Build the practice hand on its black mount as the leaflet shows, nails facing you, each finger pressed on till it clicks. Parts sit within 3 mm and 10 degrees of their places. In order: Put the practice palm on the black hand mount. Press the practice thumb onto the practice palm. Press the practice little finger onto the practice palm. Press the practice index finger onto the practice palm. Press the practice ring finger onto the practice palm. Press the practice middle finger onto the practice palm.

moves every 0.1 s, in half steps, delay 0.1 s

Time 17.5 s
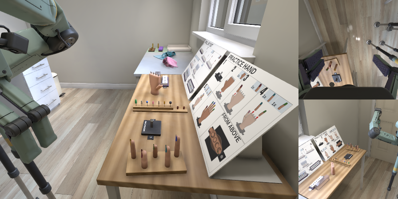C527 R448539293503600502404503527120e431508376

hold
B504503500
B514511500
B524519500
B529524500
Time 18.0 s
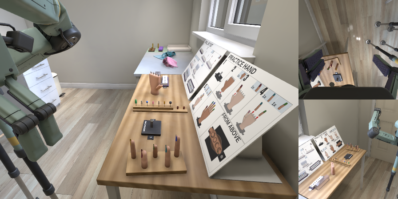C527 R452539294504600502404503527120e433508377

B525520500
B514511500
hold
hold
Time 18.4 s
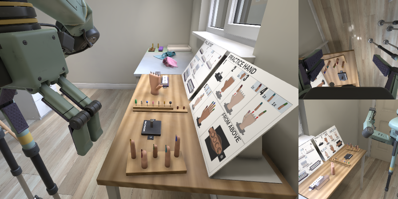C527 R464539296503600502404502527120e446508379

hold
hold
hold
hold
R504500515500500500484
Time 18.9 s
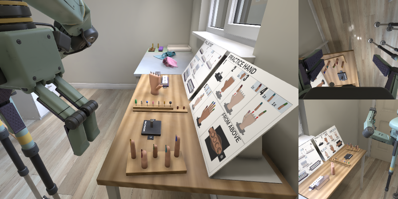C527 R463539296503600502404503527120e445508379

R510502535
R517502565500502500500e462508546
R522502587503506499500e440502561
R524500603503510499500e425498565
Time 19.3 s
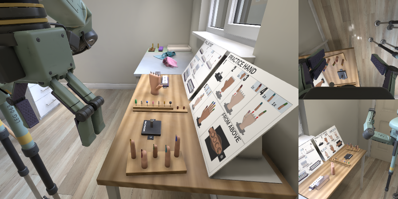C527 R465539303503600502404503528109e442510384

R526500606503512499500e427504559
R529500610505512498500e423498553
R527500609505512498500e430500543
R527500611505514498500e425496539
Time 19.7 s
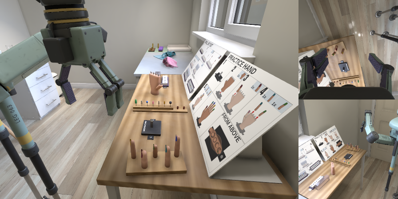C527 R470539325504600503406503535104e426510397

R527500609505514498500e432498533
R527500609505512498500e434492525
R527500609505512498500e441494519
R527500609505514498500e455506517
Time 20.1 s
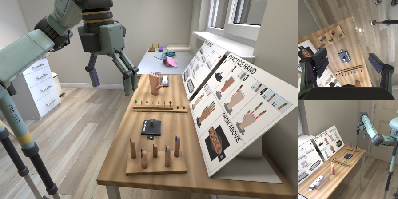C527 R476539348506600505410503544104e412510404

R526498606505514498500e467512516
R528500607505514498500e463498509
R528500607506514496500e466494507
R527500609506512496500e479506508
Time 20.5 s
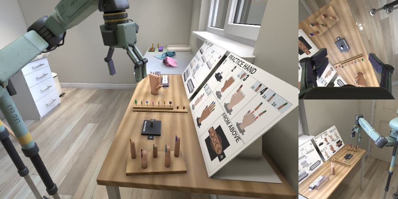C527 R482539371508599507415503553104e403511407

R528500607504512495500e490514508
R528502607505514498500e497516507
R528502607505514498500e502514505
R529502605505514498500e505512502
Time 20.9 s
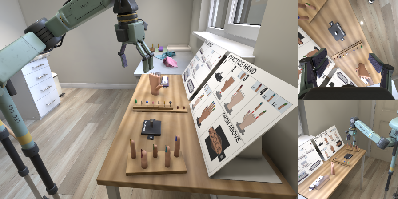C527 R488539395510599509421502561104e400513409

R528504607506514496500e510514502
R530504608506512496500e518510499
R530504608505512498500e524506495
R531504606505514498500e532504493
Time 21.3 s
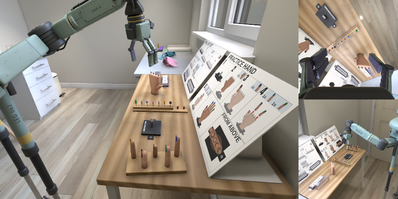C527 R493540417513599511427502569104e403515409

R531506606506514496500e537506491
R531510606506512496500e545506488
R530512599505510498500e555504481
R526512582e553502476
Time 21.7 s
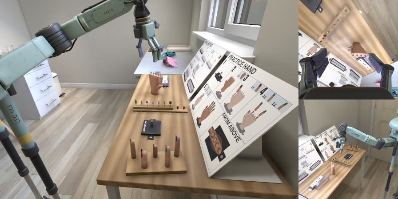C527 R499542440515598512434501575104e411516407

R521512565503502497500
R516510542
R512508521
R507504508
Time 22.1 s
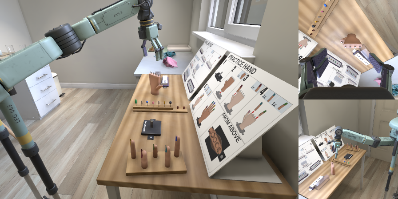C527 R503544455516598512436501577104e421517403

R504502502
R503500499
hold
R502502501
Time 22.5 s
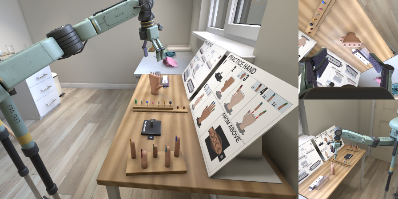C527 R504545456516598513436500577104e423517402

R502514505
R504532511
R504556521
R505572528
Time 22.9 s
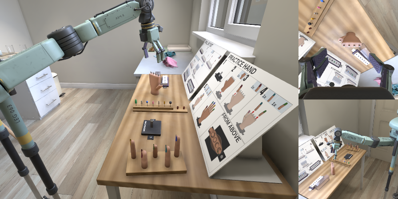C527 R504548457516598513436500577104e423519403

R505578524502500501500
R506572511
R506564507e492530512
R504558506e493524510
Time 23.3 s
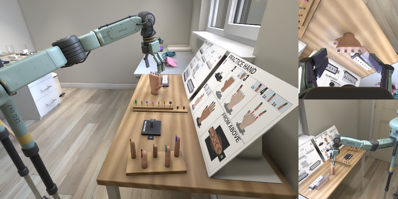C527 R505563461516598514436499577104e423527405

R503542503
R502526501
R502510501
hold
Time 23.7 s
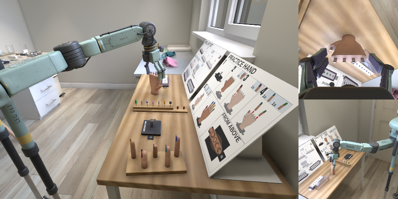C527 R506573462516598514436499577104e422531407

R500500500
hold
hold
R497502501
R496504500498500499500
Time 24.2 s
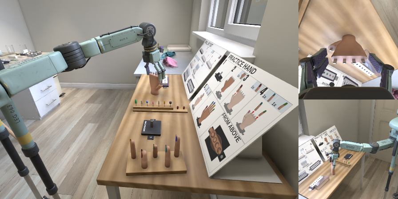C527 R506573462516598514436499577104e421532407

hold
hold
hold
R500500500500500500460
R500500500500500500460
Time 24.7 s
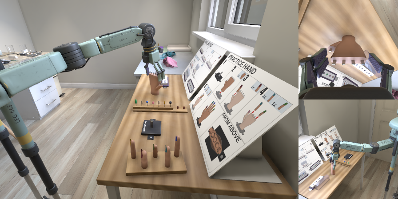C527 R506573462516598513436500577104e421532407

R500500500500500500460
R500500500500500500461
hold
hold
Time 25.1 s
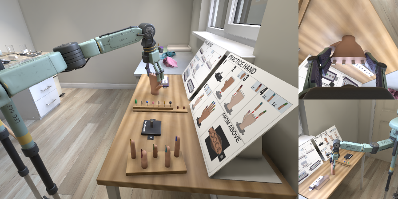C527 R506573462516598513436500577083e421532407

hold
hold
R500498500
R501486498
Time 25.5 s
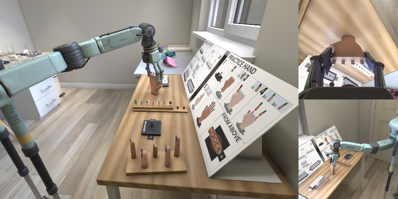C527 R506573462516598513436500577081e421532407

R500470496500498500500
R498458486500490500500
R497456477500480500500
R498462471500470500500
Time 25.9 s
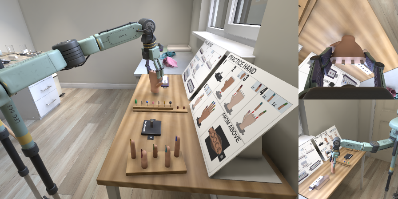C527 R505568460516598514433500574081e421530407

R498470466500464500500
R499476464500462500500e491480500
R499476464500462500500
R499478464499462502500
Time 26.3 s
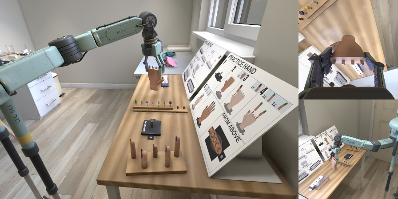C527 R505562453512598518416500554081e418526407

R498480462499460502500
R498482462500460500500
R497484463500462500500
R498484462498462499500
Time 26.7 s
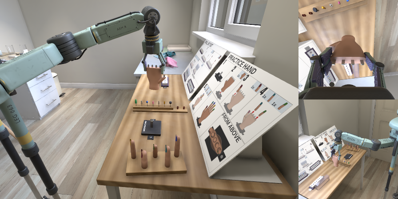C527 R505558445506598520404500528081e418523406

R498486460498460499500e505484494
R498486460500460500500
R498486460500462500500
R499488458500462500500
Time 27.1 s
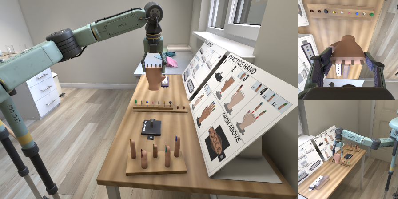C527 R504555437500598521400500499081e419521405

R498490460499460502500
R498490462499462502500
R498492460500462500500e510488492
R498492460500462500500e503476488
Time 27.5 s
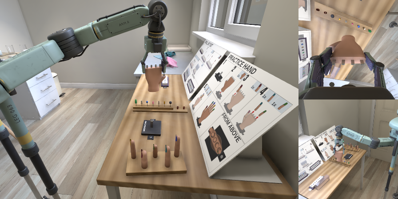C527 R504553429494598520404500472081e422520404

R497492457500460500500e506474487
R497494459500462500500e509484491
R497496459500462500500e510494493
R499498458500460500500e512498492
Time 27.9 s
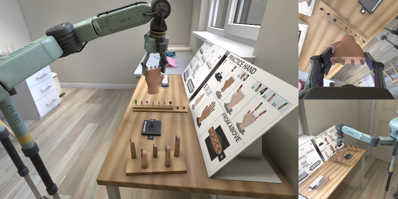C527 R503552420489598518416500446081e423516402

R499498458500460500500e512498492
R497500457499462502500e508498493
R497502459498462499500e505490494
R498504460500460500500e502482490
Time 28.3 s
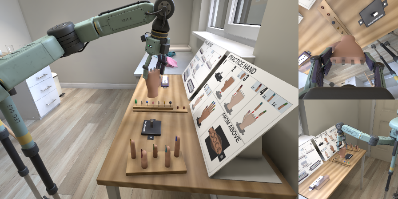C527 R503552411484598514435500424081e425515400

R498504460500462500500e506486492
R498508460500464500500e504496495
R498512460500464500500e505502498
R498516460500468500500e504506502
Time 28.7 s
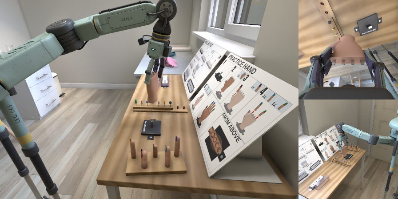C527 R502554403481598509459500409081e425513399

R499518462498476499500e501506503
R500518471498486499500
R498514479
R500506491499498502500
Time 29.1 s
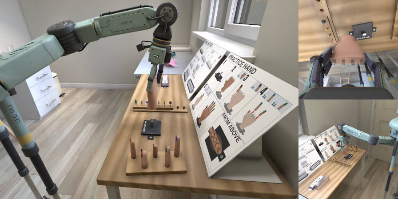C527 R502558395480598506473500404081e426514399

R499500497
R500498500500500500500
hold
hold
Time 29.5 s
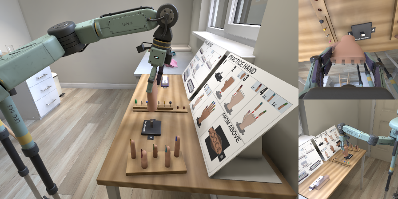C527 R502559395479598505474500403081e426515399

hold
R499500488500496500500
R499500473500492500500
R498502455500486500500
R499502440500482500500
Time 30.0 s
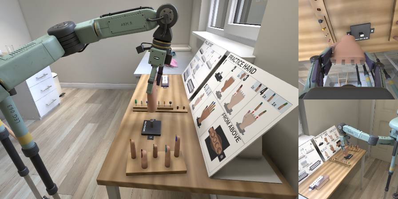C527 R502559392479598505477500403081e426515399

R498502442500484500500e504494495
R498502451500486500500e502492495
R499502469500490500500
R497500481500494500500
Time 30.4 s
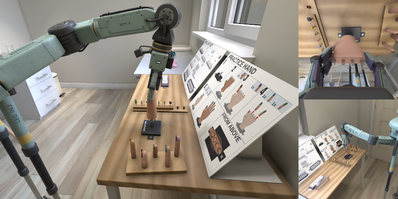C527 R501560381479598503488501401081e427514398

R500498491
hold
hold
hold
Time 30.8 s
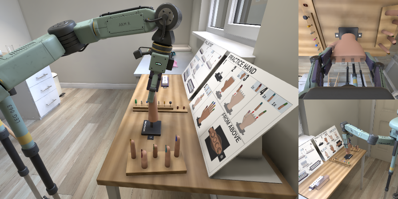C527 R501560378479598503491501400081e427514398

hold
R495500502501504498500
R493502501499506497500
R493504501
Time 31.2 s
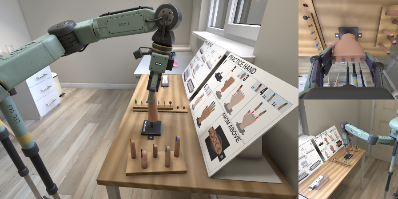C527 R501560378479598503490501401081e427514399

R497504501500502500500
R500506500
R501506498
R500506500
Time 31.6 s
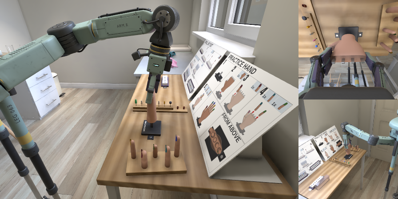C527 R500561379480598503487501401081e426515399

R500504500
R500504500
R500504500
R500504500
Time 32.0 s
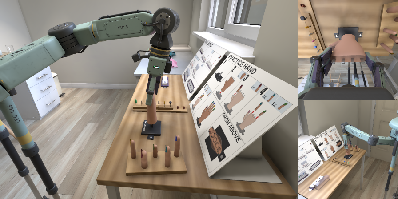C527 R500563378480598503487500401081e426515400

hold
hold
R500506500
R500516500
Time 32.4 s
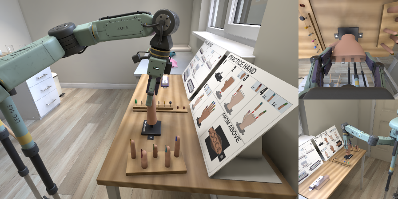C527 R500564378480598503487501401081e426516400

R500522500
R500522500
R500522500e497504503
R500518500
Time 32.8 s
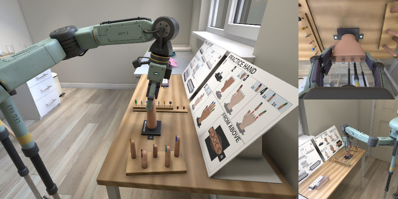C527 R500568378480598503487501401081e426518401

R500508500
hold
hold
R500500500500500500519
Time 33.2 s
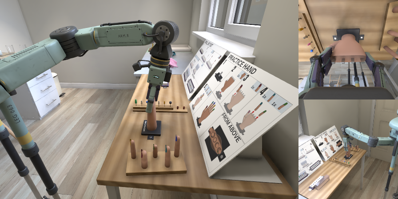C527 R500570378480598503487501401081e426518401

hold
hold
hold
hold
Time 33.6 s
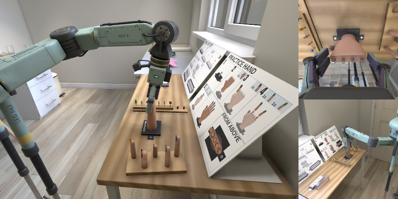C527 R500570378480598503487501401100e426518401

hold
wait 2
R504484500
R507466499
R509448495498504499500
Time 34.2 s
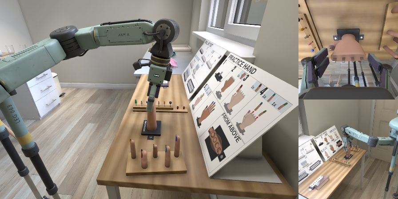C527 R501568378480598503487500401101e426518401

R510440492497510497460
R508444482494520495460e503476488
R506456472493526492460
R503464460491532491460
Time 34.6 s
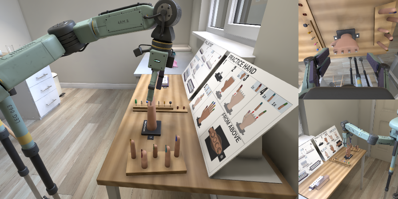C527 R502557376483599502477498403092e427514398

R498474451489534491460
R495486443489536491460
R493494442489536491460e496506505
R492500444489534491467e498508505
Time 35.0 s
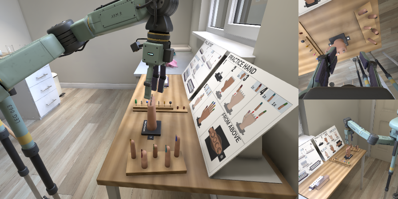C527 R502552365490600498453493412056e427514398

R491504443487534490500e499516508
R491510443487534490500e500522509
R490516445488534492500e503526508
R490520445488534492500e506528507
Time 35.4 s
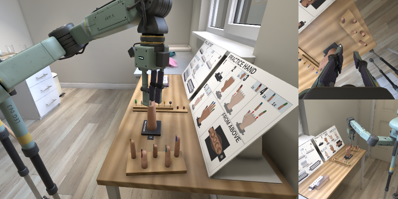C527 R500553353496600491432491427028e426516400

R490522445489534491500
R489526447489536491500
R490530449487536490500
R490532454489534491500
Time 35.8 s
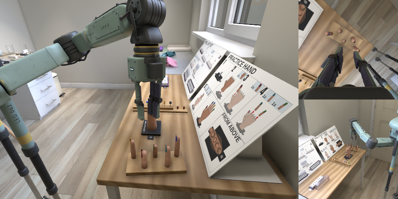C527 R498558341499599484415491448028e428523401

R491532461489530491500e504538506
R491536467492526494500e502532505
R494538475494520495500e500528504
R497532483
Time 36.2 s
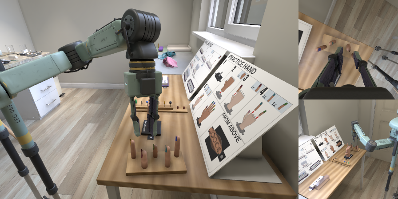C527 R496566333501597477406493468028e428531403

R499522493498504499500
R500512500
R500504500
hold
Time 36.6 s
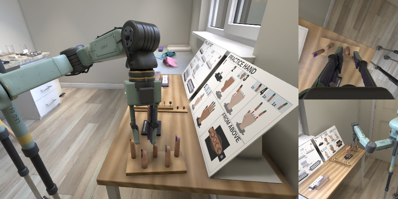C527 R496570332501597476405494471028e429535403

hold
R498512499
R498528499
R498546499498498499500
R498556499
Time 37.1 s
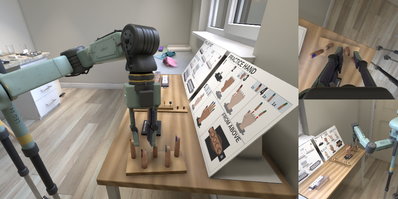C527 R495572332501597476405494471028e429536403

R497558501e493528506
R500552500e497522503
R500538500e497516503
R500524500
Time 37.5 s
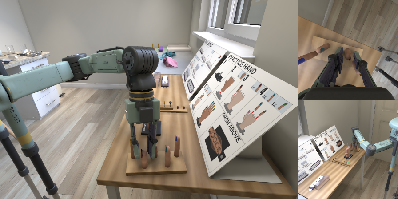C527 R495584332501597476405494470028e427542405

hold
hold
hold
hold
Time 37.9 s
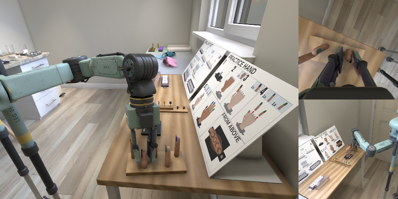C527 R495587332502597475405494470028e427544405

R500500500500500500472
hold
hold
hold
hold
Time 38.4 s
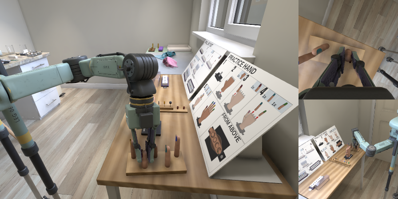C527 R495587332502597475405494470017e427544405

hold
hold
hold
R500490500
R500480500
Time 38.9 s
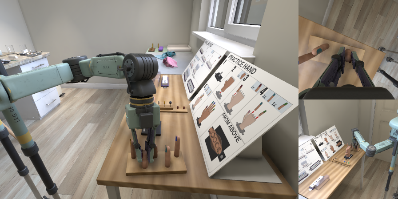C527 R495587332502597475405494470016e427544405

R500468500
R500460500
R500464500
R500474500
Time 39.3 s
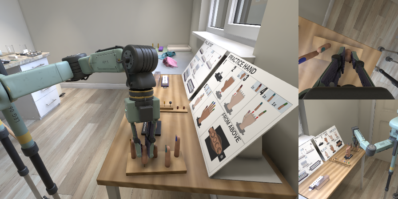C527 R495581332502597475405494470016e427541404

R501488498e501486498
hold
R500500500
hold
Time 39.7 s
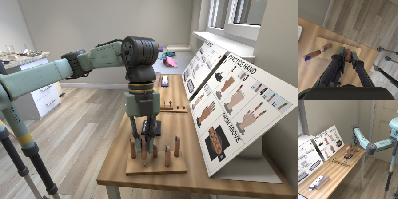C527 R495577331502597476405494470016e428539404

R499498502
R499488508
R496474518
R489460543500502500500
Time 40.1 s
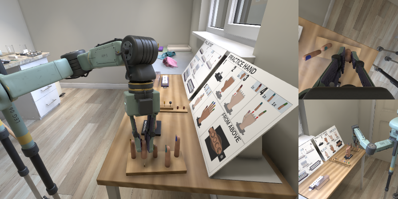C527 R495576332502597475405494470016e427538404

R484456570500504500500
R481458590500504500500e450488523
R479462600501506503500e448488523
R481468601501506503500e445472519
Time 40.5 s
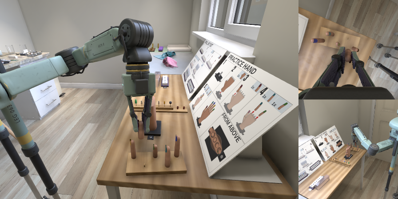C527 R492568345502597475404494472016e419536408

R483472604500506500500e440460517
R486476603500506500500e444458512
R490480605e453462507
R493482609502504501500e465470504
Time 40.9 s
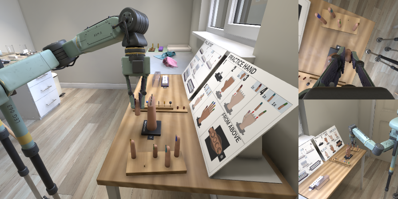C527 R488562367500597475403494476016e408530412

R498486607502506501500e474468499
R509494596500506500500e491474496
R520502582503504499500e511488494
R533510559503504499500e527502493
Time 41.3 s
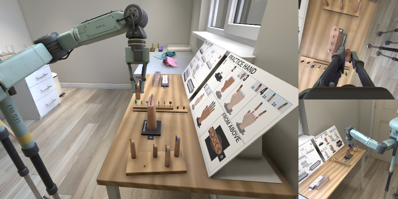C527 R488559389499597474402493480016e402524412

R542518532e537506491
R549524504
R550526487503502499500
R541520483
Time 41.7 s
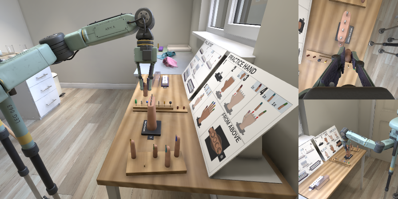C527 R496562397498597475402493482016e410525410

R524512487
R510506493
hold
R501500498
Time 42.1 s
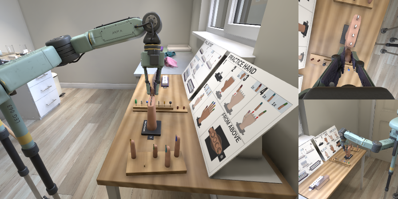C527 R502565395498597476402494483016e415526409

hold
R501500498
R501502494
R502504490
R501504492
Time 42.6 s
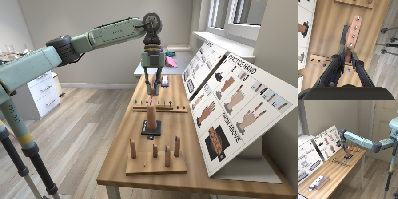C527 R502565394499597476402494483016e415526409

R500506496
R500506500
R499506502
R500506500
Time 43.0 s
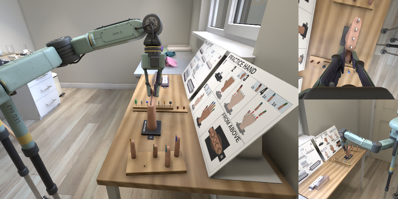C527 R502566393498597476402494483016e415527409

R500508500
R500508500
R500508500
hold
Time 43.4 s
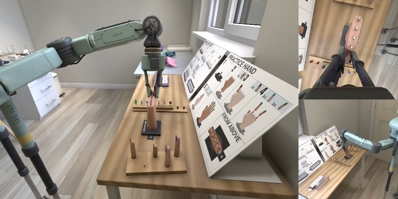C527 R502567393498597476402494483016e415528409

hold
hold
R500508500e500496500
R500516500
R500520500
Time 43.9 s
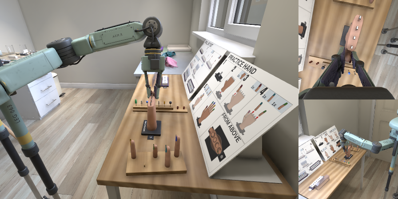C527 R502569393498597476402494483016e415528409

R500518500
R501524498
R502528496499500502500
hold
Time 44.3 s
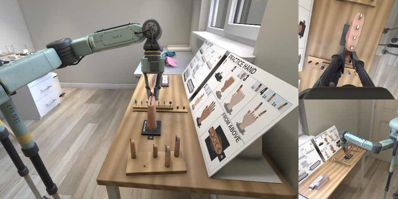C527 R502570394499597476402495482016e414529409

R500524496
R501514494
R501502494
R501494494
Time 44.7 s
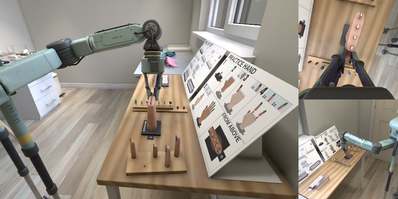C527 R502570394499597476402495482016e414529409

R500490496
R501490498
hold
R499494502
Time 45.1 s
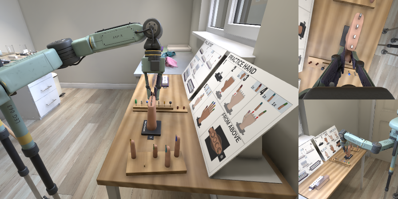C527 R502569393498597476402494483016e415529409

hold
hold
hold
R499504502
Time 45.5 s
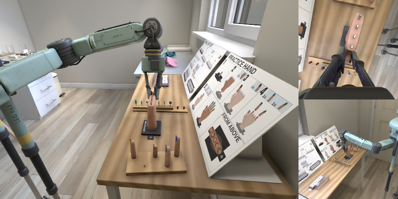C527 R502569393499597475402494483016e415529409

R499508502500500500510
R500508500500500500509
R500502500
Re501490498
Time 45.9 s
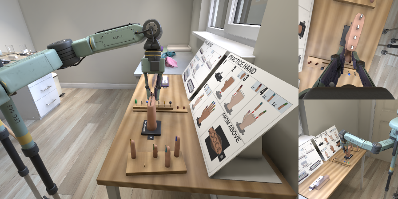C527 R502570393499597475402494482022e415530409

hold
hold
hold
R500484504
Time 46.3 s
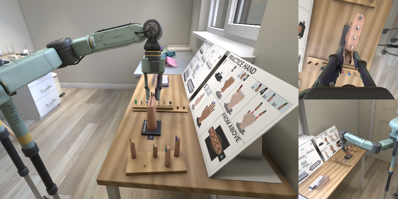C527 R502570393498597475402494483025e414528409

R501464507
R501442507499496497500
R500434500498490495500
R499438482497482492500e480470500
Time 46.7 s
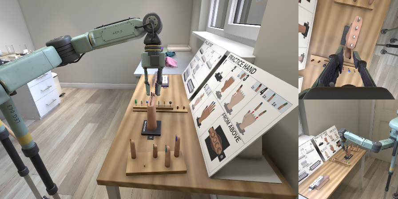C527 R502563394499597475402495482025e415526408

R500452461496476489500
R500468441493470486500
R501482430492466483500
R500492423490464482500e452498513
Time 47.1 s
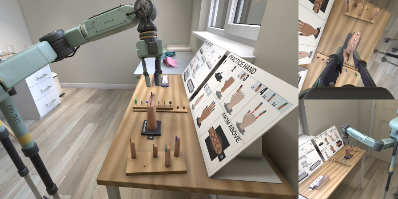C527 R502553387511596473406501466025e410521409

R500500423490466482500e456496511
R499508420490466482500
R501512421492466483500
R501516426492464483500e470492504
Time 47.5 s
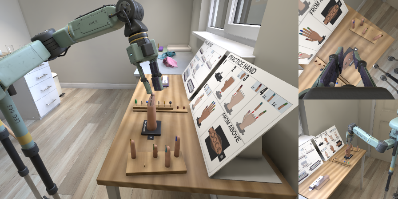C527 R502552370530591473419510443025e400521412

R501520426493464481500e473486501
R499526425491464481500e478484499
R499530429490466482500e487476494
R499534434492468483500e497474492
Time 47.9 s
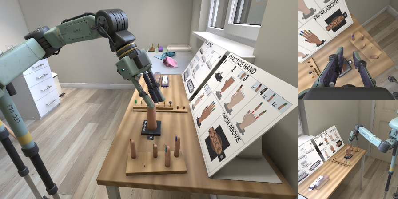C527 R502556355548585479438516423025e395518412

R499538438492470483500e516494494
R500540447493474486500e527522503
R498540460495480491500e531526503
R498532475498490495500e522518501
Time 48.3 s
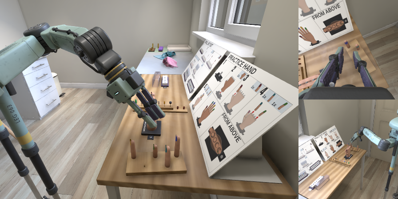C527 R502564342561578487458517411025e398517411

R499522488499496497500e508508501
R499512497e502504501
R500504500
hold
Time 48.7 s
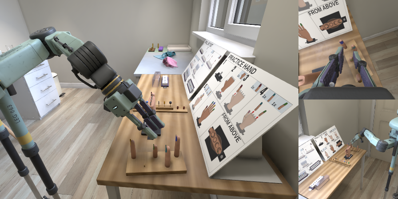C527 R502569338564576489463517409025e401519411

hold
R502514501
R501530503
R500548500
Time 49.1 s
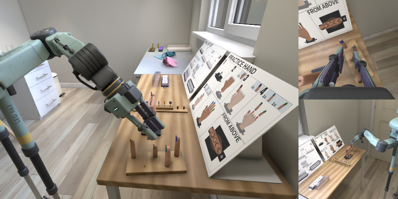C527 R502571339563577489463517409025e401520411

R500558500e508530506
R500558500e506528507
R498550499e504522506
R498538499
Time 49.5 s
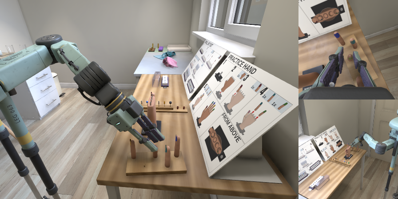C527 R502583339564576489463517409025e403526412

R500524500
hold
hold
hold
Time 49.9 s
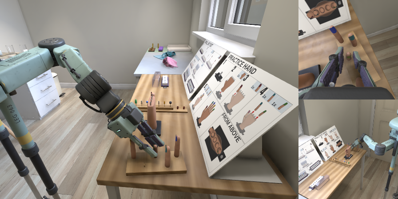C527 R502587339564576489463517409025e404529413

R500500500499500502475
hold
hold
hold
hold
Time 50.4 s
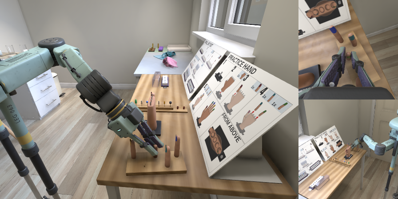C527 R502587339563577488463517409014e404528413

hold
hold
hold
R500490500
R500480500
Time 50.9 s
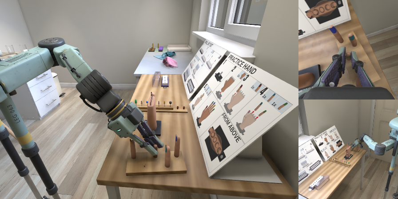C527 R502587339563577489463517409013e404528413

R500468500
R500462500
R500464500
R500476500
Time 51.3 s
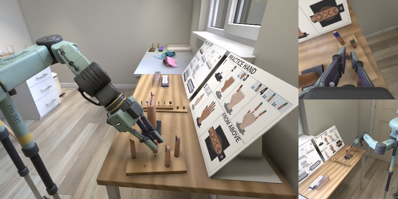C527 R502581339563577489463517409013e403525412

R500488500
hold
hold
hold
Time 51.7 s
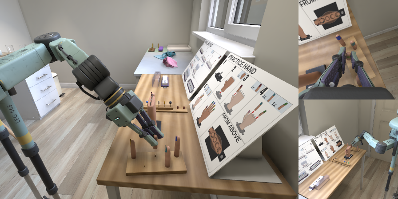C527 R502577339563577489463517409013e402524412

R500500500
Re502524505
Re505544509
Re507552508
R499490506e501546507
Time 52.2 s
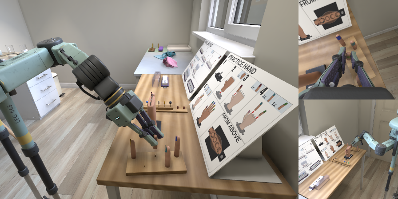C527 R502577339563577488463516409013e403528413

R500478515501502498500e488530508
R497458536501504498500e465504508
R495440559500506500500
R492426575500508500500
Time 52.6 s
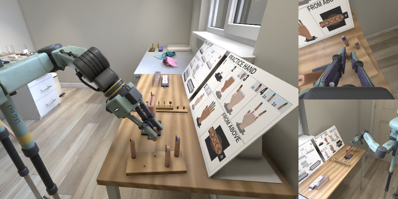C527 R501571344563576488461517409013e400534414

R492426582500510500500
R492432582500510500500
R492438580500510500500e472528505
R494454566e491544505
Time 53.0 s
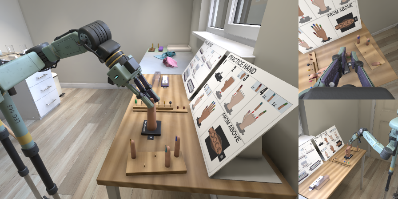C527 R499556361562576483455517412013e388534416

R496472549500504500500e503550503
R498492528e506534501
R501508512e504524502
R502512501e500508500
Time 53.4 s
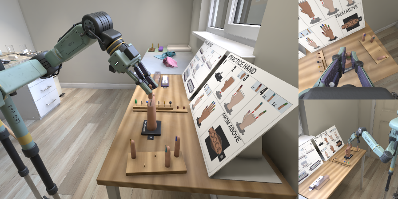C527 R499551370562576481453517414013e387543417

Re497502501
hold
hold
R500502500
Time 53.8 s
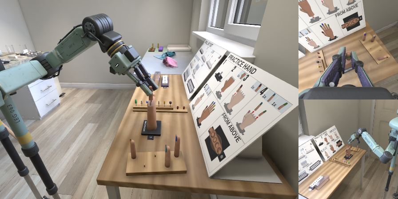C527 R499552370562576481453517414013e387544417

R498506499
R497512501
R499512502
R500508500
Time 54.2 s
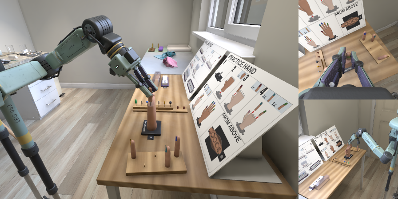C527 R498554370562576481453517414013e387545417

R500506500e504514500
R500506500e507518499
R502508501e504518500
R500506500
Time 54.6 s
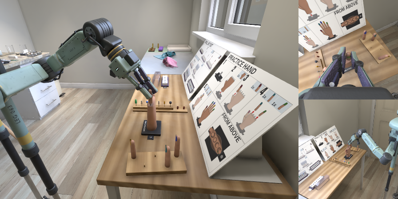C527 R499555370562576481453517414013e387548417

hold
hold
R500508500
R500516500
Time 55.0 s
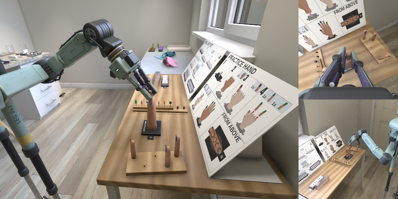C527 R498556370562576481453517414013e387549417

R500518500
R500518500
R502522501
R502524501e508524497
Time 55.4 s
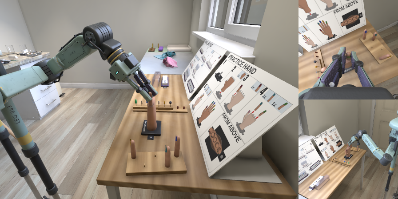C527 R498558370563575481453518414013e386551417

hold
hold
R502514501
R502506501
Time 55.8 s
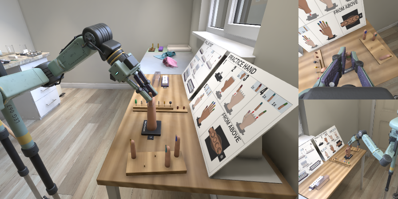C527 R498558370564575481453518414013e387553416

R502498501
R500492500
R500492500
hold
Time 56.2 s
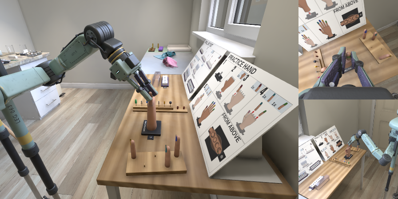C527 R499557370562577481453517413013e388552416

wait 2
R500502500
R500508500501500498510
R500506500501500498509
R498502499500500500500
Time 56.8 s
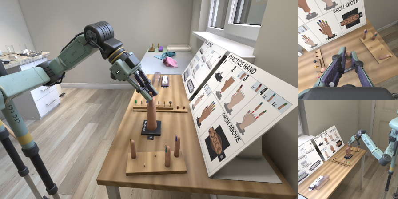C527 R499558370562576481453517414014e388552416

hold
hold
hold
R495486502500500500503
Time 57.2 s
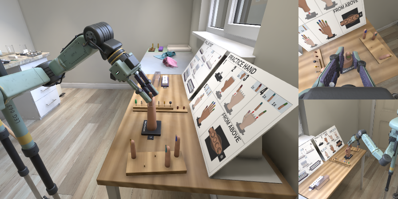C527 R499558370562576481453517414023e388553416

R489468504
R483448503498496499500e495468502
R482440496496490498500e492456503
R488444483495484498500e502460501
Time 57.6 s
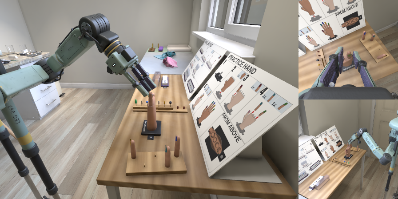C527 R496550370563576482455517412026e387549417

R498458466493480497500e512462499
R512482449489474495500
R521498435487466494500
R526512428487464494500
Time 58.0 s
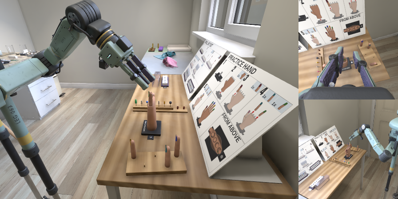C527 R496543362567573488471512405026e389541417

R528524429487464494500
R530534434485464493500
R528538438485464493500
R527542440485464493500e577480476
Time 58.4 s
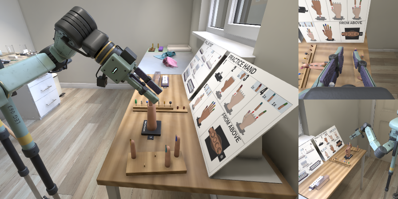C527 R502549348572570500497503400026e402535414

R527544444487466494500e579482472
R527550446487466494500e583490467
R522552455487468494500
R516548464489474495500
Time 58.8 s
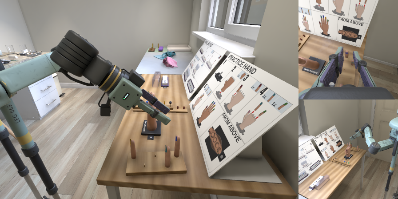C527 R508559336573567512522494403026e418532408

R512546474493480497500
R507536485496488498500
R503524493
R501512498
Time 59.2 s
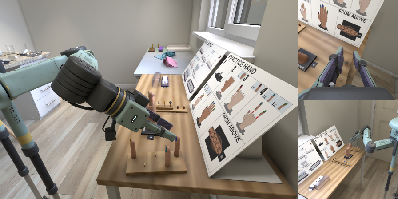C527 R510567332573566518534489407026e429535403

hold
hold
hold
R500512500499498502500e499496502
R500526500
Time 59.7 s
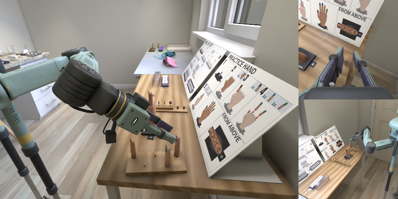C527 R510568331573567518534489406026e429536403

R500540500500498500500
R498550499
R498552499
R500544500e499518502
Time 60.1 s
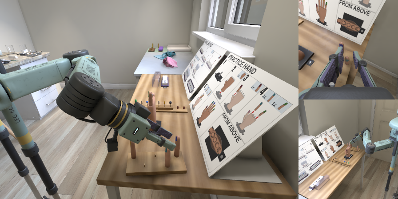C527 R510576331572567519535489407026e430539403

R500532500
R500520500
hold
hold
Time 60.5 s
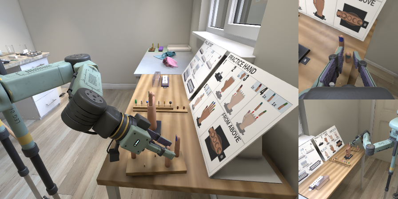C527 R510583331572567519535488407025e430542403

hold
R500500500500500500474
hold
hold
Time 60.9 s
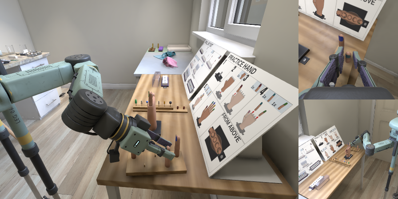C527 R510583331572567519535488407022e430543403

hold
hold
hold
hold
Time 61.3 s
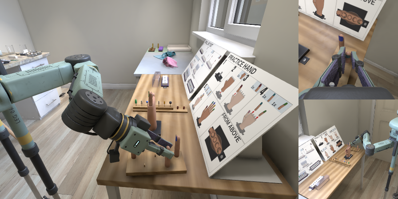C527 R510583331572567519535488407014e430543403

hold
R500490500
R500480500
R500468500
R500460500
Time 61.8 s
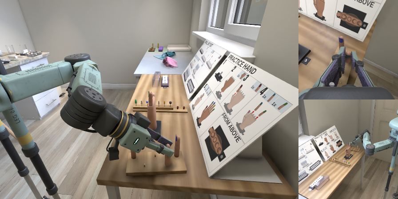C527 R510580331572567519535488407014e430542403

R500464500e502480496
R500474500e502482496
R500486500e501490498
Re501498498
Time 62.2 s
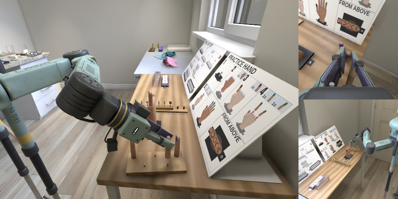C527 R510574331572567519535488407014e430538403

hold
hold
Re499510502
Re502528501
Re508544497
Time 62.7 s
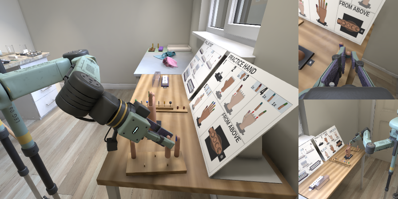C527 R510574331572567519535488407014e430539403

Re510550493
R500490504
R502478510
R505456528
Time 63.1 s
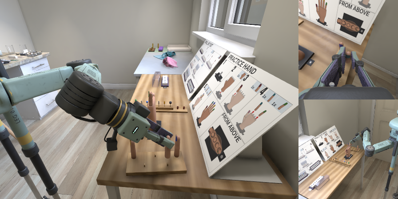C527 R510573331572567518535488407014e431547402

R506444551500502500500
R504438570499506502500
R500438581500508500500
R495440588500508500500
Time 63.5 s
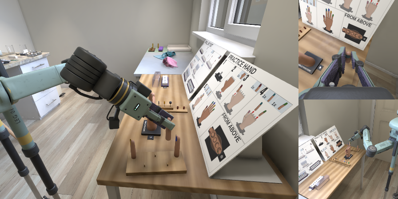C527 R511562341572567517533489406014e424544406

R491448588500506500500
R487452591500506500500
R484456594501506498500
R477462595501506498500
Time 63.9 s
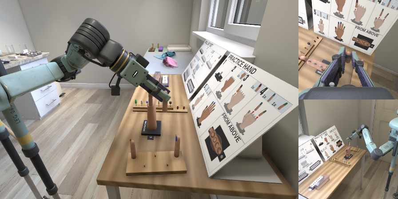C527 R509551360573568513528488405014e409545413

R471468592500506500500
R470480585500506500500
R470492576500504500500e440518506
R476510553500502500500
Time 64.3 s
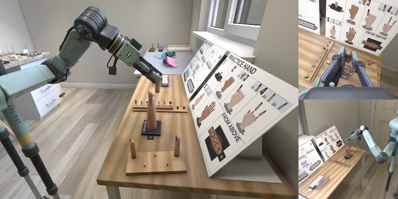C527 R504544379574567510523488403014e394550416

R483522532
R492528514
R498522505
R500514500
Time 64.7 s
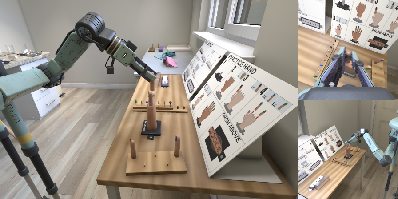C527 R500547387574567509522488403014e387555416

hold
hold
hold
R498502499
R498506499e505518498
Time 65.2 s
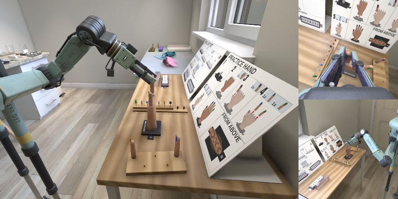C527 R500549387574567509522488403014e386556416

R498508499e508520497
R500508500
R499506502
R500508500
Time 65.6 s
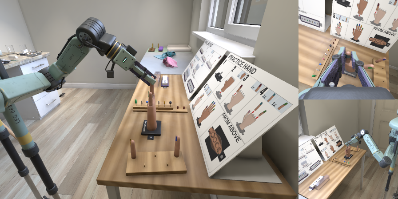C527 R500551387574567509522488403014e387559416

R500508500
R500506500
R500504500
hold
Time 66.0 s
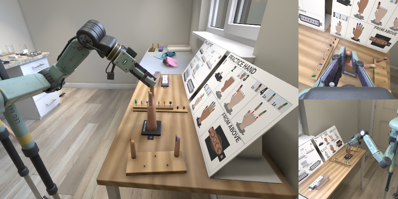C527 R500552387574567509522488403014e387560415

hold
hold
R500506500
R500514500
R500516500
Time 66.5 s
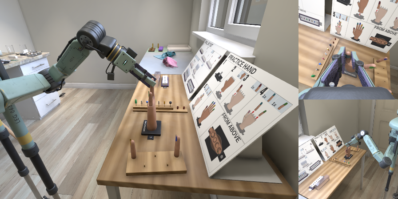C527 R500553387574567509522488403014e387561415

R500516500e502524495
R500518500e505526494
R501520498
R503520499
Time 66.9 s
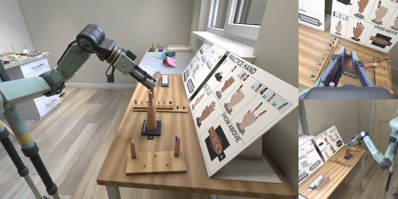C527 R500554387575566509522488403014e387565414

R503518499
R503512499
R501502498
R503496499
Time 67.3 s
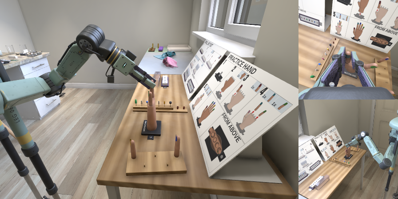C527 R500554387575566509522488403014e387565414

R503490499
R500490500
hold
hold
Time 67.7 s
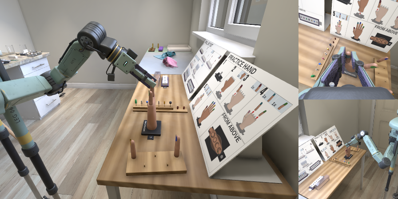C527 R500553387573567509522489403014e388563415

hold
R500504500
R500508500500500500510
R500506500500500500509
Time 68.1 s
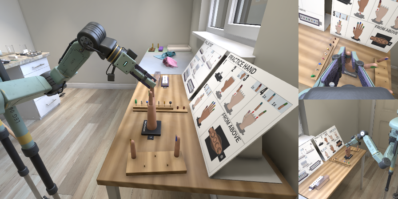C527 R500554387573567509522489403014e388563415

hold
hold
hold
hold
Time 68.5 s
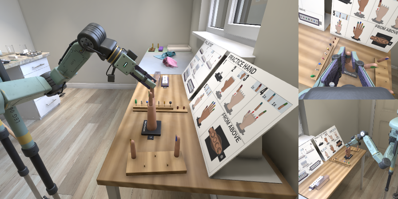C527 R500554387574567509522489403017e388564415

hold
hold
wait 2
R487488499
R472476494e493498501
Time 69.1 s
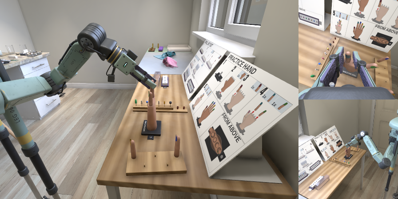C527 R500554387573567509522489403024e388564415

R455462488499496502500e492488503
R447458481498490504500e500478504
R449464462499484506500e505450509
R458476443500476509500e525426507
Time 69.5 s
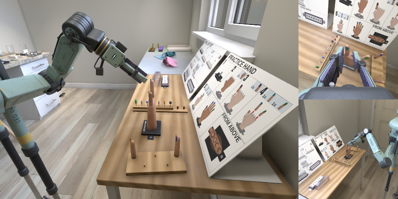C527 R490546384572568512527488405024e386562415

R470494425501470512500e540396505
R480510409501466513500e546356496
R487524402500464515500e553326480
R494534407500462515500e569328459
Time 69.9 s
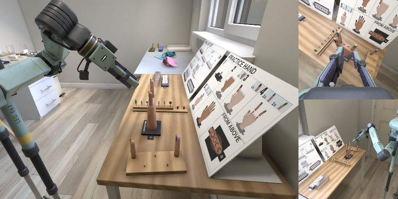C527 R484546367562574528549492413024e393540416

R501544410498464514500e596370443
R504548414498464514500e617416435
R507554417498464514500
R508558425499466513500
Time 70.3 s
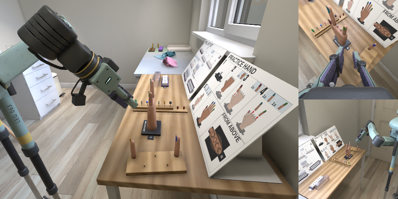C527 R484555349544579542571498429024e412512405

R507556442499474508500
R505552460499482506500
R503540479
R502526490
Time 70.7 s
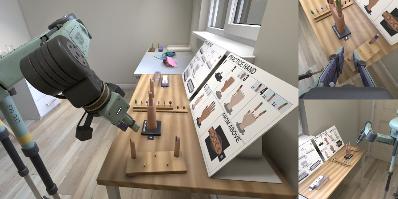C527 R486567338531581549582503443024e432510393

R499512497497500501500
hold
hold
hold
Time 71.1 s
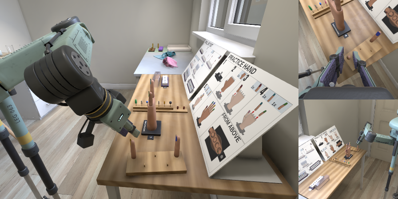C527 R486569337531582548582503443024e435511392

R502510501e499494497
R502522501e503502499
R502538501
R500548500500502500500
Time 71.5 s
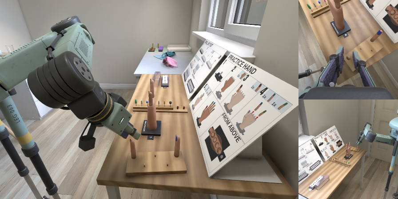C527 R486572337531582548582503443024e435511392

R500548500
R500540500
R500526500
R500516500
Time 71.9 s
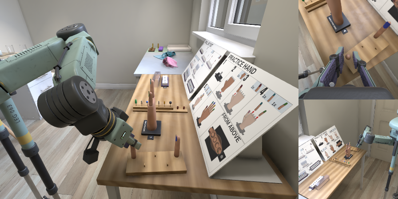C527 R486582337531582548582503442024e437516392

hold
hold
hold
R500500500500500500476
hold
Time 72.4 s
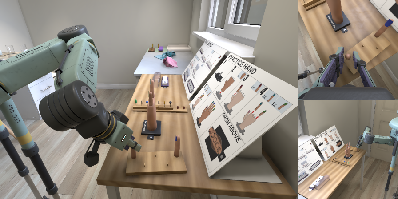C527 R486583337531582548582503442024e438517392

hold
hold
hold
hold
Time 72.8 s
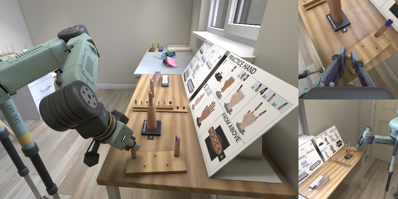C527 R486583337531582548582503442014e438517392

hold
hold
R500490500
R500480500e495484498
R499468502
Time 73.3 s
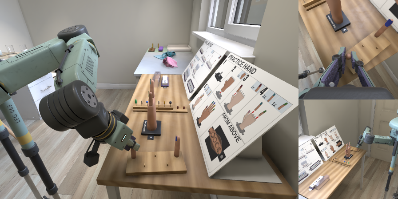C527 R486582337531582548582503442014e437517392

R500460500
R500464500
R500476500
R500488500
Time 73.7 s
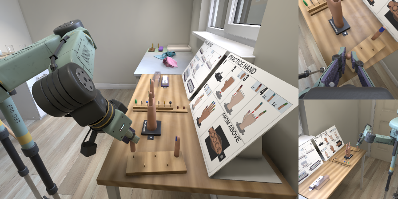C527 R486575337531582548582503442014e435513392

hold
hold
hold
R496488509
R490472522
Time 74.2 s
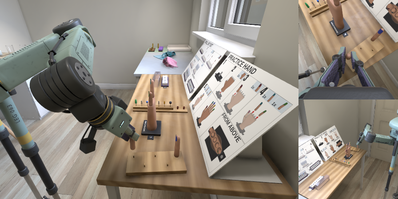C527 R486573337531582548582503442014e435513392

R486450544500504500500e442480531
R485434561500506500500e420480541
R491422573501506498500e411486545
R502420578501506498500e416492539
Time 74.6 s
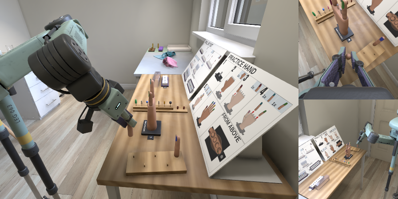C527 R484564346533582547580503440014e424510398

R517422580500508500500e428494529
R528428579500508500500
R543436574501506498500
R554450566501506498500
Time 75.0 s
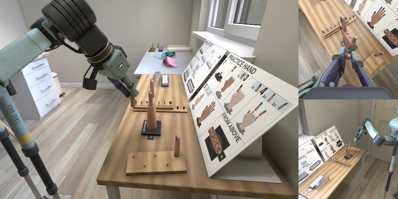C527 R486547362535582544577502436014e409509405

R556474552501506498500e499502502
R550500536
R535526520503504499500
R522542510
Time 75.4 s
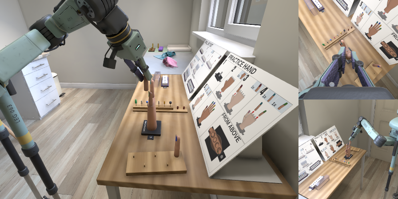C527 R497541374537582543574501433014e408510406

R510538502501502498500
R503526499
R499514497
hold
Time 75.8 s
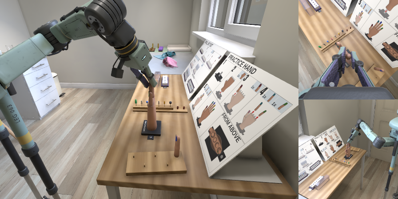C527 R500548375538582543573502432014e409514407

hold
hold
R502504501
R502508501
R500510500
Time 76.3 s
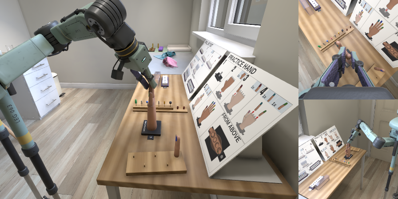C527 R500549375538582543573501432014e410515407

R500508500
R500506500
R500506500
R500506500e498496499
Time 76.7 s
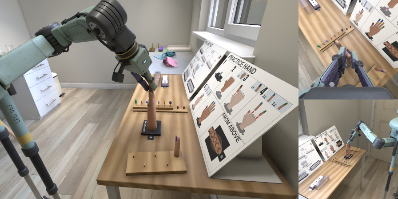C527 R500551375538582543573501432014e410516407

R500508500
hold
hold
hold
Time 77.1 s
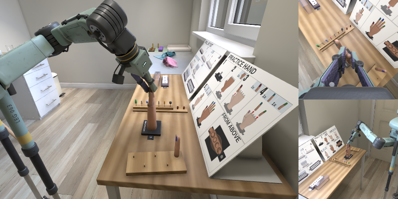C527 R500552375538582543573501432014e410515407

R500508500
R500516500
R500518500
R500516500
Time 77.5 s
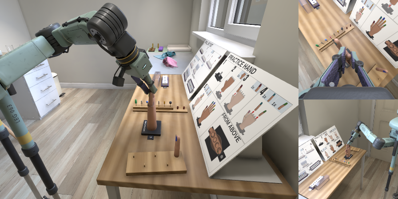C527 R500554375539581543573501432014e410516408

R500522500
R500524500
R502524501
R502522501
R502514501
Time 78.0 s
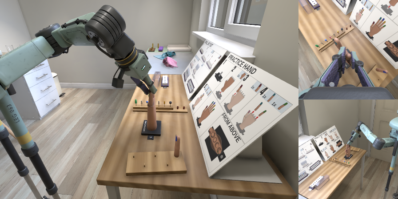C527 R500554375540581544573501432014e410517408

R502504501
R502496501
R500490500
R500490500
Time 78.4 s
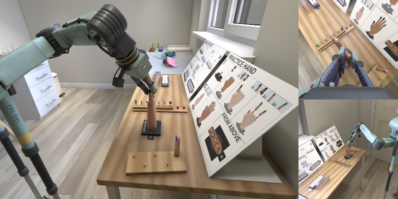C527 R500554375538582543573501432014e410517408

hold
hold
hold
R500502500e496494498
R500508500500500500510
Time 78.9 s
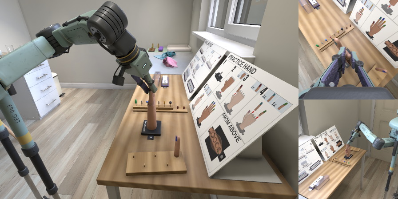C527 R500553375538582543573501432014e410517408

R500506500500500500509
hold
hold
hold
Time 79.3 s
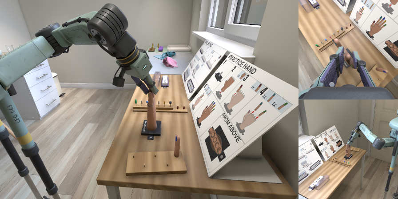C527 R500554375538582543573501432023e410516408

hold
R493488492
R487472485
R481456474501496498503
R480446462503490499500
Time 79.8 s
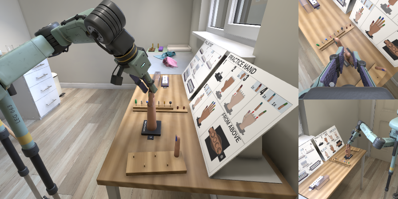C527 R499551373538582543573501432023e409515407

R491454452503484499500
R507470446505478498500e566474462
R525492439505472498500e594488448
R539512432506466496500
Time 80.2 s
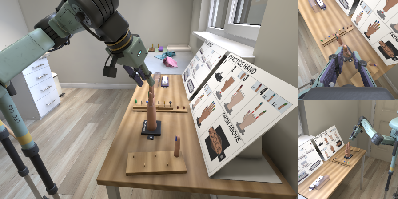C527 R497542364535580549580501440026e417509401

R550530433508464497500
R554540439508464497500e593488415
R553550445507464494500e584496415
R554558448507464494500e579504413
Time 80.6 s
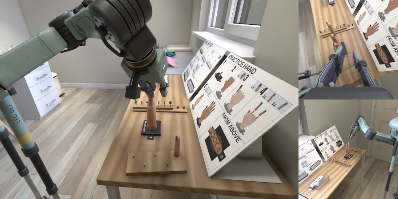C527 R507547351522577560593502462026e438507386

R551564455507466494500e570514418
R543564463506468496500e561520424
R531560475504476495500e544524445
R523554484503484497500e532526464
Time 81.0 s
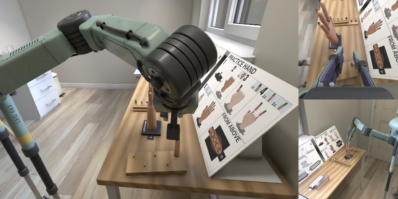C527 R517560341508573568599501488026e454509368

R512542492501492498500
R506524496
hold
R500504500
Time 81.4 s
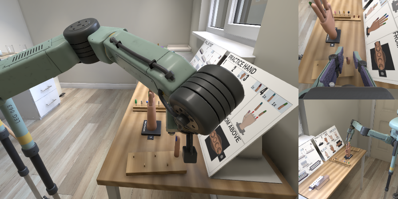C527 R520568339503572570600500496026e458514363

R500502500500500500500
R500500500
hold
R500502500
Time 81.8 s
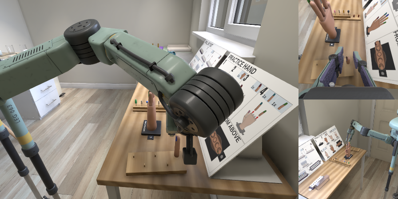C527 R520569338503572570600500496026e458514363

R500516500e500494496
R500532500e499488493
R500544500e502500495
R500550500e507518499
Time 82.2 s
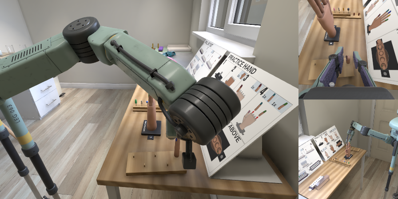C527 R520573339503572570600500496026e458513362

R500542500
R500526500
hold
hold
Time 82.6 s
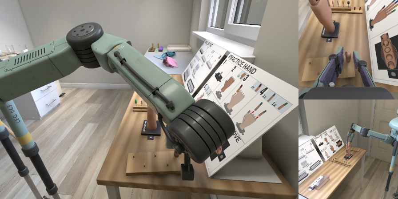C527 R520580338503572570600500496026e460516362

R500500500
hold
R500500500500500500474
hold
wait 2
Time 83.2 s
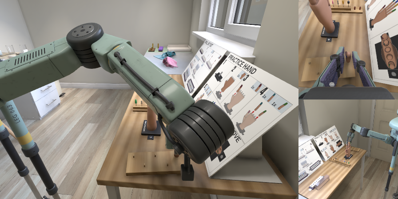C527 R520581338503572570600500496017e460516362

hold
hold
hold
hold
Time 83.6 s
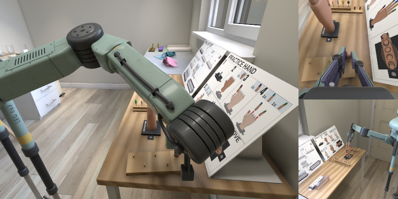C527 R520581338503572570600500496013e460516362

R500492500
R500480500
R500466500
R500460500
R500466500
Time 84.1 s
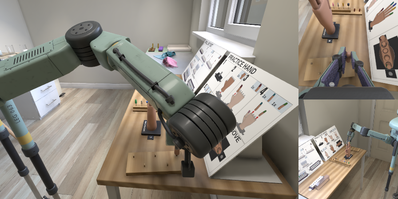C527 R520577338503572570600500496013e459515362

R500474500
hold
R500496500
Re497490497
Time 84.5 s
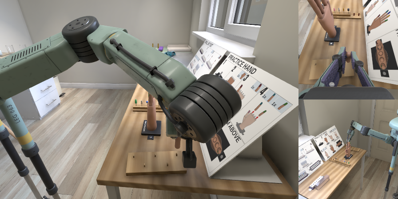C527 R520571338503572569600500496013e458512362

hold
hold
hold
R500492500e499494502
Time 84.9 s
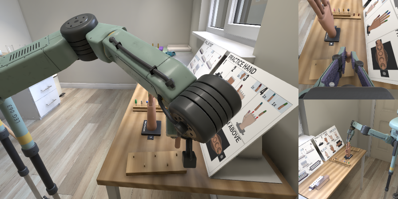C527 R520571338503572570600500496013e458511361

R500476500e499478502
R500458500e499462502
R500446500e499452502
R500444500e497450501
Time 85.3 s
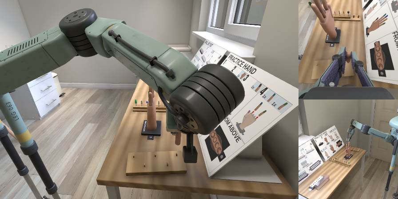C527 R520566338503572570600500496013e458507361

R500454500e499454502
R500458500e500456500
R500458500e500456500
R500460500e500456500
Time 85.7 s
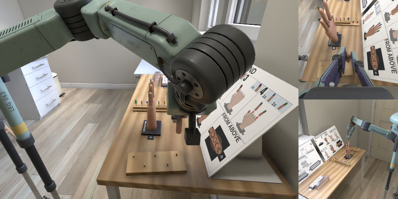C527 R520556339503572570600500496013e458497362

R498474499e502466501
hold
hold
hold
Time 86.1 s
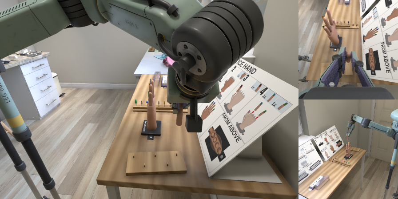C527 R520550338503572570600500496013e458490362

hold
hold
R500488509
R500478524500502500500
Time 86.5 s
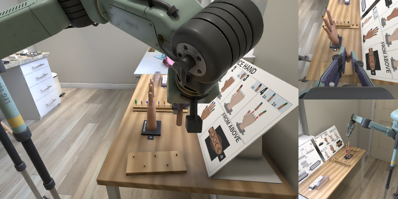C527 R520550338503572570600500496013e458490362

R495466546498504499500
R487458567500506500500
R481452581499506502500
R474452587501506503500
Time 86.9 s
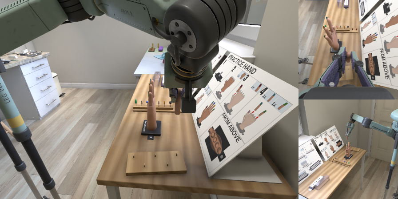C527 R519544347505572569600499493013e453486368

R466456585500506500500e437488570
R458462582500508500500e439518582
R451468583502508501500e439540586
R448478575502506501500e438532573
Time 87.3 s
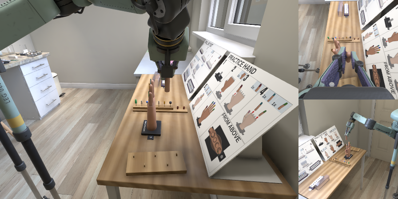C527 R512534365509572568599499487013e439484384

R453494560502504501500e444512551
R461510544e453504536
R477528522e472508523
R489542510499500502500e490504508
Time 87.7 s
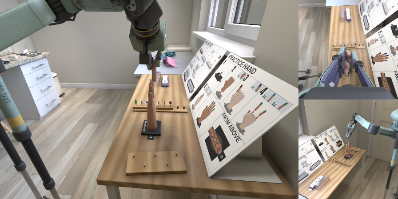C527 R502532378512572569599500483013e427488396

R497548503e498504504
R497548501
R500538500
R500522500
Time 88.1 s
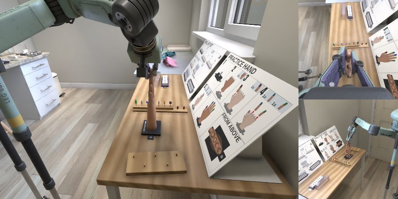C527 R501542380511572569599500483013e427490397

R501510498
hold
R500500500
hold
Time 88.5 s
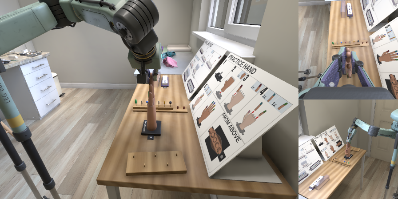C527 R501545380511572568599500483013e427492398

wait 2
R500504500
R500508500
R500512500
R500514500
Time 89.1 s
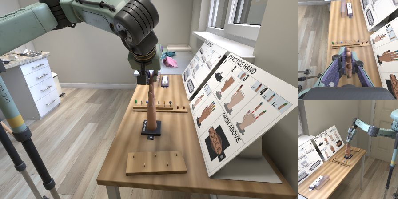C527 R501546380511572568599500483013e427492398

R500512500
R500510500
R500508500
R500506500
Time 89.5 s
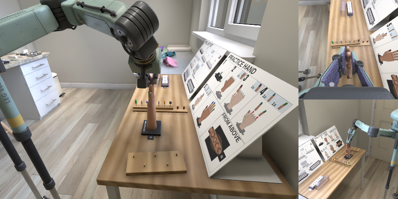C527 R501548380511572568599500483013e428493398

R500506500
R500506500
R500504500
hold
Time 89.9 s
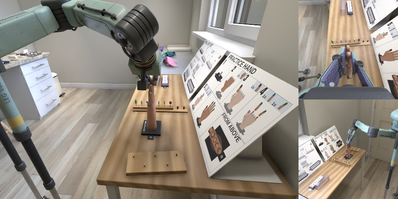C527 R501550380511572568599500483013e428494399

hold
R500508500
R500516500e500500500
R500518500
R500514500
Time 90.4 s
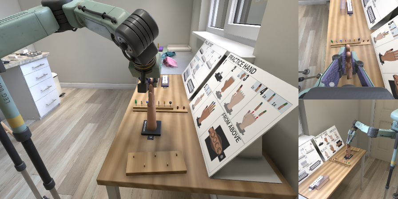C527 R501551380512572569599500483013e428495399

R500520500
R500522500
hold
hold
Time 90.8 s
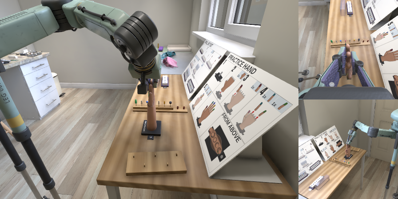C527 R501552379512571569599499483013e429495398

R499512502
R499504502
R499498502
R500492500
R500490500
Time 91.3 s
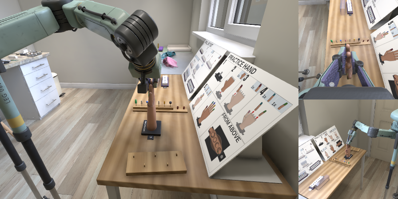C527 R501551380512572568599500483013e428495399

hold
hold
hold
R500504500
R500508500500500500510
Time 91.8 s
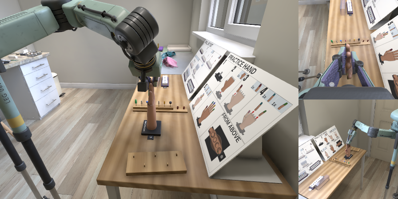C527 R501551380511572568599500483013e428494399

R500506500500500500509
hold
hold
hold
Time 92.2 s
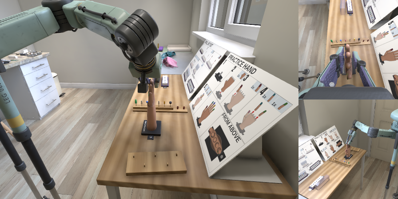C527 R501551380512572568599500483023e428495399

hold
R498486495500500500540
R497472488500502500540
R498462484500504500540e497476492
R498460484502506501540e494474493
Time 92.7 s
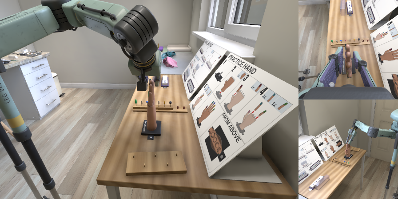C527 R501549379512572568599500483030e428494398

R498458484502514501540e486474498
R498456484500524500540e475480506
R498450484500530500540e469492515
R498448484500532500540
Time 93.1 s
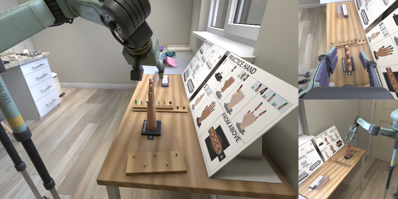C527 R500540375519572567596500473064e425489398

R500454485500530500540
R499462487501522498538e479502512
R500474491501514498500e490506508
R500482496500508500500e497504503
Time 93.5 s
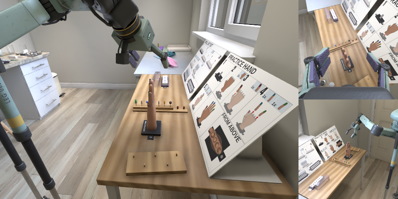C527 R500530372533572562588500453100e419488401

hold
R501498498
R500500500
R500500500
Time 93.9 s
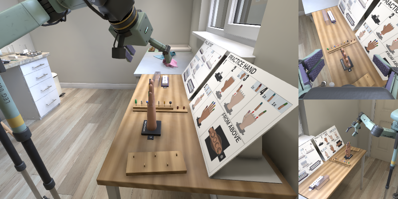C527 R500528371535572560587500450120e418488401

hold
hold
hold
hold
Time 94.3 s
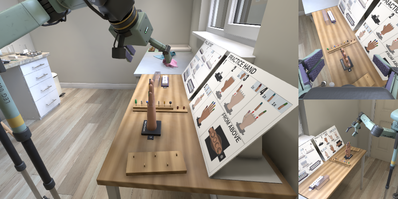C527 R500528371535572560587500450120e418488401

hold
hold
hold
hold
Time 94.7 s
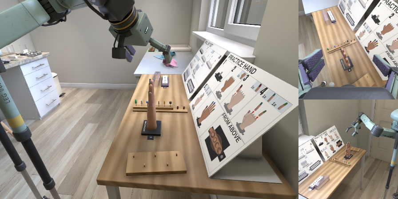C527 R500528371535572560587500450120e418488401

done
